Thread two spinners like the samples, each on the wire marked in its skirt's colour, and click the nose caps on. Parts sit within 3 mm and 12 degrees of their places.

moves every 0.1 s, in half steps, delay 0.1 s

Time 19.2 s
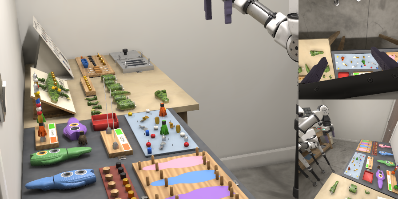C517 R553566655500600500540500408110e577551730

hold
B502502500
B508508500
B515517500
B522525500
B528531500
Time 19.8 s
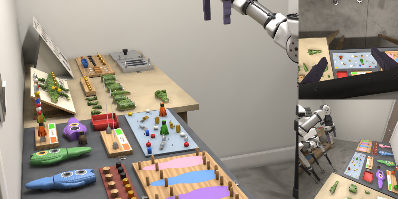C517 R551566647500600500540500408110e574551722

B532535500
B534538500
B534538500
B532535500
B529531500
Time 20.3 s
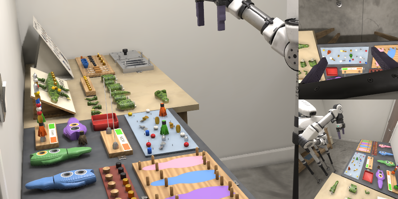C517 R542566622500600500540500408110e566551697

B523526500
B517519500
B509510500
hold
hold
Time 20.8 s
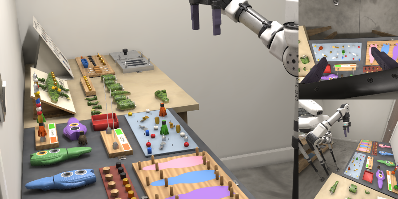C517 R538566611500600500540500408110e562551686

hold
hold
hold
hold
R495506506501516497492
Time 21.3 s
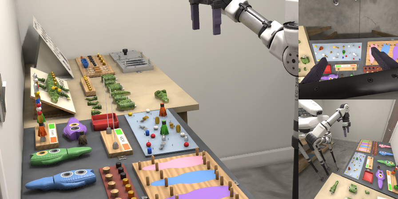C517 R539566611500600500540500408110e563551686

R491514511501534496484e504504507
R486522517502548493500e505508511
R483526520501558491477e506512513
R483528518500564492500e509512516
R484528517500564492490e510512518
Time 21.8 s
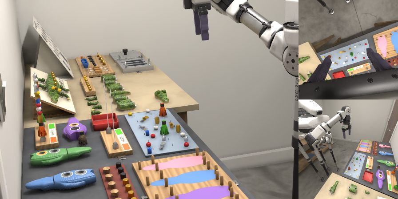C517 R535572615507600499495499400087e564553689

R483528518500564492500e514510519
R483528518498564492492e515514521
R482528516496564493500
R482528516496564493492
R482528516494564494500e522514524
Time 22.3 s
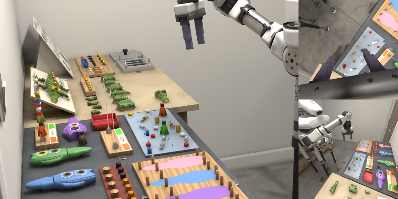C517 R531579620512599491440500420063e570555695

R482528516494564494492e524514524
R481528514492562494500e532506523
R481528514492562496493
R479528515492564496500
R478530515491564497492e533512525
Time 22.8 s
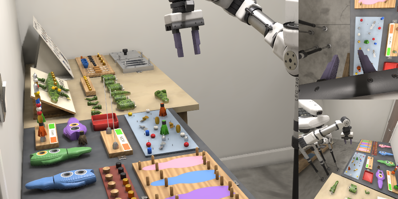C517 R526587624508597478405500468048e578557701

R478530515491564499500e535514525
R478528517492564500492e533520525
R478528517490564501500e534518523
R478528515490564501492
R478530517492564502500e535510518
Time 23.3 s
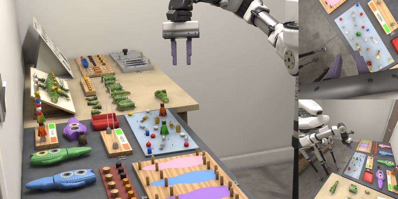C517 R520595629492595470404500527024e587561707

R478530517493564504500e529520518
R476530518491564505500
R477528520492562507500
R479526519494560506500e523502507
R483524518495554506500e511510507
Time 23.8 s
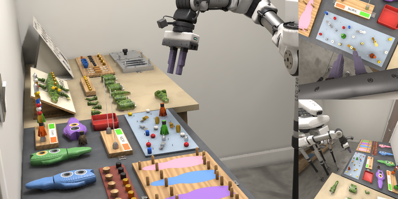C517 R514603634470592474435500576024e595562710

R485522513497542505500
R490514509497530505500
R495506506499516503500
hold
hold
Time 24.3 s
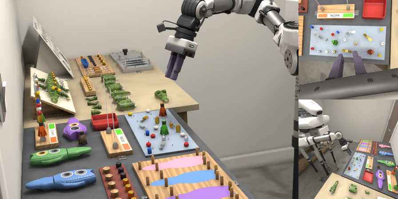C517 R511606636462591481455500589024e597561710

hold
R495516516500514500500e500516506
R487534538500532500500e499528509
R481550554500546500500e507518508
R480556563500554500500
R480556565500556500500
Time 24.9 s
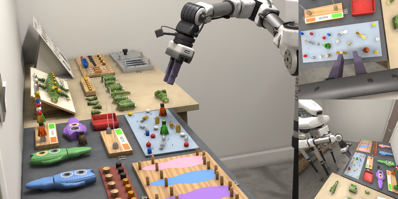C517 R508614645459591491479500598024e598564712

R482552562500552500500
R486540548500540500500
R490526535500528500500
R495512518502514499500
hold
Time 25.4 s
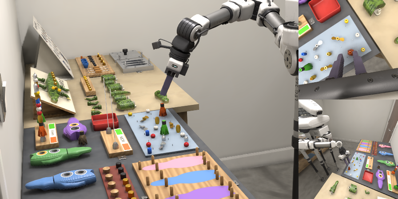C517 R505625658458591506516500599024e598563711

R500500500500500500500
hold
R498504501
R491524499
R484544495
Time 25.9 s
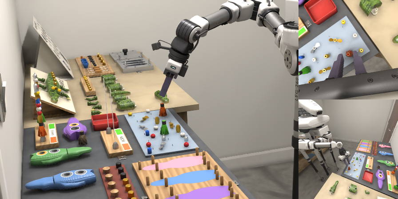C517 R504627658459591507517500599024e597564711

R486542496
R496528499
R500516500501500502500
R500510500501500502486
hold
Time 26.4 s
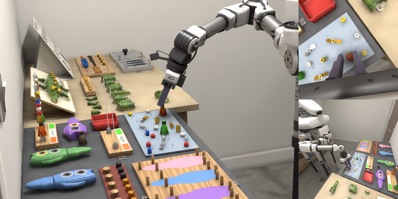C517 R502635658458590507517500599024e594567712

R500500500
hold
R500498500
R500490500500500500495
R499478496
R490460476500502500500
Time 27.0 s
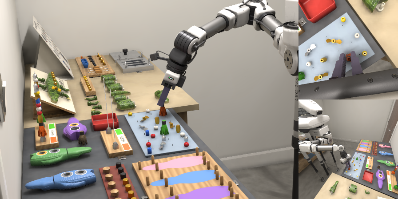C517 R502633657458590507517500599014e594566711

R482448449e455492483
R473440427500504500500e429498474
R466434412500506500500e414490460
R466432404500506500500e405494450
R465434402500504500500e407494443
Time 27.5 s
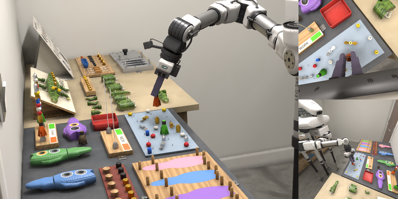C517 R496618640458591509520500598014e575564703

R463436403500504500500e404502436
R463438403500506500500e412490425
R463440401500506500500e424474417
R465438400501506502500e424488411
R465440400501506502500e429494407
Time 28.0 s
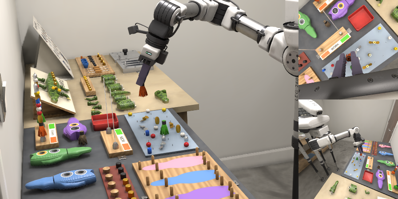C517 R485601614459591511525500597014e552561682

R463444401
R464448406500504500500
R469452413498504501500
R475464432499504503500
R483476453
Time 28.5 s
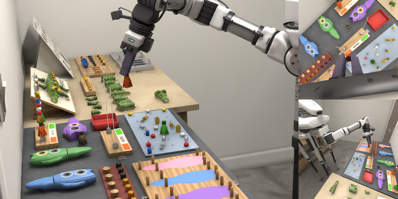C517 R476587589460591512529500596014e540555657

R490486476
hold
hold
hold
hold
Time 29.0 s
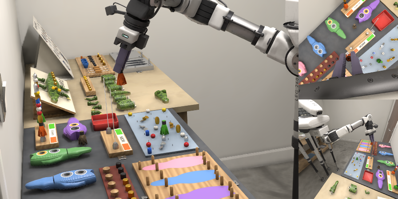C517 R474584585459590513530500595014e540554654

hold
R469506510
R443510518499500498500
R454510514
R481508506
R496508501
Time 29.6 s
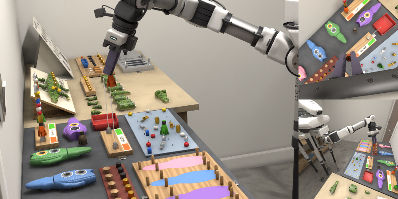C517 R466586588460591512530500595014e538556652

R500514500
R500526500
R500540500
R500562500
R500584500
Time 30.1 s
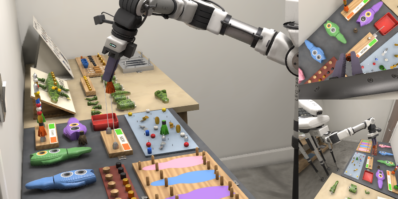C517 R466594588460591512530500595014e537560654

R500602500
R500606500
R500600500
R500588500
R500566500
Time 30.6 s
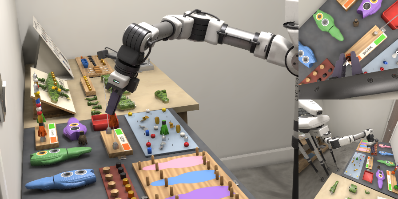C517 R466620588460591513530500595014e534572658

R500542500500500500510
R500520500
R500510500
hold
hold
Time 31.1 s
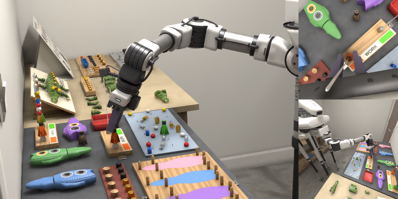C517 R466628588460591512530500595024e534575658

hold
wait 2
R519490500
R539480503
R560484519e516494537
R576498537e526494557
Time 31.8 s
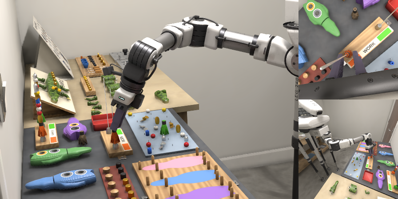C517 R471626588460591512530500595024e536573663

R591512556e538496574
R600516565
R604520572
R603520575
R597520570
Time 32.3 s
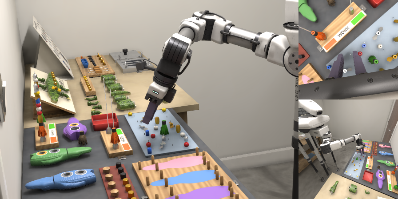C517 R497629604459590512530501596024e549573684

R591518562502502499500
R571514547
R550508533
R526504517
hold
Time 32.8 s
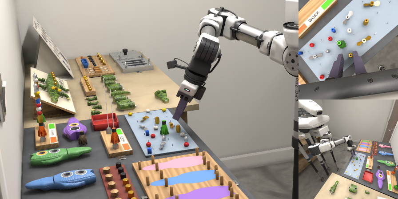C517 R516632616459590513530500595024e561573696

hold
hold
R492522500499498498500
R483542499
R485544498499500498500
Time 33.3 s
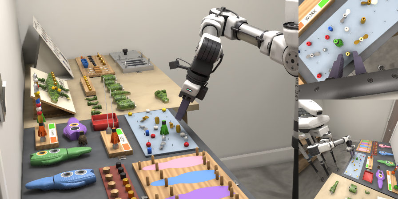C517 R515635616460591513530500596024e560575696

R494534500
R500522500
R502512499
hold
R500500500
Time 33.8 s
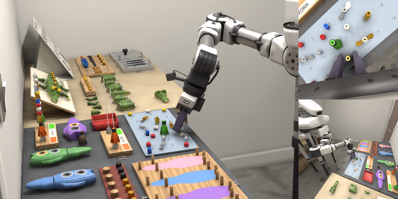C517 R514642616461591513530500595024e558578695

R500500500500500500485
hold
R500500500
hold
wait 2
R500498500
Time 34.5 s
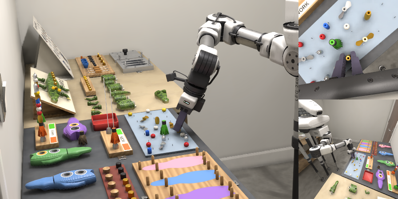C517 R514642616461591513530500595014e558578695

R500488500500500500494
R497476499
R486460488
R469446476
R456432466
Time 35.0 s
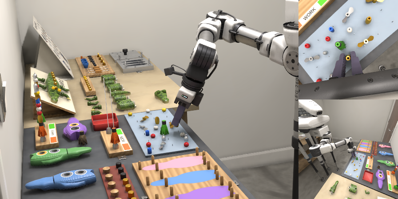C517 R511634614461591513530500595014e557574693

R448426455
R443424451
R440424450
R438426450
R438428448
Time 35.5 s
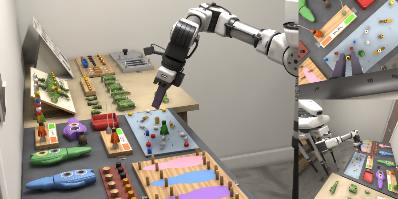C517 R495614602461591513530499595014e548565679

R437430446
R438430448
R441434451
R446442454
R457456463
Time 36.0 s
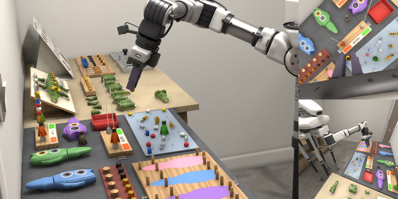C517 R479596588461591513530499595014e540558660

R469470474
R484486488
hold
R500500500
hold
R496500501
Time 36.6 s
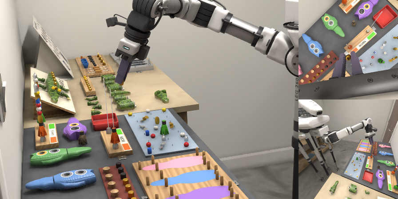C517 R474592585461591513530499595014e539557655

R469502510501498502500
R446506515
R455508512
R481508506
R496508501
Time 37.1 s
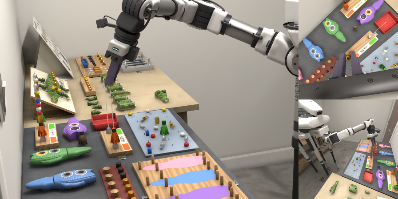C517 R466594587460591513529499596014e538559654

R500512500
R500522500
R500530500
R500546500
R501560502e490534514
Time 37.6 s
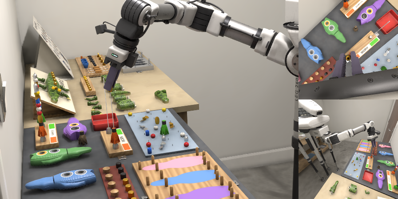C517 R466599587460591513529500596014e537562655

R500572500
R500578500
R500574500
R500562500
R502546499
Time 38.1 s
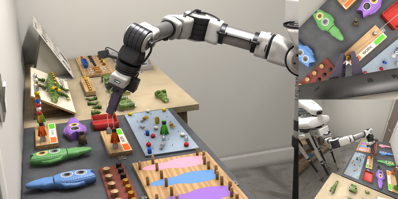C517 R466618587460591513529499596014e534571658

R500530500500500500510
R500516500
R500508500
hold
hold
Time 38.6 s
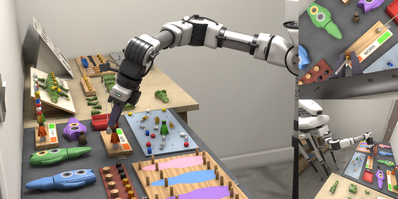C517 R466625587460591513529499596019e534573658

hold
hold
hold
R520496496
R541494491
R560504496
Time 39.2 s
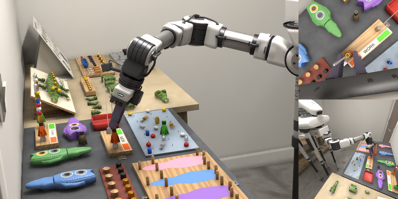C517 R470624586460591513529499596024e534572659

R573520506498502501500
R579538519
R576548529
R562540525
R547526515
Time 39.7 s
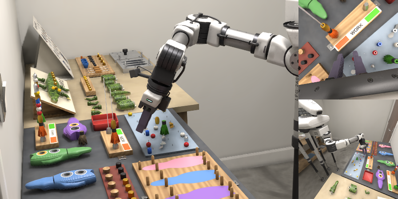C517 R490632591459590512530501595024e539574669

R525514507
hold
hold
hold
R487522500
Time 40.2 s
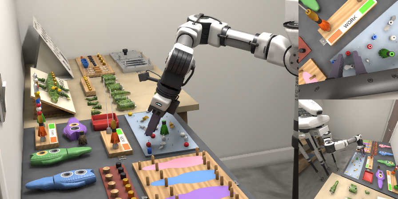C517 R493634591459591512530500595024e539574671

R479544500501500497500
R485546500
R496530499
R500516500
R500510500500500500485
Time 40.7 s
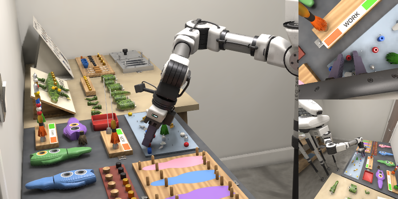C517 R490643591460591513530499595024e538579670

hold
hold
hold
hold
hold
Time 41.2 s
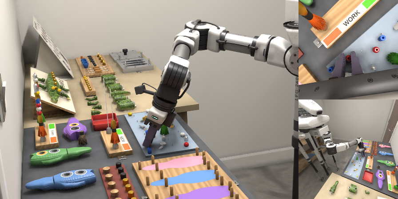C517 R490644591461591513530499595014e538579670

R500498500
R500490500
R498476501500500500490
R492452496
R485428492
R476408489
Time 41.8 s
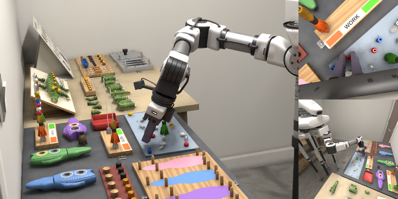C517 R489636591461591513530499595014e538574669

R469394487
R466388484
R463390482
R463398482
R466408484501500502500
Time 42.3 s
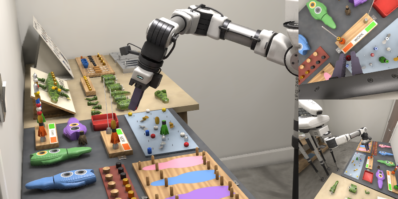C517 R480608587461591513530499595014e538562660

R473428487
R481450491
R490474495
hold
hold
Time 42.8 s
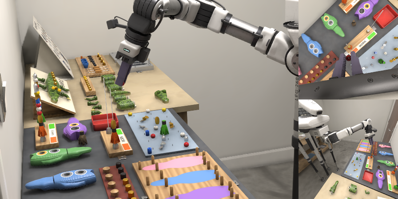C517 R474593585460591513530499595014e539557655

hold
hold
R468506510
R441510518498500501500
R452510513
R481508506
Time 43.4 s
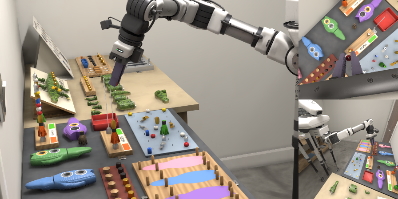C517 R467595587460591512530500595014e537559654

R496508501
R500514500
R500524500
R500534500
R500552500
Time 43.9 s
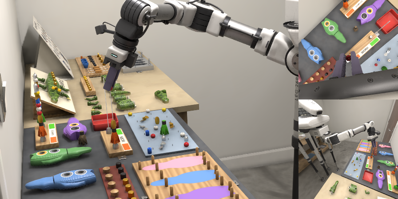C517 R466599588460591512530500595014e537562655

R500566500
R500574500e491538511
R500570500e490540509
R500554500
R500534500500500500510
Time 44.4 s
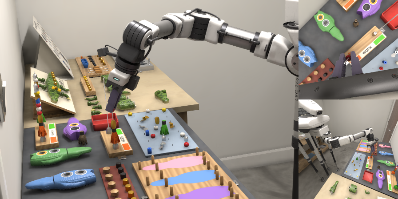C517 R466617587460591512530500595014e534570658

R500518500
R500508500
hold
hold
hold
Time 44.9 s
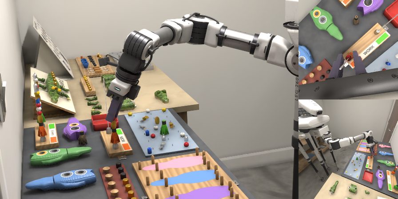C517 R466620588460591513530500595024e534571658

hold
hold
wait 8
R502498499
R515488495
R532478496
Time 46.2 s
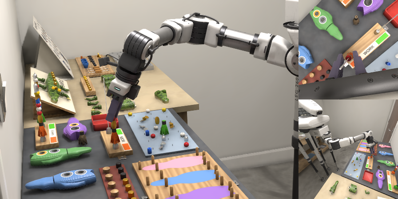C517 R466620587460591513530500595024e534571658

R549486516
R558504545
R562526571
R561540588
R561550594501500497500
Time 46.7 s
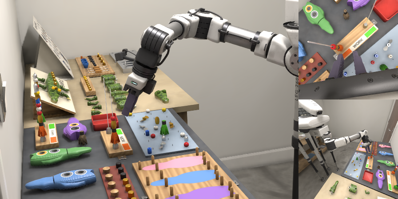C517 R480621598459590512530500595024e543570675

R559550595
R555548590
R551540583
R543528564
R533518544
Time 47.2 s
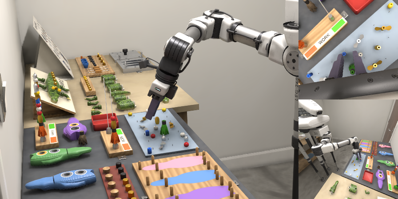C517 R496632621460591513530500595024e559575695

R515510522
R504504507
hold
hold
R489522499
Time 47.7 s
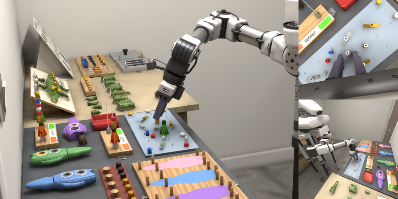C517 R499634625460591513530500595024e562576698

R479544498
R485546498
R496532499
R500516500
R500510500500502500485
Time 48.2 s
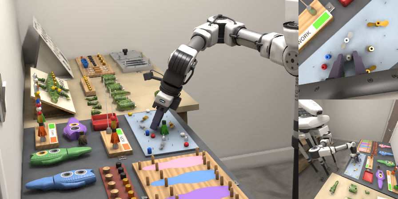C517 R496643625460591513530500595024e560580697

hold
R500502500500500500500
hold
hold
hold
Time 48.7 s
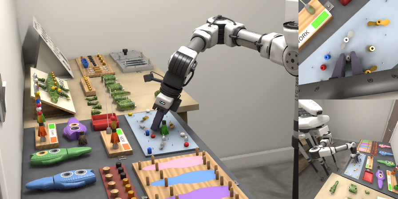C517 R496644625460591513530500595014e559580697

R500498500
R500488500
R499476496
R490456482
R480436464
R473420446
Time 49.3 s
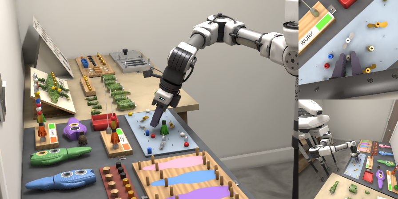C517 R495637622460591513530500595014e557576694

R466412433
R462410426
R459410423
R459412421
R459414423
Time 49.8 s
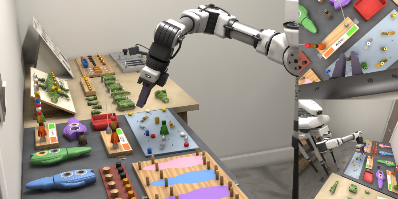C517 R485613604461591513530499595014e545564675

R462422426
R466430431
R472446444
R479464460
R488482481
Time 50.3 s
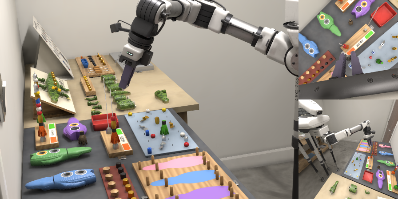C517 R475595586461591513530499595014e539557656

hold
hold
hold
R469504510
R443508518
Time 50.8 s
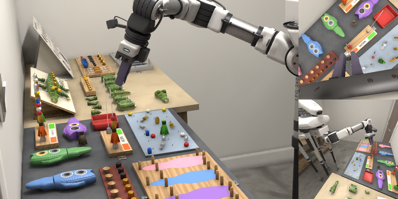C517 R474594585460591513530499595014e538557655

R454510514
R481508506499500503500
R496508501
R499512503
R501522502
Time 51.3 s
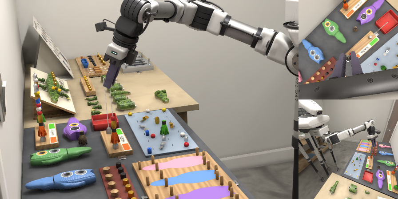C517 R466596587460591513530500595014e537560654

R500530500
R500546500
R500558500
R500564500
R500560500
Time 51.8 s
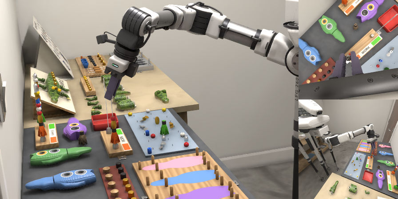C517 R466608588460591513530500595014e536565657

R500546500
R500530500500500500510e495520504
R500516500
hold
R500502500
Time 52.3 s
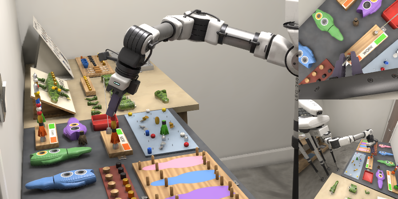C517 R466617588460591513530500595014e535569657

hold
hold
hold
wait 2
R519496494
R543494489
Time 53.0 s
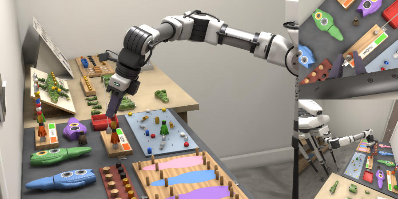C517 R466617587460591513530500595024e535569658

R564502490502510499500
R580514496502522499500
R597530497500530500500
R609542501500534500500
R613550505501536497500
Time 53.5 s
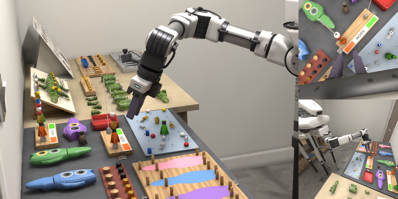C517 R487621585462590519546500589024e536567660

R613550507501536497500
R608546504499534498500
R597540503499532498500
R576530503499524498500
R555520502502514499500e493512490
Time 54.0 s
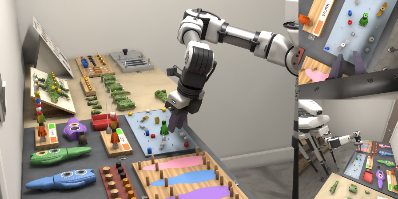C517 R515632586470591530570500571024e535568657

R529510499
R510504497499502498500
hold
hold
R491522505
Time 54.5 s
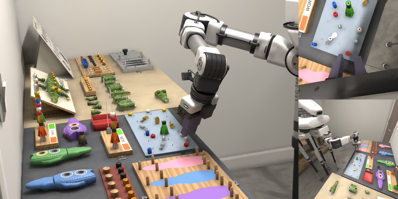C517 R520634586472591531573499568024e534570656

R483544507
R487544506
R494532502
R500518500
R500510500500500500485
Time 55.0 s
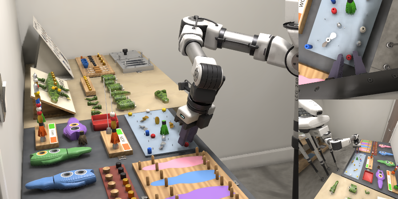C517 R518643587472591531573499568024e533574657

hold
hold
hold
hold
hold
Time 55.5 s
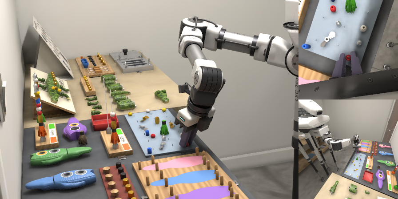C517 R518644587472591531573499568013e533574657

R500498500500500500494
R500490500
R498476501
R481456500500494500500
R461438497500486500500
R442422495500478500500
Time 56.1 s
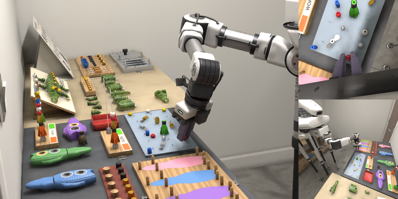C517 R514635587470591530570499571013e535570658

R427412495500474500500
R419410496500470500500
R419410494500470500500
R416412493499470503500
R416416493499470503500
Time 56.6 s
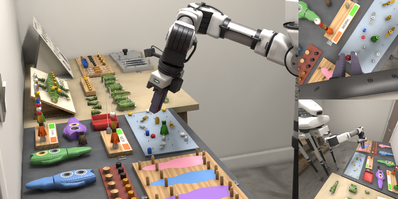C517 R493611586464591521549499587013e538562660

R419422496501470502500
R427428495501474502500
R442446495501482502500
R459464496500488500500
R479482498
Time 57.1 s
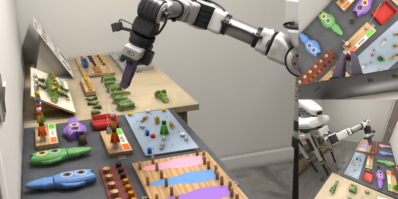C517 R475594585461591513530499595013e538558656

hold
R500500500
hold
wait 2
R468504510
R440508517501500502500
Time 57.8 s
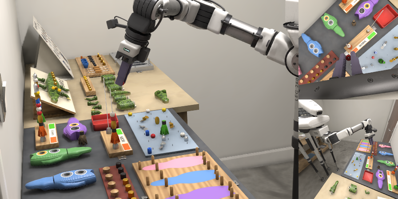C517 R474594585460591513530499595013e538559655

R452510513
R480508504
R496508501
R500514500
R500526500
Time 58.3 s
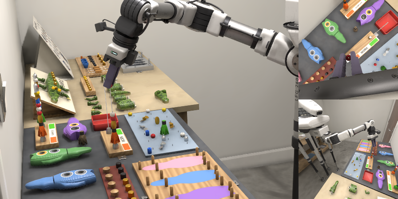C517 R466596587460591513530499595013e537561654

R500538500
R500556500
R501568502
R500560500
R500540500500500500511
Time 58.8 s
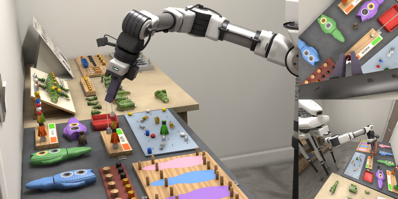C517 R466610588460591513530499595013e535567656

R500522500
R500508500
R500502500
hold
hold
hold
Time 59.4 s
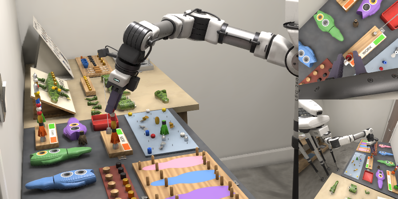C517 R466614588460591513530499595024e535568657

hold
R515498495e499504504
R532498490
R548512485
R556530485500500500497
R564548482
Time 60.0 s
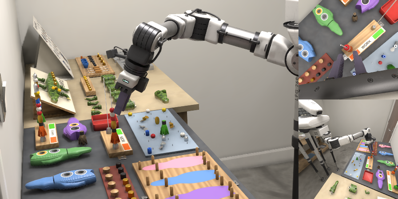C517 R475617585459590513530499595024e535569659

R566560482
R563562480499500498500
R559556482
R548542485
R534528489
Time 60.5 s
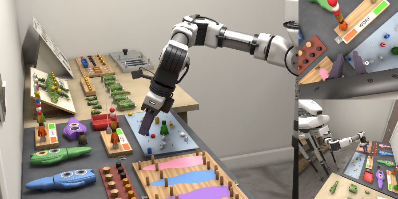C517 R491631580460591513530500595021e534574659

R517514495
R506504498
hold
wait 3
R489524499
R481546500
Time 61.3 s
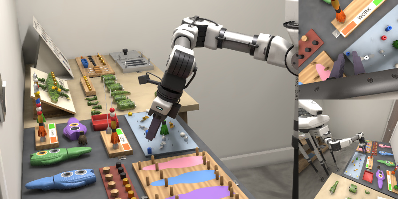C517 R493633579460591513530500595021e534575659

R485544498
R494528500
R500516500
R500510500498500501486
hold
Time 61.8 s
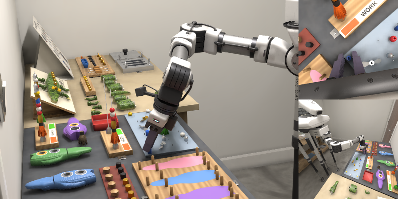C517 R491642579460591513530500595021e533579659

hold
hold
hold
hold
R500498500
R500490500500500500495
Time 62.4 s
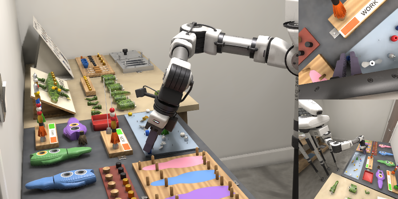C517 R490642579460591512530500595011e533579659

R498476501
R492452502
R483428505
R474406510
R466394513
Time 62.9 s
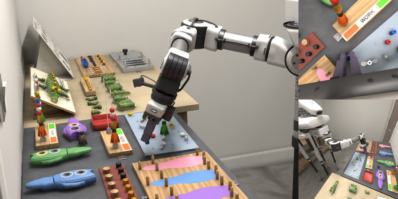C517 R488630580460591512530500595011e535572659

R462390514
R461390514
R462396514
R466408511
R471428509
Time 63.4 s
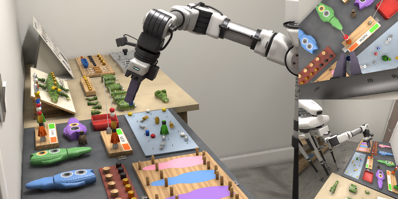C517 R478601584460591512530500595011e538560657

R477450507
R487476506
hold
R500500500
hold
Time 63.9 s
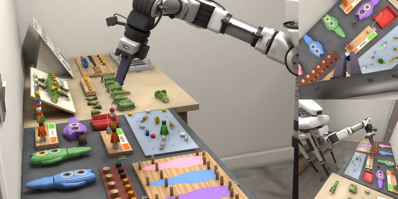C517 R474592585460591512530500595011e538558655

R496502501
R469504510502502499500
R446508515
R457510511
R481508506
R496508501
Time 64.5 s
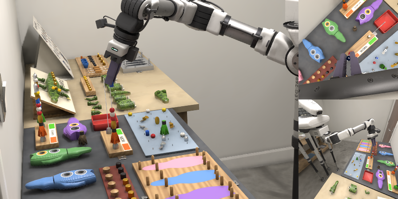C517 R466594587461591513531499595011e537559653

R500514500
R500524500
R500532500e494522506
R500546500
R500556500
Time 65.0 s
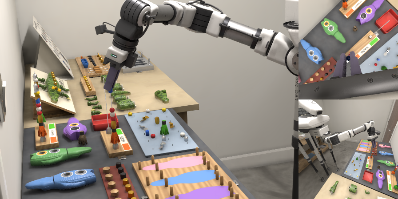C517 R466600587460591513531499595011e536564655

R500548500
R500532500500498500510
R500518500
R500508500500500500500
hold
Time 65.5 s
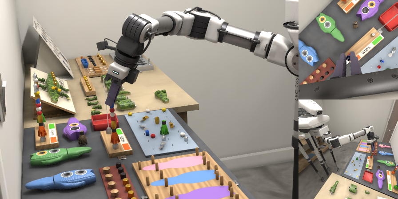C517 R466609588460591513530499595021e535567656

hold
hold
hold
R515486495
R534478496500504500500
R553488515500520500500
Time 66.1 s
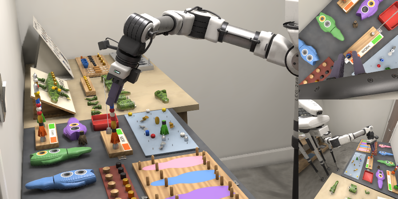C517 R469607587460591514531499595021e536565657

R563512541500540500500
R566536565500556500500
R569552579499566498500
R570558585499568498500
R571560587500568500500
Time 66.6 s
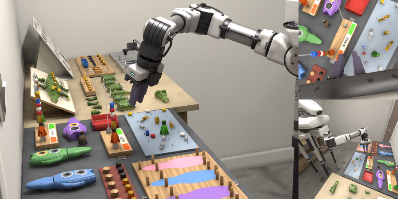C517 R487616603471591531573500569021e540565667

R571562587501570497500e524508549
R570560585501570497500e531490545
R567556580499566498500e533492544
R562548573500558500500e529508547
R551536557502542499500
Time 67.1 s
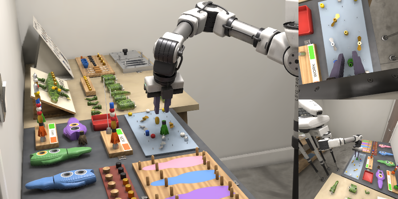C517 R506631624493591542599500515021e548566680

R537522539501524497500
R521512519499512498500
hold
hold
hold
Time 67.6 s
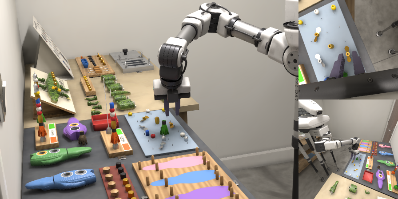C517 R511634629499591542600500503021e551567684

R495524510
R493546519500502500500
R494544514
R499528504
R500516500
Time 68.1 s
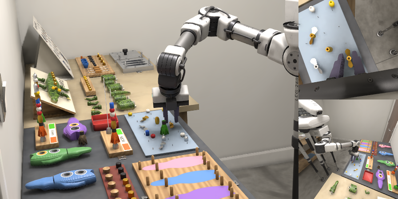C517 R510642632500591542600499502021e551571685

R500510500
hold
hold
R500498500500500500487
hold
R500500500
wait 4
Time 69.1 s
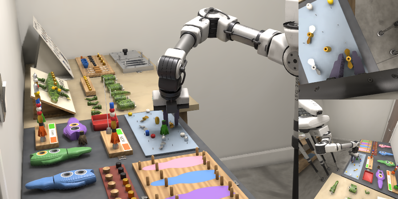C517 R510643632500591542600499502021e550571685

hold
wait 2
R500498500
R500490500500500500490
R497478497
R486460483500498500500
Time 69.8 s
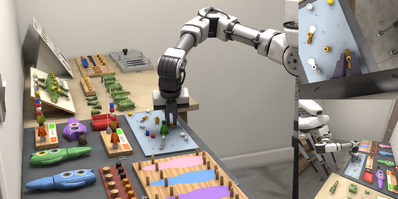C517 R510642632499591542600499502011e551570685

R475444466500496500500
R462430447500494500500
R455424437500492500500
R449424430500490500500
R449426430500490500500
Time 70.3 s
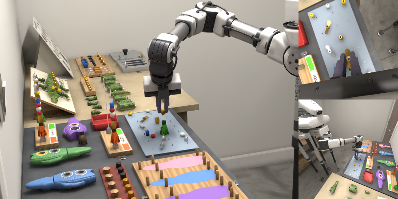C517 R501625620498591542600499508011e544563672

R446426429501490502500
R446428427501490502500
R446430427501490502500
R448432428500490500500
R449436430500490500500
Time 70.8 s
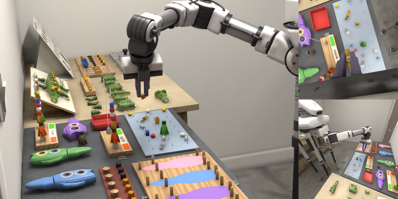C517 R486605601494591542599499517011e537557649

R453444435501492502500
R463458449501494502500
R473472467
R484486484
hold
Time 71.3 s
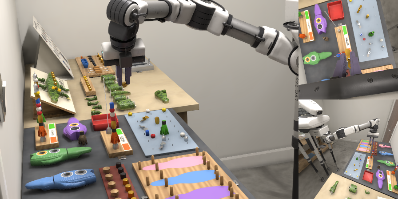C517 R476593587492591542598499522011e535555632

R500500500
hold
R494500502500498500500
R466504506498496501500
R443508512499496503500
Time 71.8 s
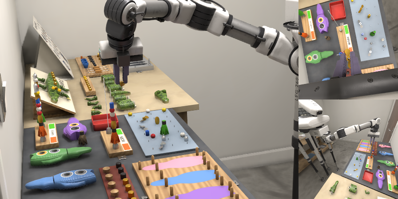C517 R473593588491591541597499523011e535556631

R454510508
R480508504
R496508501
R498512501
R500520500
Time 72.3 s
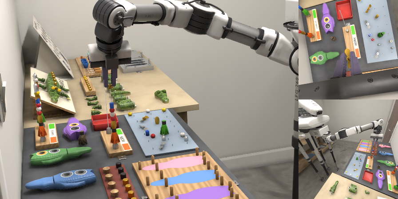C517 R467596589490591541597500524011e534558629

R500524500
R500532500
R500540500
R500536500
R500524500500500500510
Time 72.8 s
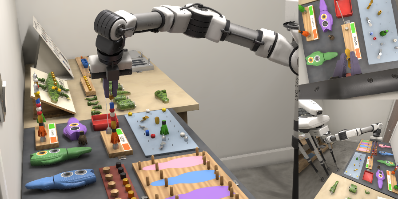C517 R467605589490591541597500524011e532561631

R500510500
R500504500
R500502500
hold
hold
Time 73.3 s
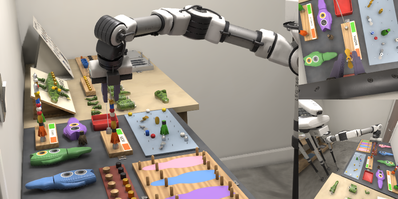C517 R467606589490590541597500524021e532562632

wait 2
R504488486
R509474470
R519462459
R529460464500498500503
R542484512500492500500e506488546
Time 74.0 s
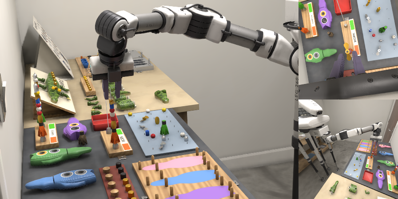C517 R470600582489591541597500524021e533559626

R554516565500490500500
R553534597499490498500
R550540600499488498500
R547542598499488498500
R546544601499488498500
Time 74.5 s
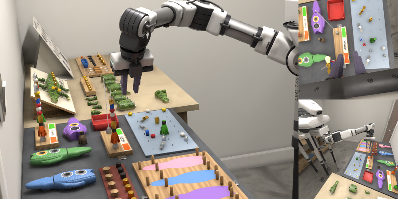C517 R483606601485591540594500534024e539558657

R544544601499488498500
R542544602500490500500
R540542601500490500500
R538542601499488498500
R537544599501488497500
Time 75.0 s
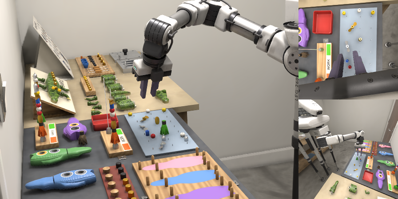C517 R495617627481591537590501544024e554561685

R535544600501488497500
R533542601499488498500
R532542601500488500500e583532572
R526540597500490500500
R519536588500492500500
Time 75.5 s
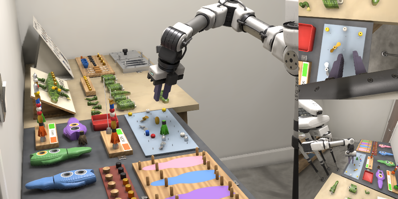C517 R504629654477591535584500554024e576568705

R511528570500494500500
R507518550
R502508527
R500504508502500499500
hold
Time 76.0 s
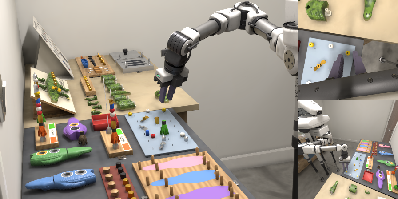C517 R507634668476591534582500557024e585571710

hold
R491520505
R482542510
R485544507
R496530501500498500500
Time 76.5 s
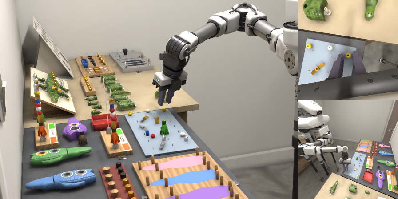C517 R505640669476591534582500557024e583574710

R500516500
R500510500500500500485
hold
hold
hold
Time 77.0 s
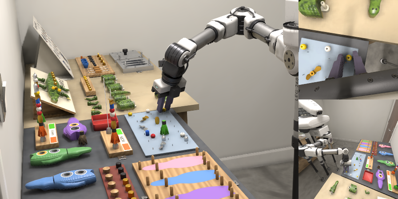C517 R505644669476591535582499558024e583576710

hold
hold
R500498500
R500490500
R499478496
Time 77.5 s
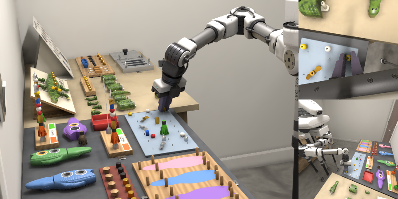C517 R505643669476591534582499558014e583575710

R492464475500496500500
R482452449500492500500
R473444427500486500500
R470442411500480500500
R468440403500476500500
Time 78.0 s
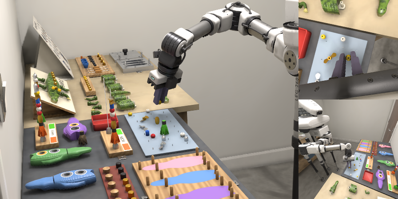C517 R499630655473591532576499565014e574569704

R467442401500476500500
R467444399498476501500
R467446401498476501500
R467446401500476500500
R465446400501476502500
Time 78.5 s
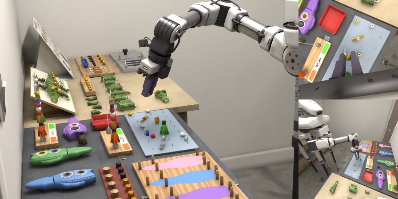C517 R490615628467591525559499581014e558562689

R464446398501476502500
R467448399500476500500
R467450399498476501500
R467450399498478501500
R470454403501478502500
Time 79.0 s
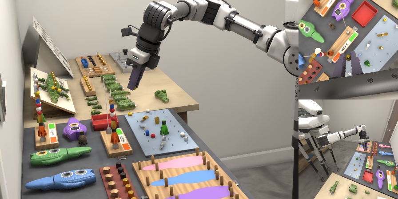C517 R480601601462591517540500592014e545557669

R472460410501480502500
R477470432498486501500
R483480453498492501500
R491490478
R498496492
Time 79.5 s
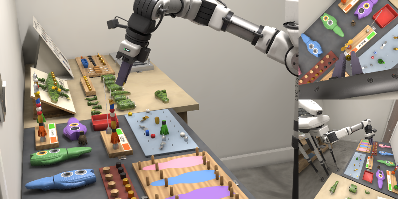C517 R474593585460591512530500596014e540555655

hold
hold
R469504510
R443510518
R454512514500502500500
R481508506
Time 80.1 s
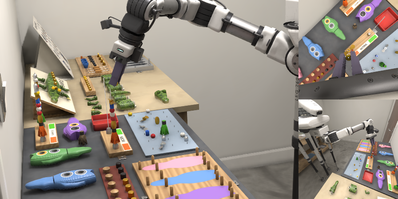C517 R467595587461591512530500595014e538557654

R496508501
R500514500
R500524500
R500532500
R500534500
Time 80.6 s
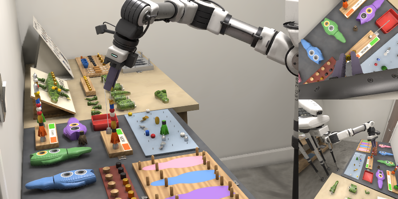C517 R466599587460591513530500595014e538559655

R500530500500500500510
R500518500
R500508500
hold
hold
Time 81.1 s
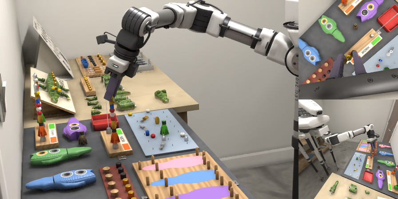C517 R466604588460591513530500595024e537561656

hold
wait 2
R514492498500504500500
R528486495500512500500
R539494496500530500500
R544512499502546499497
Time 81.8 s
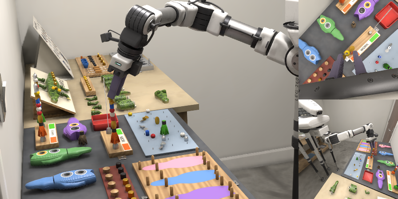C517 R471603587462591517541500591024e538559655

R549530502502558499500e492502475
R552542505500564500500
R552548505500568500500
R550550505500570500500
R549550503500570500500
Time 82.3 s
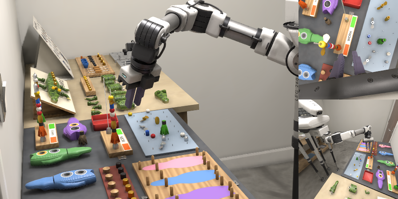C517 R485614588477590536585500553021e535561648

R547552504500570500500
R547554504500570500500
R545554503500568500500e493508485
R542550500499564498500e496502489
R539546498499558498500e503482484
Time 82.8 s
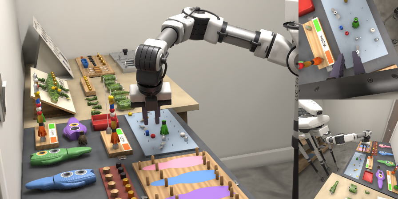C517 R497628588503590543600500493021e533564644

R533542498500544500500e527426464
R523528499500528500500e539402450
R511510501498516501500e527436464
hold
R498502501
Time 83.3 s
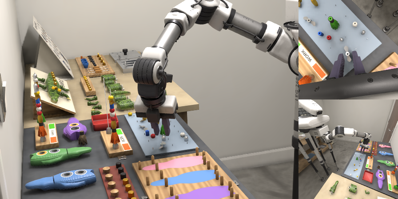C517 R502634588513590541595500469021e538550636

hold
R501504502500498500500
R499524511500492500500e491524518
R495544518500488500500e480546531
R496542514
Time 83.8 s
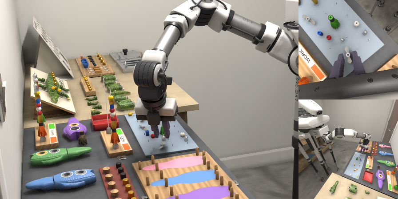C517 R502639590511590541596500474021e536555640

R499528504
R502516499
R500510500500500500486
hold
hold
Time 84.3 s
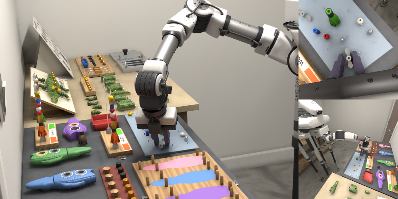C517 R502644591511590541597500474021e535558640

hold
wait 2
R500498500
R500490500
R497476499500498500500
R486450496500492500500e504494507
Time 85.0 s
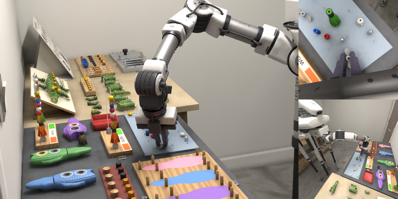C517 R502642591511590541597500475011e535556640

R474426496500484500500e506490506
R458406494500474500500
R447394491501468502500
R440388489501466502500
R438390488500466500500e502492480
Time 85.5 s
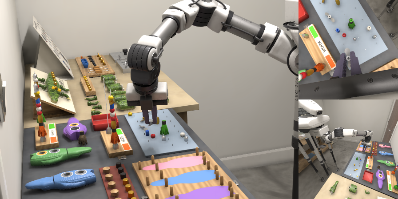C517 R491619589502591542600500495011e538550638

R440398489500466500500e497500478
R443410493503470501500e502492472
R456430493503478501500
R469452493500486500500
R482476497
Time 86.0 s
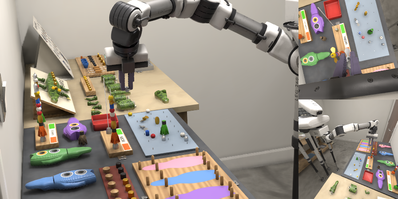C517 R477595587492591542598500521011e539549632

hold
hold
hold
hold
R468504506500498500500
R441508512
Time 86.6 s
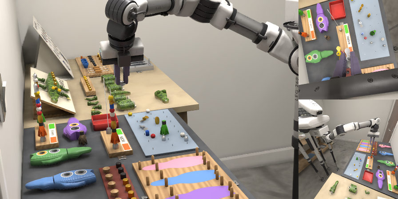C517 R475593587491591541597500523011e538549630

R451510511
R478510505501498502500
R494508502
R500512500
R500518500
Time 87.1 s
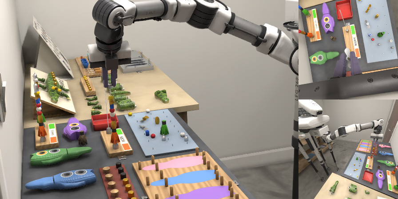C517 R467596589490590541597500524011e536553628

R500522500
R500520500
R500518500500500500510
R500512500
hold
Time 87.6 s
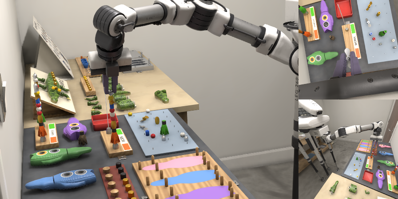C517 R467601588490590541597500524011e535554629

hold
R500500500
hold
hold
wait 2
R504488486
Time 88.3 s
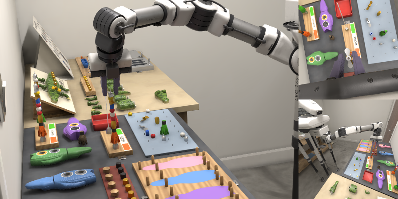C517 R467601588490590541597500524021e535554629

R510476472
R527476473500496500500
R545488488500490500503
R560514525500486500500
R570538556500482500500e514494613
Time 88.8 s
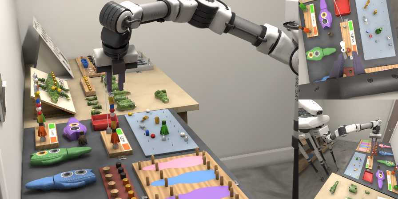C517 R474598584488590541596500529021e538549633

R573554572499480498500e510518627
R569560573499478498500e511534622
R566562571499478498500e520528611
R566562570499480498500e529520600
R564562564499480498500
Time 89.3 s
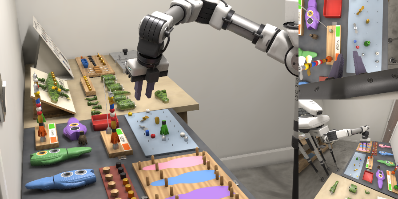C517 R493612602480590538588500547024e544555664

R557560554499482498500
R544550539499488498500
R529536526499494498500
R517518514
R505506503500498500500
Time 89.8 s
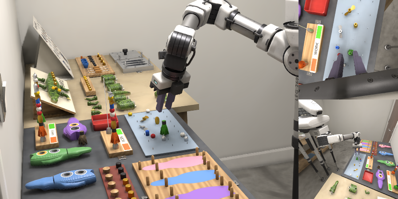C517 R505625613476591534582500557024e549558677

hold
hold
R490524507
R483546512502500499500
R486546509
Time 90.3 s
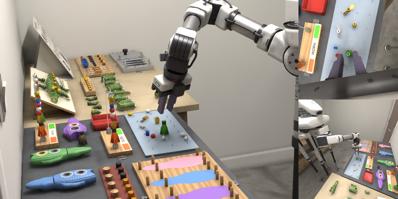C517 R504629614476591534582500557024e548560677

R494530502
R500516500
R502508499
R500504500
hold
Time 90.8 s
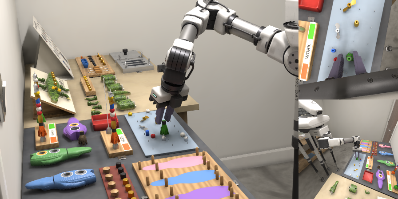C517 R503635615476591535582499557024e547562677

hold
R500500500500500500485
hold
hold
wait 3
R500498500
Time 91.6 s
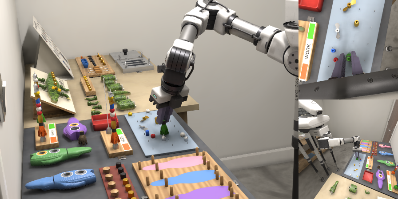C517 R503635615476591535582499557015e547563677

R500488500
R498476501
R485458500500492500500
R468438499500484500500e510488505
R452422500500474500500e503510510
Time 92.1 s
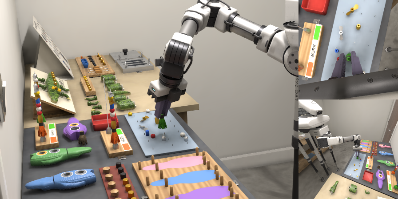C517 R499626615474591533578499562015e549560677

R440414502500466500500e504510511
R434412504500462500500
R434410502500462500500
R431412501501462502500
R429414501501462502500
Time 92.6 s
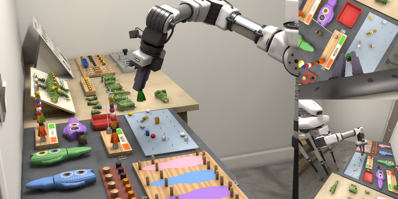C517 R482602616465591523554499584015e550558678

R433420500500464500500
R439428500500468500500
R452446500501476502500
R465462501501486502500
R482480502
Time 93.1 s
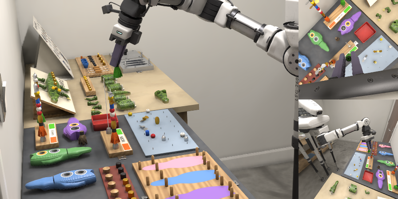C517 R468585616461591513531499595015e548555673

hold
R500500500
hold
R494502502
R469506510498498501500
R445508517
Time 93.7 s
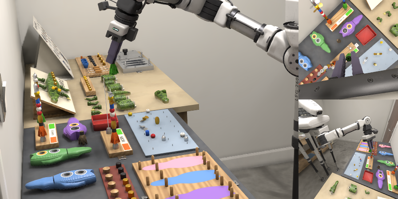C517 R464585617460591513530500595015e547556672

R454510514
R481510506
R496508501
R500514500
R500528500
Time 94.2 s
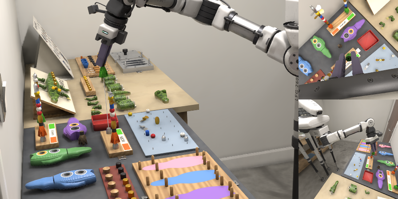C517 R458588619460591512530500595015e545558671

R500542500
R500562500
R500582500
R500600500
R500608500
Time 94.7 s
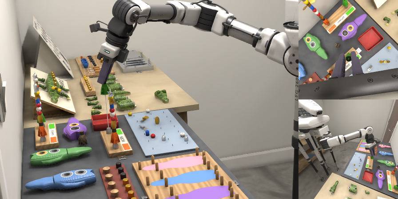C517 R458607619460591513530500595015e544566675

R502602499
R502588499
R500564500
R500542500500500500510
R500522500500500500509
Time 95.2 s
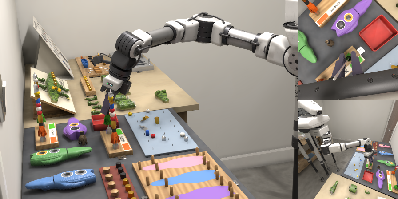C517 R459627619460591513530500595015e543575678

R500508500
R500502500
hold
hold
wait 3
R514496498
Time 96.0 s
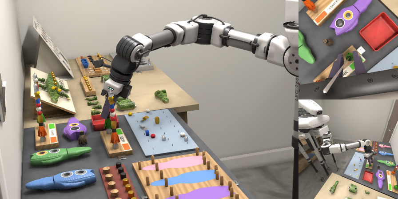C517 R459629619460591512530500596024e543576678

R531494492
R549498489e512500517
R563504489500500500497
R578512488
R587516490
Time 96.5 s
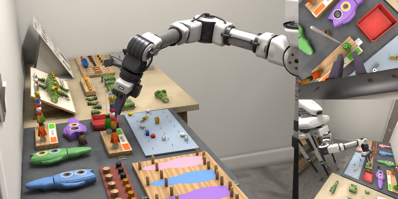C517 R470629617459590512530500596024e547575683

R585518490
R577516493
R561512494
R542508495
R520504496
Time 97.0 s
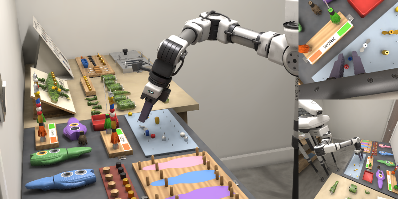C517 R490632614459590512530500596021e552575688

R506502498
hold
hold
R492524500502500499500
R484548501
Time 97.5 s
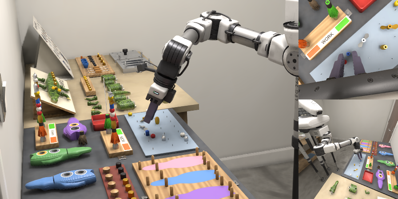C517 R491634614460591513530500596021e551575688

R485546500
R494528500
R500516500
R500510500500500500486
hold
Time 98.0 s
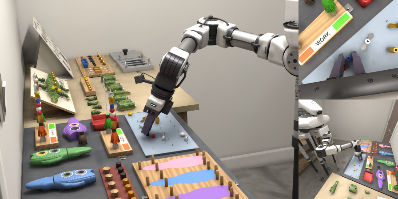C517 R489642614460591513530499596021e550579687

hold
hold
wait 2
R502498499500500500495
R502490499
R498476501
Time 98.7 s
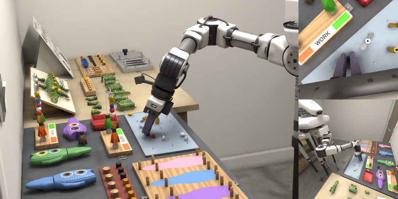C517 R489641614460591513530499596011e550579687

R488450502
R476426503
R463408503
R455394504
R449388505
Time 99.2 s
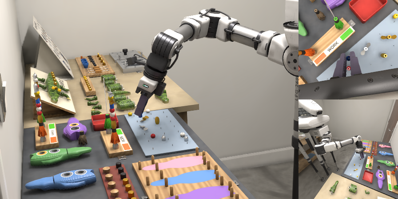C517 R482621615460591513530499595011e550570685

R447390504
R449398505
R453408504
R461428504
R471450503
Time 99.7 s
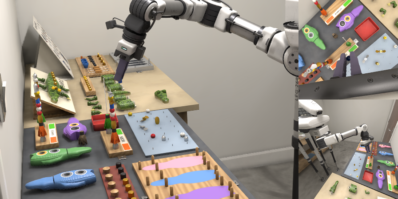C517 R469595616460591513530499595011e548560676

R484476501
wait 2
R501500502
hold
R500500500
R483502505
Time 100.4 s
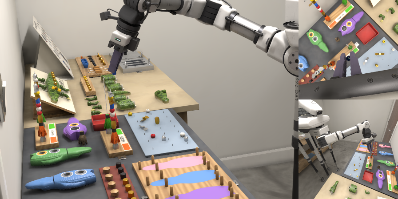C517 R467592616460591513530499595011e548558675

R452506515
R447510517
R469510508
R490508503
R498510501498502501500
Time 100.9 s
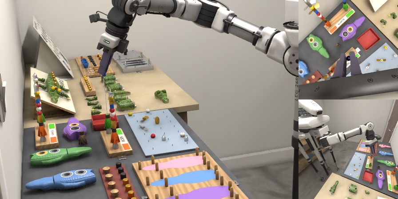C517 R459594619460591513530499595011e545561672

R500518500
R500526500500500500500
R500536500
R500552500
R500568500
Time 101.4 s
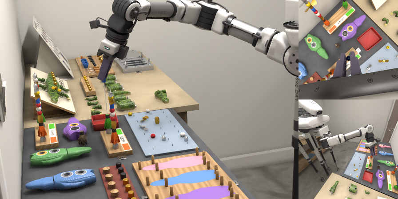C517 R459601619460591513530500595011e545564674

R500576500
R503576501
R500568500
R500556500
R500540500
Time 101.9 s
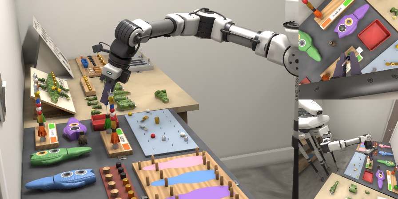C517 R459620619460591513530500595011e543573677

R500522500500500500510e497518503
R500510500
hold
hold
R500500500
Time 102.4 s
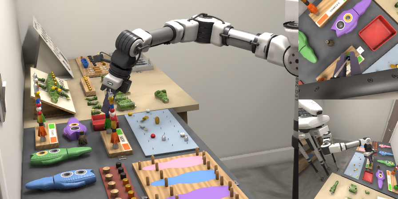C517 R459625619460591513530499595014e543575677

hold
hold
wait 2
R519496494
R539492492
R558492503
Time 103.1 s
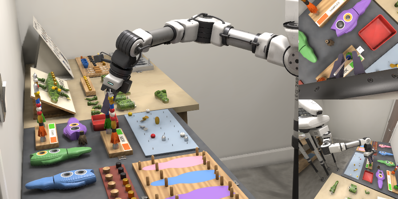C517 R461624618460591513530500595021e544574679

R566498523500500500503
R562510558
R553520588
R545524605
R542526608
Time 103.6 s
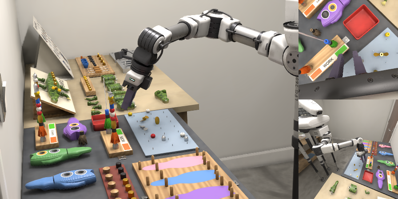C517 R477626632460591513530500595024e560575696

R540526609
R538526608
R538524601
R536520589
R532514570
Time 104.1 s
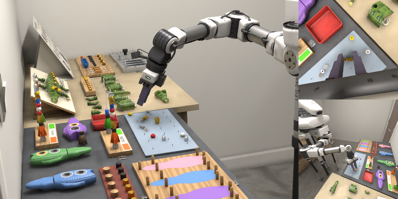C517 R488632660460591513530500595024e583580711

R523510547
R512504526
hold
hold
hold
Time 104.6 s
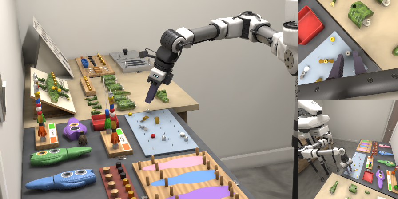C517 R492634669460591513530500595024e589581713

R489524499
R481546500500498500500
R485546500
R496532499
R500518500
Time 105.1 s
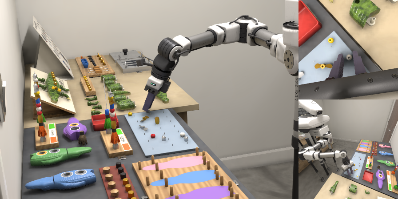C517 R490643669460591512529500596024e587585713

R500510500500500500485
hold
hold
hold
hold
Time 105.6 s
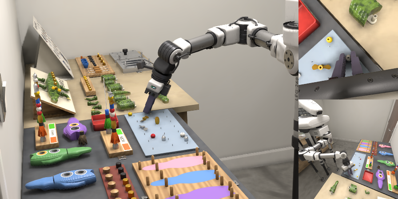C517 R490644669460591512529500596014e586586713

R500490500
R499476496
R492458482
R484444461
R475432439
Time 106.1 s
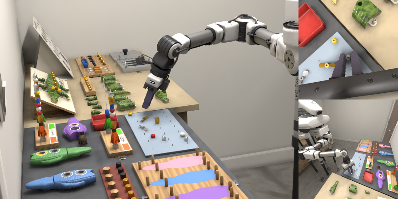C517 R488636664460591512529500596014e583582711

R470426425
R467424420
R466424418
R466426416
R466428416
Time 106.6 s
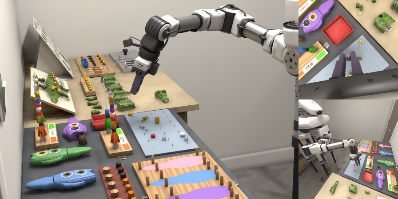C517 R479615644460591513529500596014e566570699

R465430415
R465430415
R469436420
R471442427
R475456441
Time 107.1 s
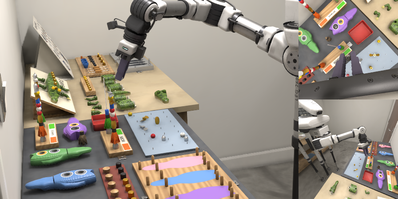C517 R470598622460591513529500596014e551560681

R483470459
R492486480
hold
hold
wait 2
R468504510
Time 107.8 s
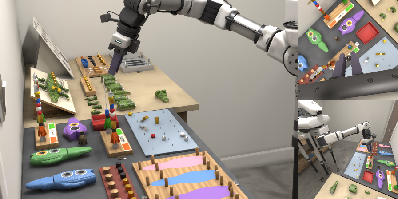C517 R467594616460591513529500596014e548558675

R443508518500502500500
R452510515
R480508504
R496510501
R500514500
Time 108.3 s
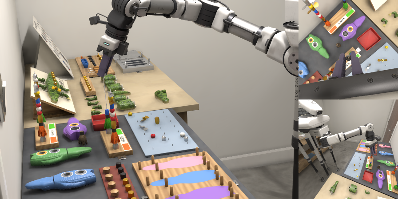C517 R459596619460591513530500595014e545560673

R500526500
R500536500
R500556500
R500572500
R500580500
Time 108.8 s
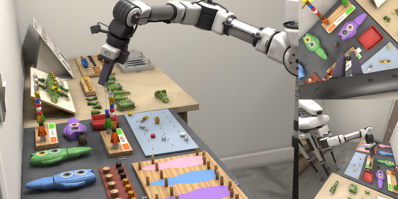C517 R459606619460591513530499595014e545566675

R500576500
R500558500
R502538499500500500510
R500518500
R500508500
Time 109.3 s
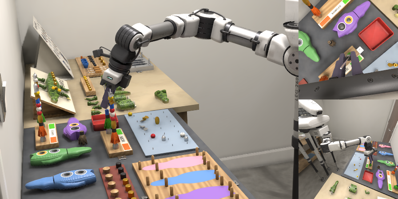C517 R459622619460591513530500595014e544572677

R500504500
hold
hold
hold
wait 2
R518496497
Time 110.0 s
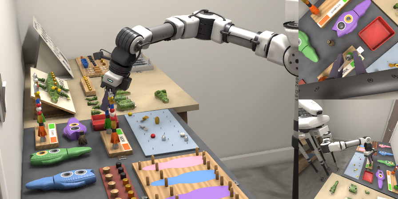C517 R459622619460591513530500595024e544572677

R536494493e511500515
R554496500
R567506513
R575516531
R580526548
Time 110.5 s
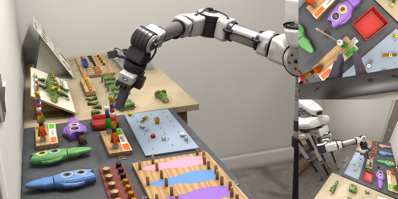C517 R474623621460591513530500595024e551571686

R582532556
R579532559499498498500
R576530556
R570526551
R556520537
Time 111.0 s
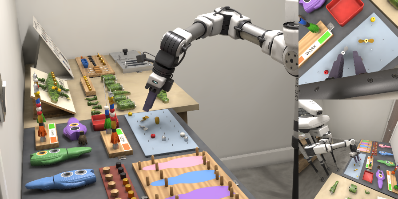C517 R495631635460591512529500596024e569574702

R539512524
R521506512
hold
hold
hold
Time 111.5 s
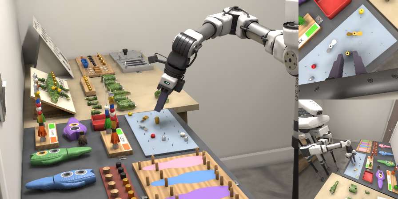C517 R500632639460591512529500596024e574574706

R489522499
R481544500500502500500
R485546500
R494534500
R498520501
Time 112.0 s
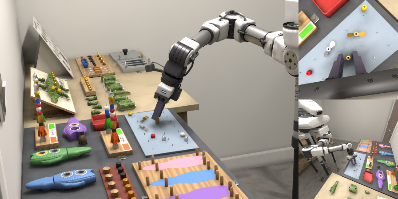C517 R498641639460591513530500595024e571579705

R500510500
R500504500
hold
hold
R500500500500500500485
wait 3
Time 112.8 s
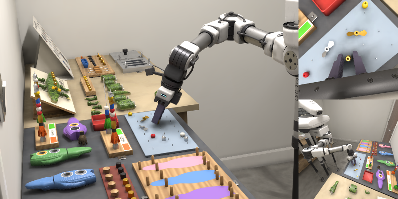C517 R497642639460591513530500595023e571579705

hold
hold
R500494500
R500484500
R492466496500500500490
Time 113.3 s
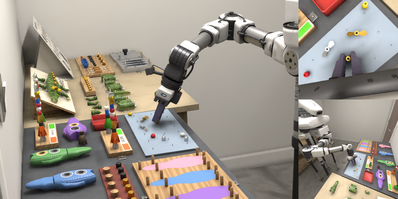C517 R498641639460591513530500595014e571579705

R481448485
R466430473
R456416466
R448410460
R445410458
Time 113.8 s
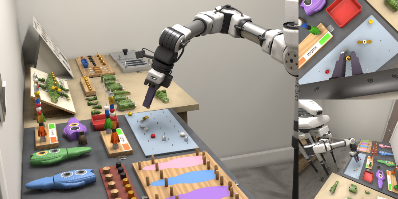C517 R488622632461591513530500595014e563570697

R443412457
R442412455
R444416455
R445424458e461476441
R453436464e459500448
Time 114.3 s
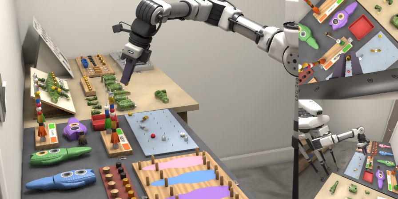C517 R473599620461591513530500595014e552560681

R464454473e467508460
R478474484e479504473
R489488493
hold
hold
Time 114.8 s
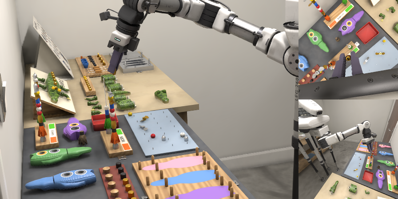C517 R467592616460591513530500595014e547561675

hold
hold
R470504511
R443506520
R454508514
R481508506501500502500
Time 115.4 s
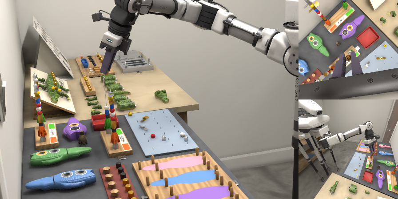C517 R459594619461591513530500595014e544563672

R496508501
R500514500
R500522500
R500532500
R500550500
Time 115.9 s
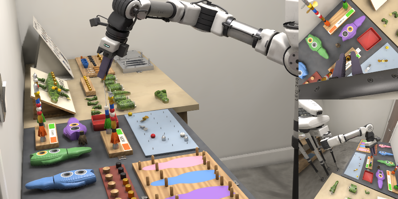C517 R459598619460591513530500595014e544565674

R500564500
R500570500
R502566499
R500550500
R500534500500500500510
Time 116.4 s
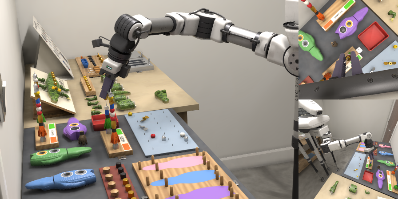C517 R459615619460591513530499595014e543572677

R500518500
hold
hold
R500500500
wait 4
R513490496
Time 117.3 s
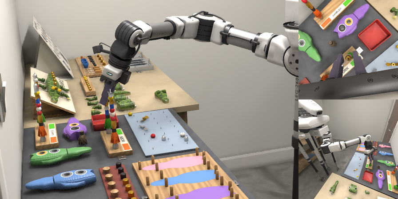C517 R459617619460591513530500595024e543574677

R530478495
R543474503
R546482521
R539508553
R529534579
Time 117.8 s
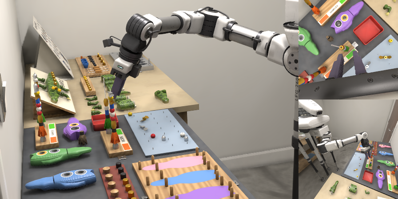C517 R469614624459590513530500595024e550571684

R518550593499498498500
R515552594
R513550594
R512550593
R513548588
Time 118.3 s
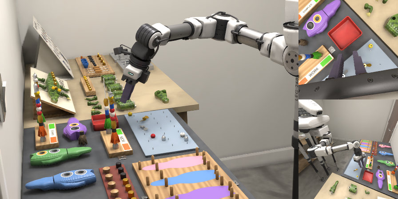C517 R474627649460591512529500596024e564580701

R514542579
R513530563
R510518545
R507508523
R502502508
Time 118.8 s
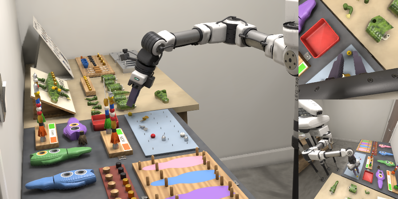C517 R477634663460591512529500596024e574584707

hold
hold
R489522499
R481544500500502500500
R485546498
R493530498
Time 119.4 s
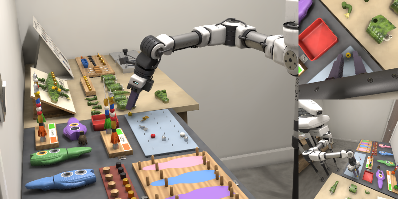C517 R474640664460591513530500595024e572588706

R500516500
R500510500500500500485
hold
R500502500
hold
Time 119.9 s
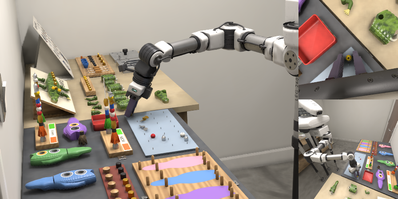C517 R474644663460591513530500595024e571589706

hold
hold
R500498500
R500488500500500500494
R499476496
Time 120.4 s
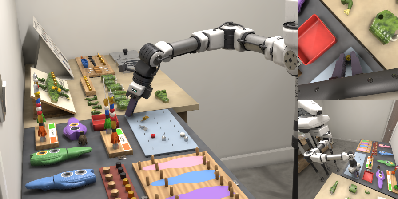C517 R474643663460591513530500595014e572588706

R498456480
R495436458
R492420435
R490410419
R488408414
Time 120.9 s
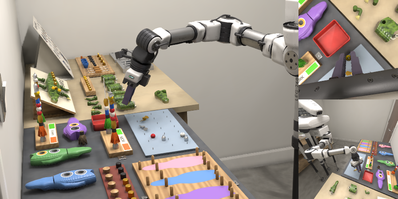C517 R472625651460591513530500595014e564579700

R489410411
R488414409
R488416407
R489422411
R491430419
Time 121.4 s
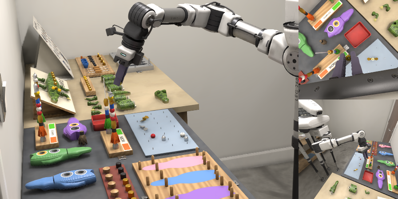C517 R469602627461591513530499595014e552565684

R493446437
R495464456
R495482478e488498483
R498494492
hold
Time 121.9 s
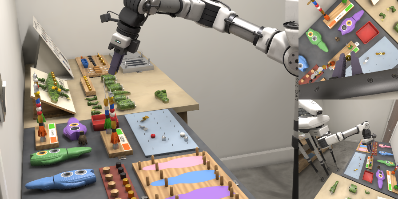C517 R467594616460591513530500595014e547561675

hold
hold
hold
R501500502
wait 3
R468506510
R441510518
R454512514
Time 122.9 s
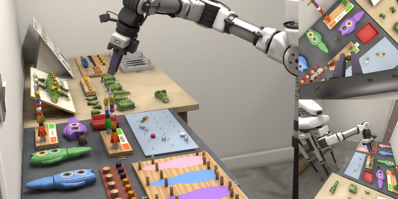C517 R463594618461591513530500595014e545563674

R481508506499498503500
R496506499
R500512500
R500526500
R500538500
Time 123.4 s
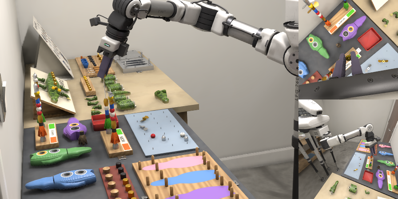C517 R459597619460591512529500596014e544565674

R500554500
R500566500
R500556500
R500538500500500500510
R500518500
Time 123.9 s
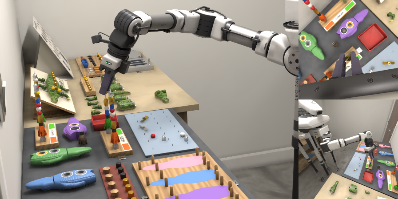C517 R459611619460591512529500596014e544571677

R502510499
hold
R500500500
hold
hold
hold
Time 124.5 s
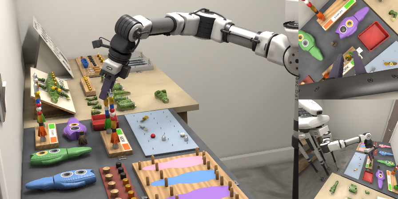C517 R459613619460591512529500596024e544571677

R500500500
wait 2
R517496495
R535494491500504500500
R547502496500516500500
R552516505502532499497
R555534514502544499500
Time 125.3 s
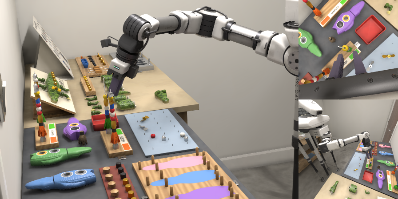C517 R468614618461590517541500591024e546569679

R555548523499552498500
R551556530499558498500
R550558533501558497500
R549554529502554499500
R546548526500548500500
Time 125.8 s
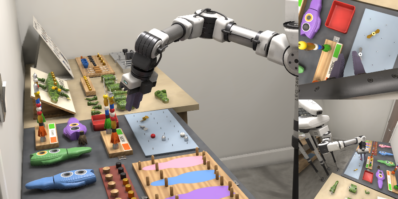C517 R482628625475590534580499560021e546572680

R537538518500536500500e504504507
R529526512499524498500e506482500
R516512505
R505502503500504500500
hold
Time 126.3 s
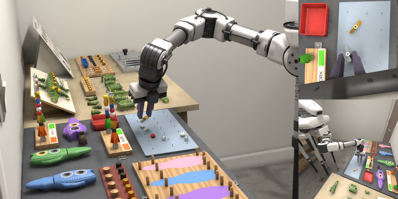C517 R488634628482591538590499544021e547571681

hold
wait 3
R499500498
hold
hold
hold
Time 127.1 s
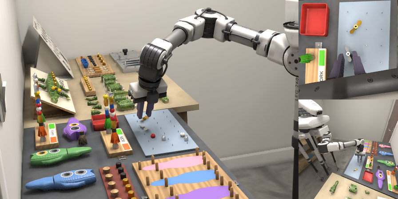C517 R488634628482591538590499544021e547571681

R494526506
R489548512
R490548509499498498500
R497530503
R500516500
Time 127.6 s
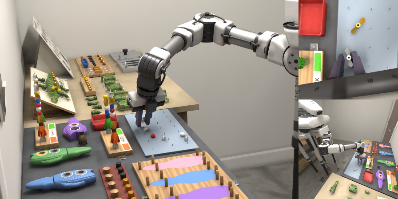C517 R487642630482591538590499544021e546575681

R502510499500500500487
hold
hold
hold
hold
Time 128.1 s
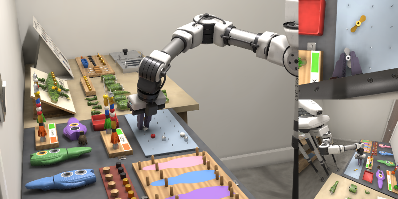C517 R487644630482591538590499544011e546576681

hold
R500498500
R500490500
R497476499500502500490
R490450495500504500500
R481426487500508500500
R471406480500512500500
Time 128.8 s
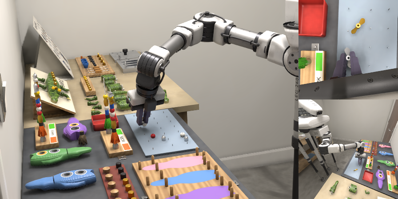C517 R485636629483591538591499542011e545571679

R463394476500514500500
R460390473501516502500
R458390471501518502500
R458398471500516500500
R461408475500514500500
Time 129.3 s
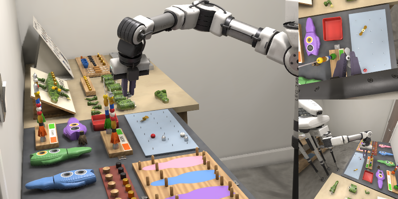C517 R475608622489591540596499528011e541560663

R471428480501510502500
R479450486501506502500
R487476493
R495494497
hold
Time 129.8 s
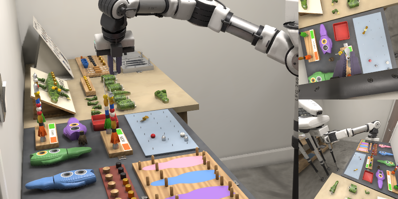C517 R469594618491591541598499522011e539556654

R500500500
R494502502
R466504506
R443508512502498499500
R454510508
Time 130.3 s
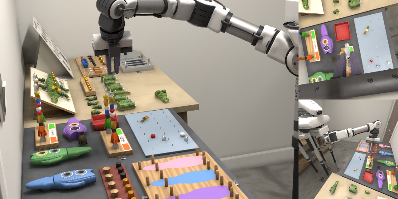C517 R464594619492591541598499522011e537557650

R480508504501498502500
R496508501
R500514500
R500522500
R500530500
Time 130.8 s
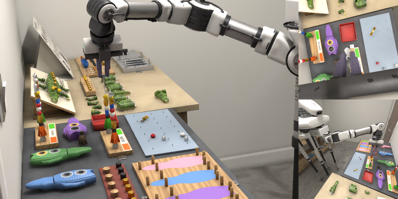C517 R460597620491591541597500523011e536559650

R500544500
R500554500
R500546500
R500530500500500500510
R500516500
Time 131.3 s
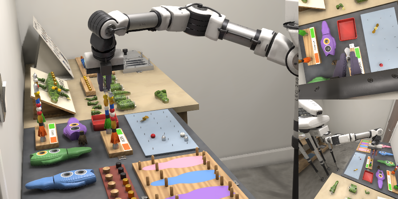C517 R460609620491590542597499523011e535564652

hold
R500502500
hold
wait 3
R504488486
R514476471500498500500
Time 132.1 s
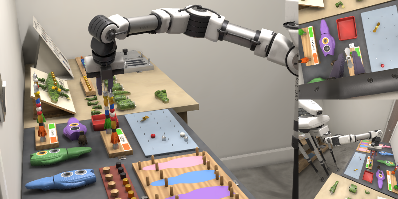C517 R460610620491590542597499523021e535564652

R539480465500492500500
R566494469500484500503e516490537
R590516480500478500500
R605538486500476500500
R604558491499474498500
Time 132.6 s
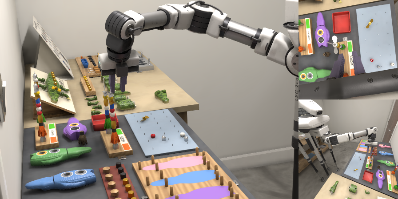C517 R476609612485590540593500536024e539561662

R596572491499474498500
R574584487499476498500
R552588486499478498500
R529576487499484498500
R513554488499490498500
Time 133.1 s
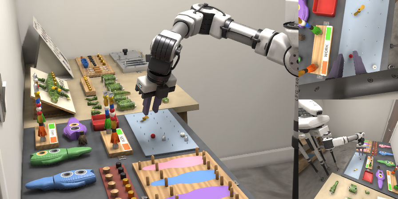C517 R496629608477590536583500555024e541568671

R503528491
hold
hold
R501500502
R499504503
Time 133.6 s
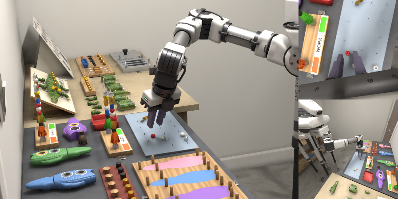C517 R496634607476591535582499558024e541570670

R492524507
R485544511
R488544508
R495530504
R500518500498500501500
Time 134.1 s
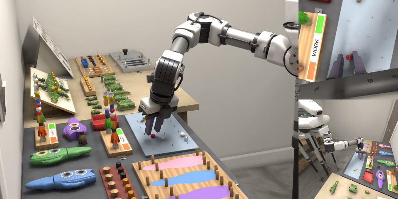C517 R494642609476591535582499558024e540574671

R500510500498500501485
hold
hold
hold
hold
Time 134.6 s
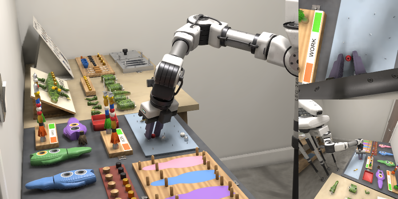C517 R494644609476591534582500558014e540575671

hold
R500498500
R500490500
R498476501500498500500
R485450505500490500500
R469426508500478500500
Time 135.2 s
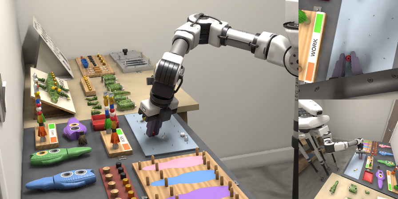C517 R494640609476591534581500559014e541572672

R455406512500466500500e522464518
R444394515500458500500e526466521
R438388517500454500500e524468518
R436390518501452502500
R436398518501454502500
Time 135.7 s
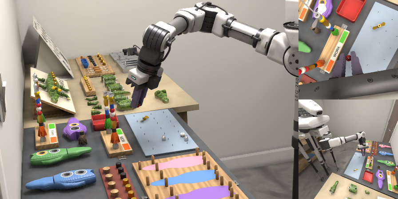C517 R480613613466591523556500583014e547563676

R442410516501460502500
R454430512501470502500
R467450508500482500500
R482476503500492500500
hold
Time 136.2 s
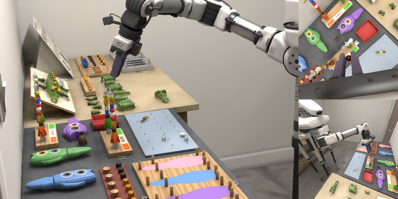C517 R468594617461591512531500595014e548559676

hold
R501500502500500500500
hold
R494500502
R467504508
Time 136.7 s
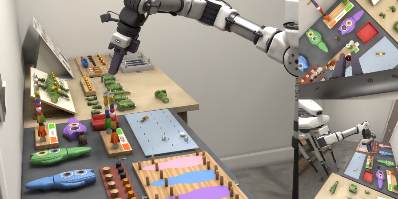C517 R467594617460591512530500595014e548559676

R444508515502500499500
R456510514
R481508506501498502500
R496508501
R500512500
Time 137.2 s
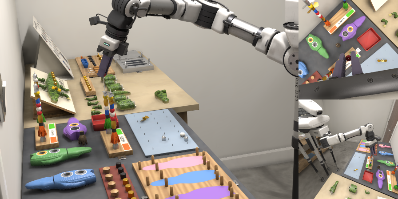C517 R459596619460591513529500596014e545562673

R500520500
R500526500
R500536500
R500544500
R500538500
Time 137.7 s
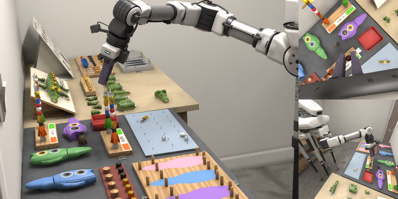C517 R459604619460591513529500596014e545565675

R500524500500500500510
R500514500
hold
R500502500
hold
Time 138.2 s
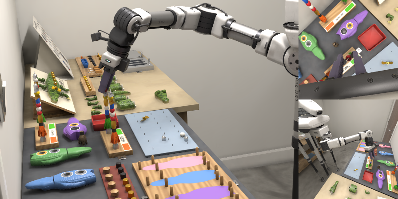C517 R459608619460591513529500596024e545567675

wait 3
R521496493
R541492491500504500500
R546498500500522500500
R542510514500542500497
R542522527500556500500
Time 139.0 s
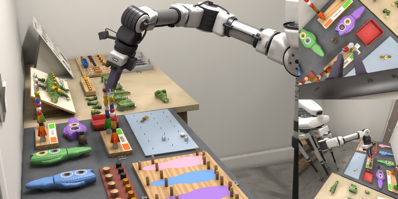C517 R466607619461591517539500592024e547564677

R544528539499566498500
R541532544499568498500
R537536545502568499500
R536538543502568499500e494514502
R535536544500570500500
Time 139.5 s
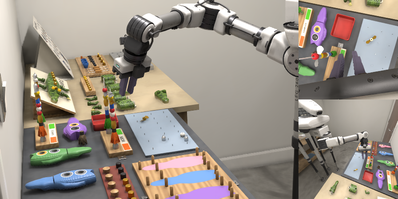C517 R477616629478590536585500553021e547564678

R533538544500570500500
R531538545500568500500
R528540544499568498500e502506506
R526540542499568498500e505494503
R520538538500564500500
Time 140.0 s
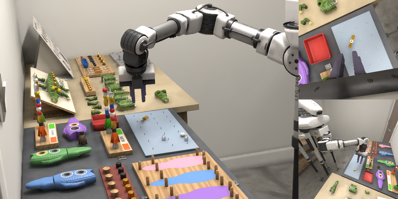C517 R486626641504591542600499492021e547566679

R513536536501558502500
R505530530500542500500e499508504
R498524521500526500500e501490496
R497512509500512500500e500486494
hold
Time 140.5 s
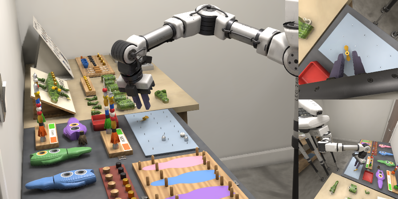C517 R488634649520590538588500453021e547567680

hold
hold
R501524510
R502546518
R500544515
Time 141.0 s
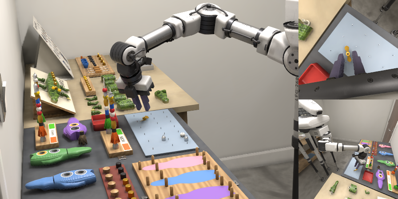C517 R489638650521590537588499453021e548569681

R499530504
R500516500
R500510500498500501486
hold
hold
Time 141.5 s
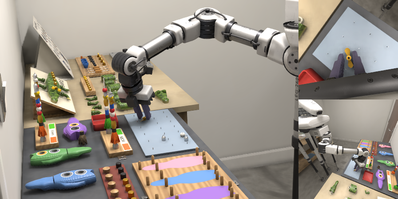C517 R489644651520591537588499453019e547571682

hold
R500498500
R500488500
R499476498
R498452494
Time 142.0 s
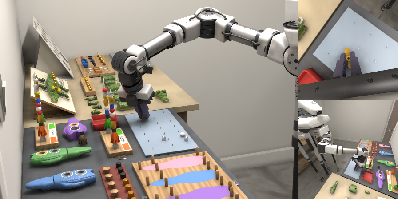C517 R488641651520591537588499453011e548570681

R494428487502498499500
R486408475502490499500
R477398461500478500500
R469400449500464500500
R464406438500452500500
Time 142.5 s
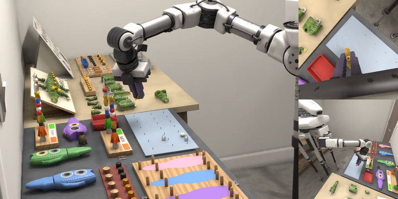C517 R484618643514591540595499467011e547559674

R459416429501448502500
R455424422501448502500
R455434422500450500500
R458444427500454500500
R468456443501468502500
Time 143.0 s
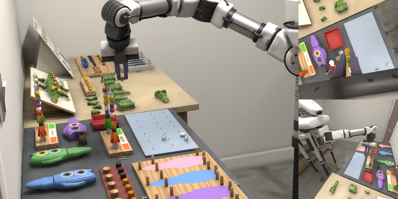C517 R472598623495591542599499513011e542552658

R479468460501482502500
R490484480500492500500
R496494495
hold
hold
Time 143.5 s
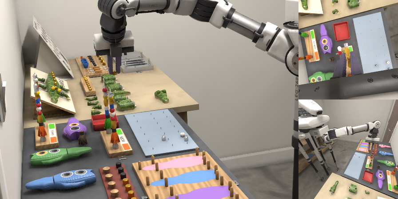C517 R469593618491591541598499522011e541551653

hold
hold
R467506508
R439510513
R452512509
R480508504501498502500
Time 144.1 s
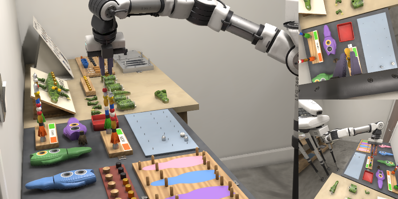C517 R460595620492591541598499521011e538555648

R497508503
R498514501
R497524499
R500532500
R503534501
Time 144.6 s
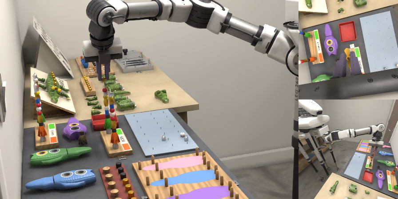C517 R460600620491591541597500522011e537556649

R500530500500500500510
R500520500
R500508500
hold
hold
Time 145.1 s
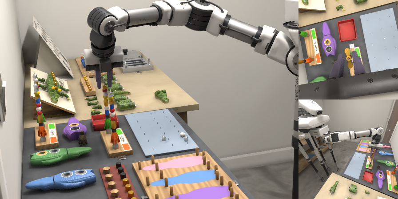C517 R460605620491591541597500522021e537558650

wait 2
R505488484
R513478469
R541488462500498500500
R569510466500496500503
R593534475500494500500e519494553
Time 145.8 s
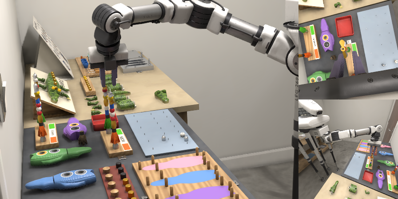C517 R468603613490591541597500524021e538555651

R607550481500494500500
R613562486499494498500
R613564488499492498500
R610568489499492498500
R608570489499494498500
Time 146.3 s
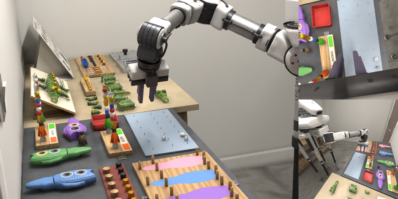C517 R497618608487590541595500531024e544555665

R601570487499494498500
R591564488499494498500
R570552491
R548538493499498498500
R524520495
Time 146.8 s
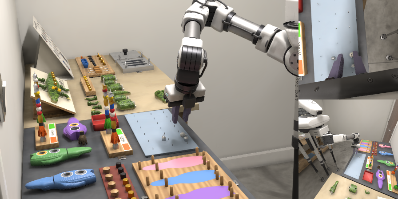C517 R518633605485591540594500535024e543558667

R508508498
hold
R500500500
R498502501
R492522509
R488542514e492528509
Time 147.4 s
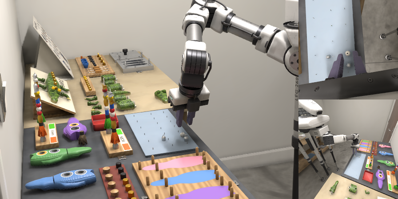C517 R519635605486591540594500535024e543560668

R491542511
R497530503
R500518500
R500510500500500500485
R500504500
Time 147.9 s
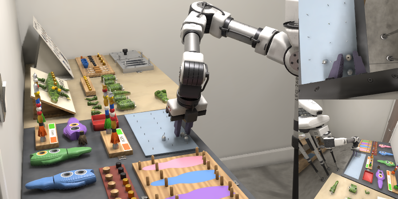C517 R517643607486591540594499535024e541564668

hold
hold
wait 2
R500498500
R500490500500500500490
R496476501
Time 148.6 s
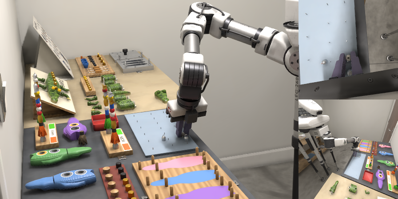C517 R517643607486591540594499535014e541564668

R476454505500490500500
R454436508500476500500
R431422513500462500500
R414412514500452500500e518504532
R409408516500448500500e515516533
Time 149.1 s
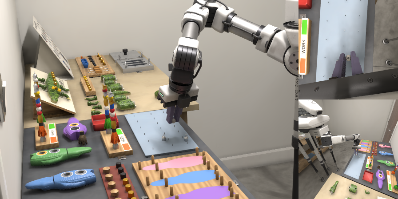C517 R506627609478591536584499553014e546559673

R405412517501448502500e514504525
R402412516501446502500
R404416515501446502500
R409422516501450502500
R417430515501456502500
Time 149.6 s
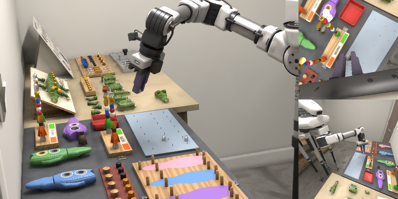C517 R480604614464591521550499587014e549559677

R434446510500466500500
R454464506500480500500
R476484503501490502500
hold
R500500500
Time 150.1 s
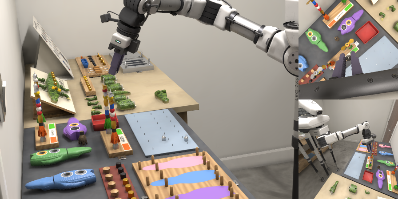C517 R467594617460591513529499596014e548559676

R500500500
R494500502
R469504510
R444508515
R454512512
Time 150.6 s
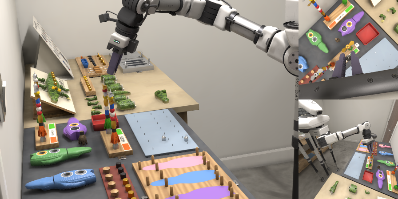C517 R463594618460591513530499595014e546560673

R480510504498500501500
R496508501
R500512500
R500520500
R500524500
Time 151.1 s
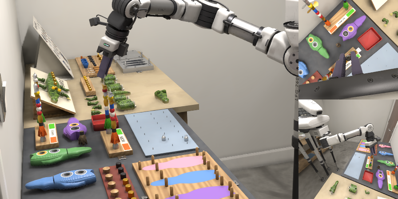C517 R459597619460591512530500595014e545562673

R500524500
R500522500500502500510
R500514500
R502506499500500500500
hold
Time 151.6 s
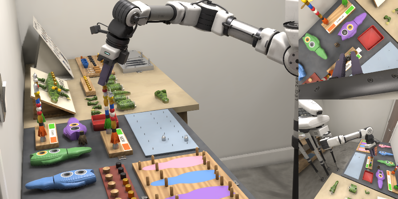C517 R459602619460591513530500595014e545564674

hold
hold
hold
hold
R519496494
R542494487
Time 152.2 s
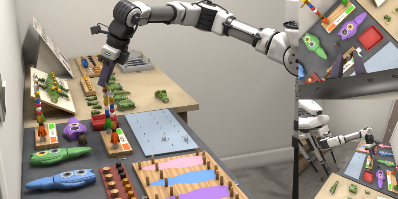C517 R460602619460591513530500595024e545563675

R565502480500502500500
R582518474500504500497
R597538468500506500500
R606550465499506498500
R608558464501506497500
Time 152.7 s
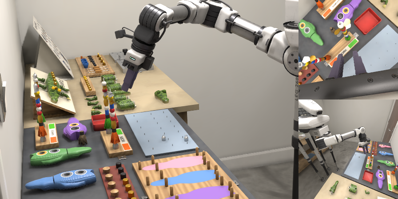C517 R483609611460591514534500594021e550562680

R606562465501508497500
R606566465499508498500
R604568465499508498500e487516492
R596568466500506500500
R585562469500506500500
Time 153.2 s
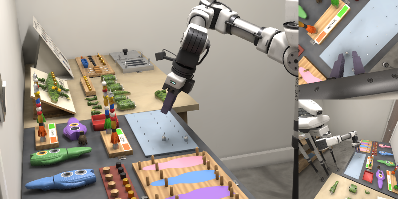C517 R510626601461590517540500592021e548564679

R566550477
R546536486
R523520493
hold
hold
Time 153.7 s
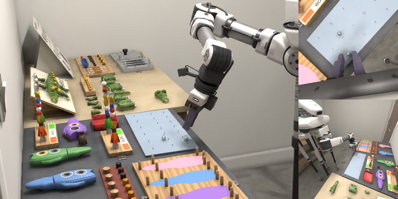C517 R521634597461590518541500591021e545566675

hold
R490520501499502498500
R482540502
R485542500
R496532499
R500520500500500500500
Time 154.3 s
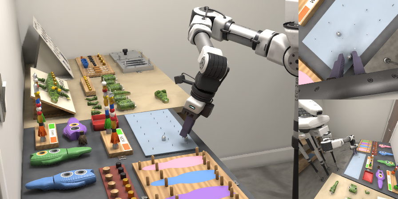C517 R518641597462591518542500591021e543570675

R501512502500500500487
R500506500500500500500
R500502500
hold
hold
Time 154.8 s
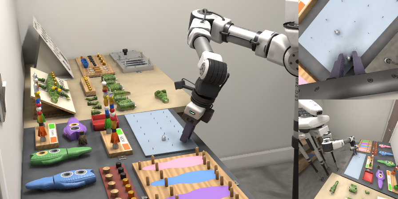C517 R518644598462591518542500591014e543571675

hold
R500498500
R500488500
R498476501500502500490
R482460508500508500500
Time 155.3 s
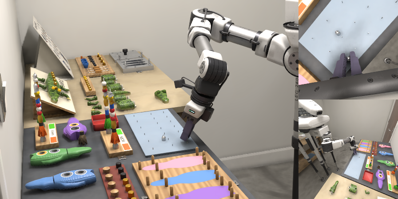C517 R518641598462591518543500590012e543569675

R461446516500518500500
R442432522500530500500
R429424528502540499500
R424422530502544499500
R422424531500544500500
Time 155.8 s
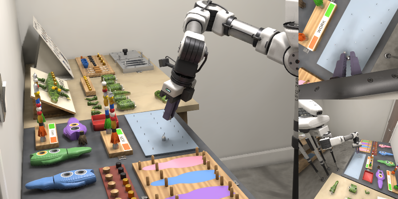C517 R503623604470591528567499574011e545562673

R422426531501544502500
R422428531501544502500
R420430531501544502500
R420432531501542502500
R424436530503540501500
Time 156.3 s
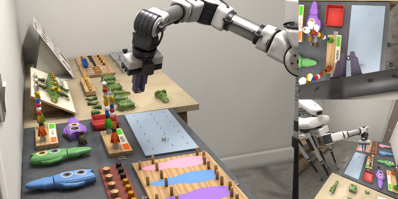C517 R482604613484591538591499541011e543556664

R431442526503536501500
R443456520501526502500
R459472515501514502500
R478486509
hold
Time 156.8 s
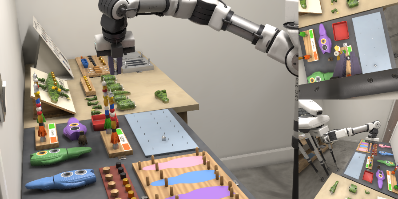C517 R469593618492591541598499522011e540554653

hold
hold
hold
R500500500500502500500
R482504503
R452508509
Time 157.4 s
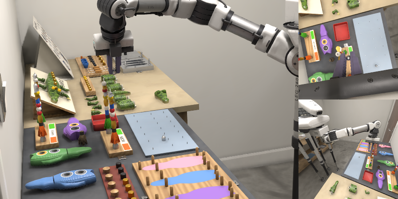C517 R467594619492591542598499521011e539554652

R447510510
R468508506
R490508501
R499510498
R500514500
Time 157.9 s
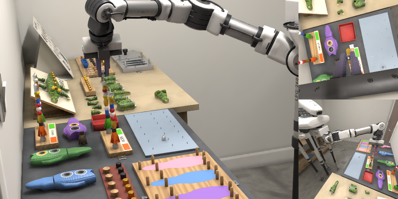C517 R460596620492591542598499521011e536557648

R500514500
R500510500499500503510
hold
R500500500500500500500
R500500500
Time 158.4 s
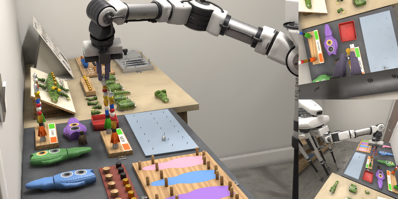C517 R460598620491591541598500521011e536558649

hold
hold
hold
hold
R500486500
R501474497500498500500
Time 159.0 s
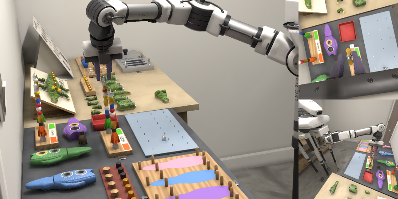C517 R460597620491591541598499521021e536558649

R501480497
hold
hold
R500500500500500500479
R500500500
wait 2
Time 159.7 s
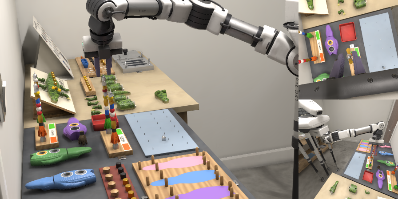C517 R460595620491591541598500522021e537557648

hold
hold
hold
R500504500
R500510500
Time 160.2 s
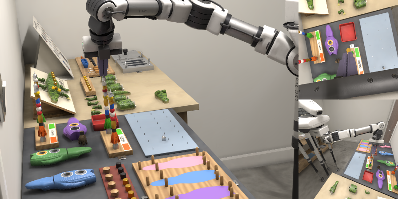C517 R460595620491591541598500522001e537557648

R500516500
R500520500
R500526500
R500528500
hold
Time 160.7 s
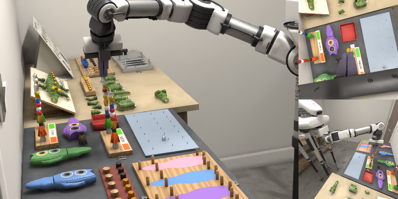C517 R460596620489590542597501522001e537557648

hold
R500514500
R500504500
R500498500
R500494500
hold
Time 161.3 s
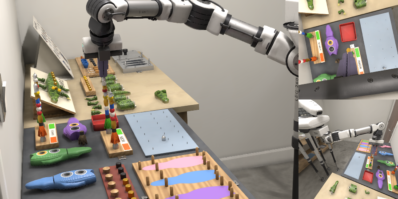C517 R460596620491591542597500522001e537557648

R502492499
hold
hold
R502494499500500500519
hold
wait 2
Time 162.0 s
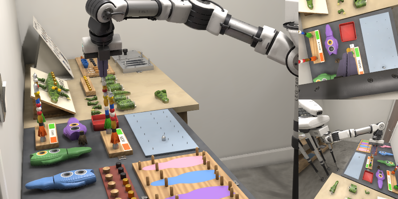C517 R460595620491591541597499522009e537557648

R500502500
hold
hold
hold
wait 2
R500502500
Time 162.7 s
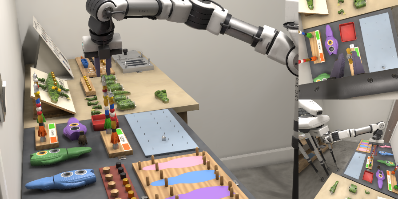C517 R460595620491591541597499522020e537557648

hold
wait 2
R505496482
R514496464500502500500
R534506456500508500500
R557522461500516500500
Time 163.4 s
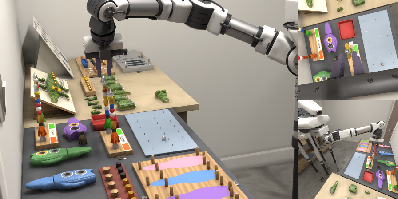C517 R463595613492591541598499520020e536556646

R577542472500524500500e501512529
R590558478500528500500
R593568483500530500500
R591570484499530498500
R589576483499530498500e507500523
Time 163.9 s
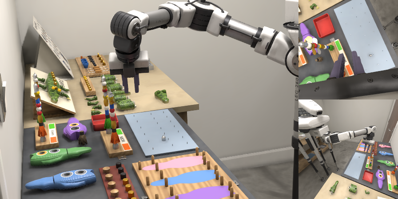C517 R486610607502591542600500496020e537560655

R583580483499530498500e505498515
R572580482499530498500
R556580478499526498500e499494490
R535566477499518498500e510454465
R517544480500510500500e515442453
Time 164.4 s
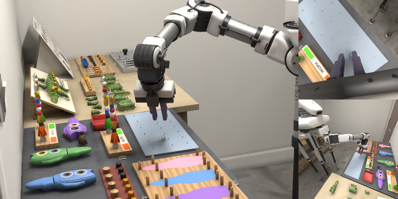C517 R503631601512590541596500472020e538556653

R507522489498506501500e509466470
hold
hold
hold
hold
hold
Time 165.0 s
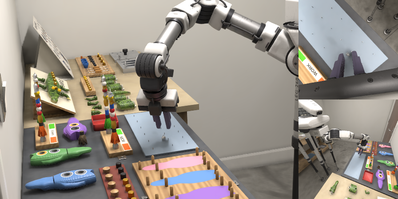C517 R504633600513591540595500470020e540552650

R499520511500498500500
R498540520
R498542515
R497534505e496504493
R500522500e498498488
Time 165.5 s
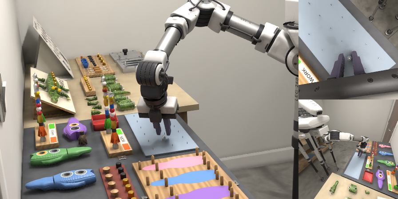C517 R503641603513591540596499471020e539555651

R500510500e500498494
R500504500
hold
R500500500500500500488
hold
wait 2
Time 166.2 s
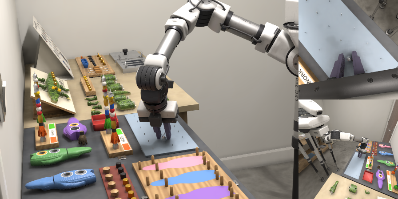C517 R503643603513591540596500471013e539554650

hold
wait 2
R500490500
R499476498e500500508
R489456493500494500500e500502508
R477440486500486500500e497508503
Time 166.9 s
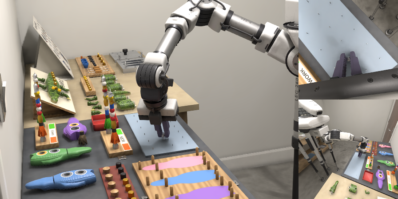C517 R503639602513591540596500471012e539554651

R464424480500478500500e496506493
R454414474500472500500e498492480
R449410472500470500500e502480466
R449410470501470502500e502478460
R448412468501470502500
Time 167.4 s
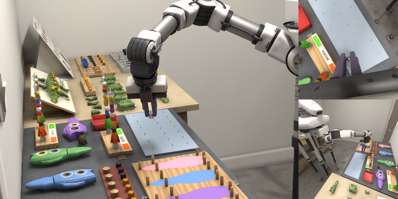C517 R492618596503591542600499494012e539552645

R446414469500470500500
R449420470500472500500
R453430471501474502500
R461446476501480502500
R472462484501488502500
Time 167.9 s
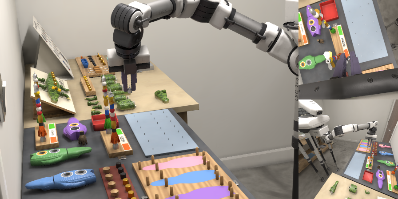C517 R478596588493591541598499519012e539549633

R485480492
hold
hold
hold
R468506506
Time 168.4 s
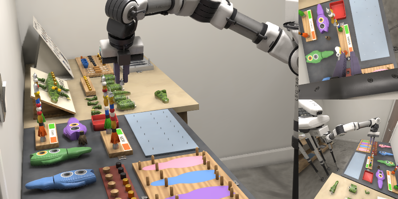C517 R476593587491591541597500522012e539548631

R441510512501500497500
R451512511
R480510504
R496506501
R500512500
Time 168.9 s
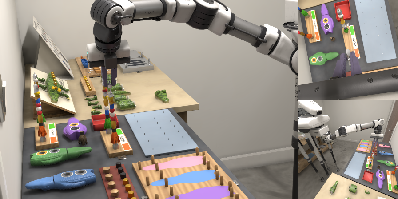C517 R467595589491590542597499522012e536553626

R498516501
R500512500500502500510
R502508499
hold
R500502500
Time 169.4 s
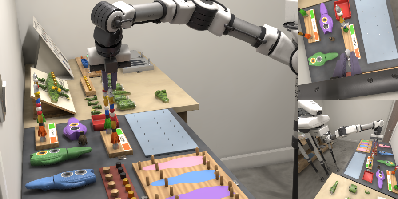C517 R467597589492590542598499522013e536554627

hold
hold
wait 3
R501488497498498501500
R500478494
R501482496
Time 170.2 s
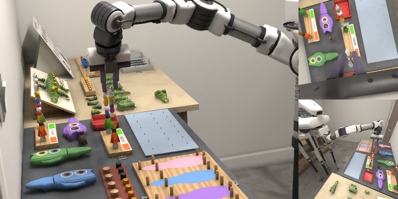C517 R467596589491591541597499522022e536553627

hold
hold
R500500500501500502478
R500500500
R500500500500500500500
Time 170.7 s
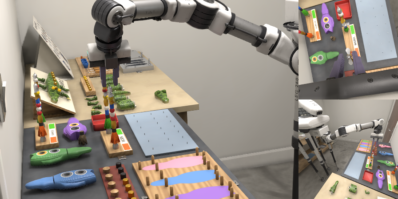C517 R467595588490591541597500522022e536552626

hold
hold
hold
hold
hold
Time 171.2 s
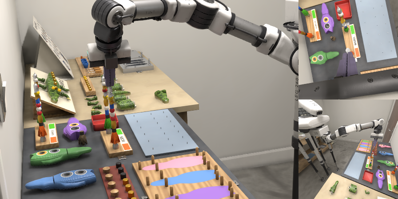C517 R467595588491591541597500522001e536553626

R500502500
R500508500
R500512500
R500518500
R500524500
R500528500
R500528500
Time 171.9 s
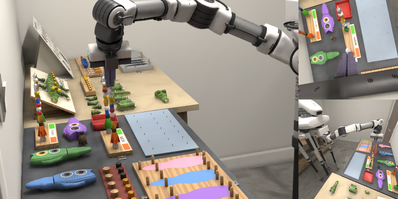C517 R467595588490590541597501522001e536553627

hold
hold
R500514500
R500506500
R500500500
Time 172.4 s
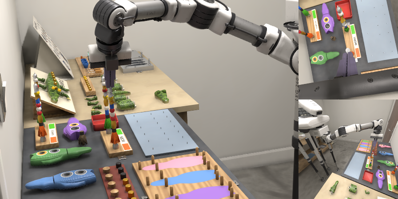C517 R467596588490590542597500522001e536553627

R500494500
hold
hold
hold
hold
R500492500
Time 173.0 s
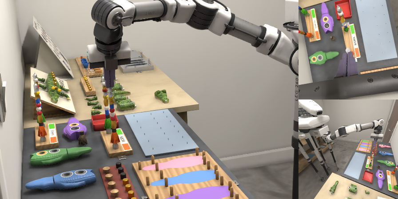C517 R467596588491591541597499523001e536553627

R502488499
hold
R502486499
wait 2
R503498501500500500500
hold
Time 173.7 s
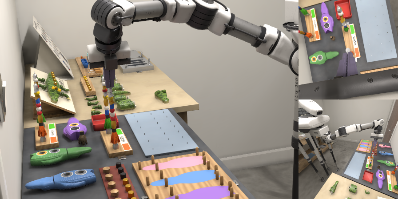C517 R467595588491591541597500522001e536552627

hold
hold
hold
hold
R500500500500500500500
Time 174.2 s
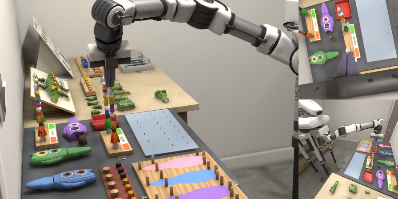C517 R467595588491591541597500523001e536553627

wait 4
R500498500500500500519
R500496500
R502494499
hold
hold
hold
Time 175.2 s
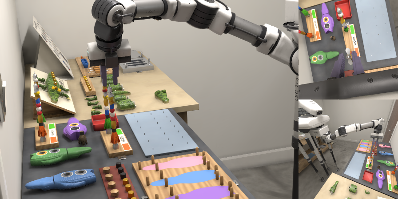C517 R467594588491591541597500523020e537552627

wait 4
R498504501
R498506501
hold
hold
hold
R507490487
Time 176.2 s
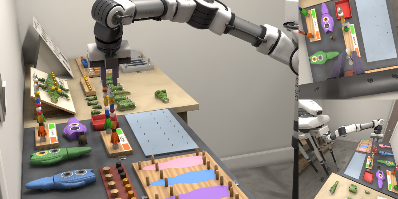C517 R467595588491591541597500523020e536553627

R516478478
R538472488
R563474506500500500525
R582478522e523462568
R592480532e521474579
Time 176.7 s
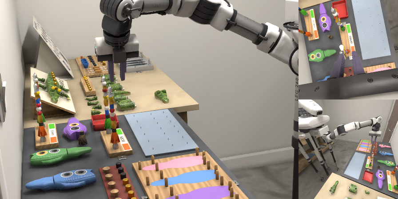C517 R477589586490591541597500523020e540546634

R589480537e519486580
R580482536e517494568
R561484529e513496548
R539486519e510498531
R518492511e504498513
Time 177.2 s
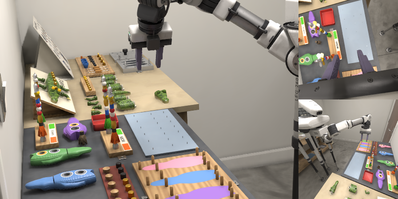C517 R497584595490591541597500523045e545543650

Re501500504
hold
R500500500
R496500499500500500475
R473500494
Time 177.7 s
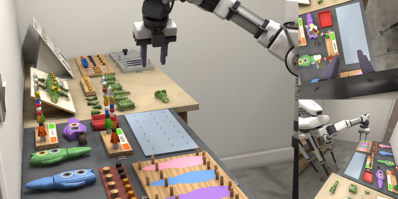C517 R498584595491591540597500523045e545543650

R448502487
R420510479502500499500
R404516475
R402522476
R412526479
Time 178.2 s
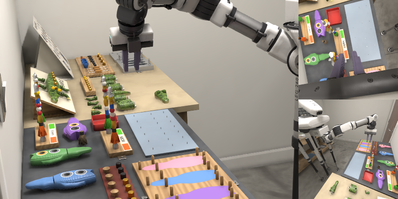C517 R478587591492591541597499522020e538550635

R432526484
R452520488
R475510493
hold
hold
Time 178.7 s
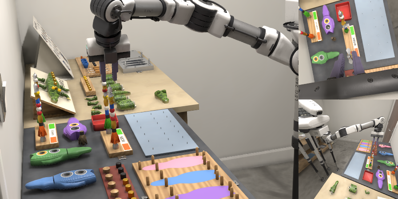C517 R467591588491591541597499522020e535555626

hold
R500512500
R500522500
R500520500
R500512500
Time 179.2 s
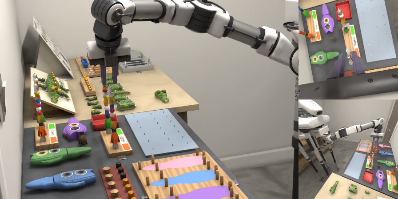C517 R467594588491591541597499523020e535556627

hold
hold
R500500500500500500480
hold
hold
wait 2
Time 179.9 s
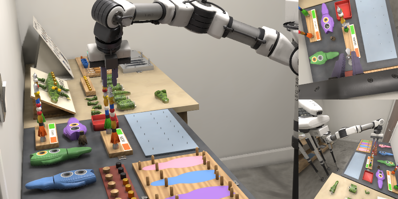C517 R467595588491591541597499523002e535556627

hold
R500498500
R500488500
R500478500
hold
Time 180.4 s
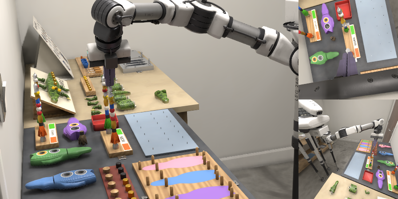C517 R467593588491591541597499523001e535555627

hold
R499508498
R500516500
R500516500
R500510500
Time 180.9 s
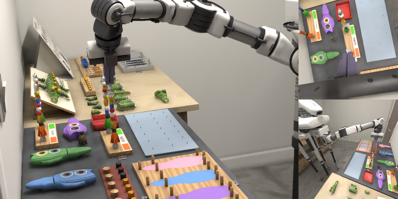C517 R467594588491591541597499523001e535556627

R500508500
R500510500
R500514500
R500520500
R500524500
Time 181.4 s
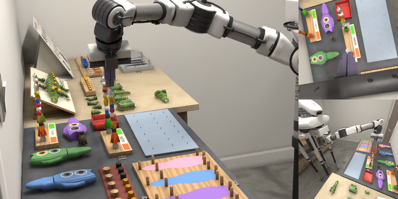C517 R467595588490590541597500523001e535556628

R500526500499500498500
R500526500
hold
hold
R500516500
R500508500
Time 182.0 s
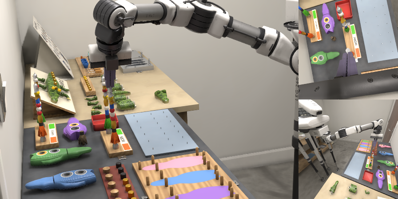C517 R467596588489590542597501523001e535556628

R500502500
R500498500
hold
R500496500
hold
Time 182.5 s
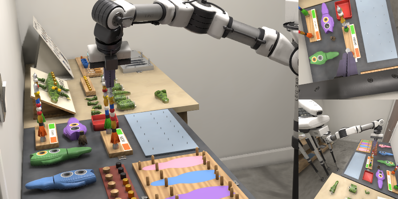C517 R467596588491591541597500523001e535556628

hold
R500500500
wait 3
R500500500500500500519
R500498500
hold
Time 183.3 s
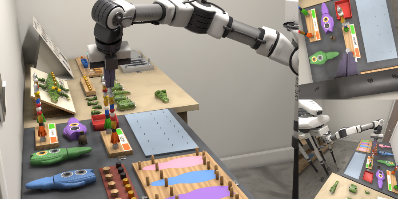C517 R467595588491591541597500523004e535556628

hold
hold
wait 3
R507490487
R516478478
R538474488
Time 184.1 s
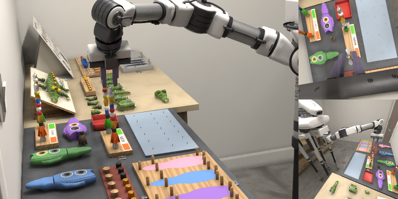C517 R468594587491591541597500523020e535555626

R563476506500500500525
R581478523
R592478532
R591480537
R582482535
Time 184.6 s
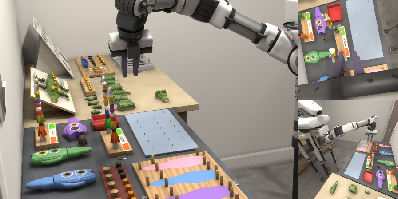C517 R487588590490591541597500523029e541546643

R559484528
R538486520e513492529
R518492511
hold
hold
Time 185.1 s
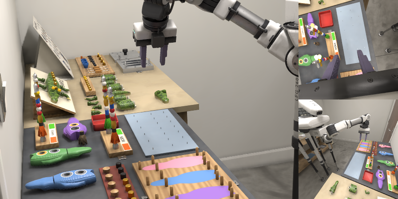C517 R498584595490591541597500523045e545543650

R500500500
hold
hold
hold
hold
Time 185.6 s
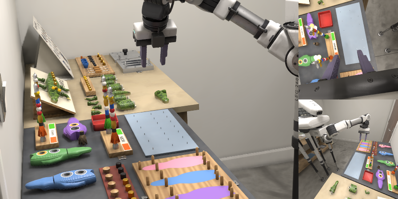C517 R498584595491591541597500523045e545544650

hold
hold
hold
hold
hold
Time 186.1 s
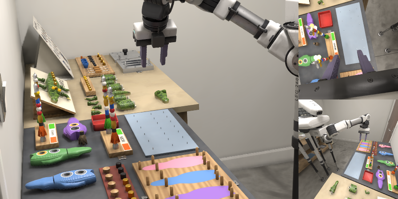C517 R498584595491591541597500523045e545544650

done
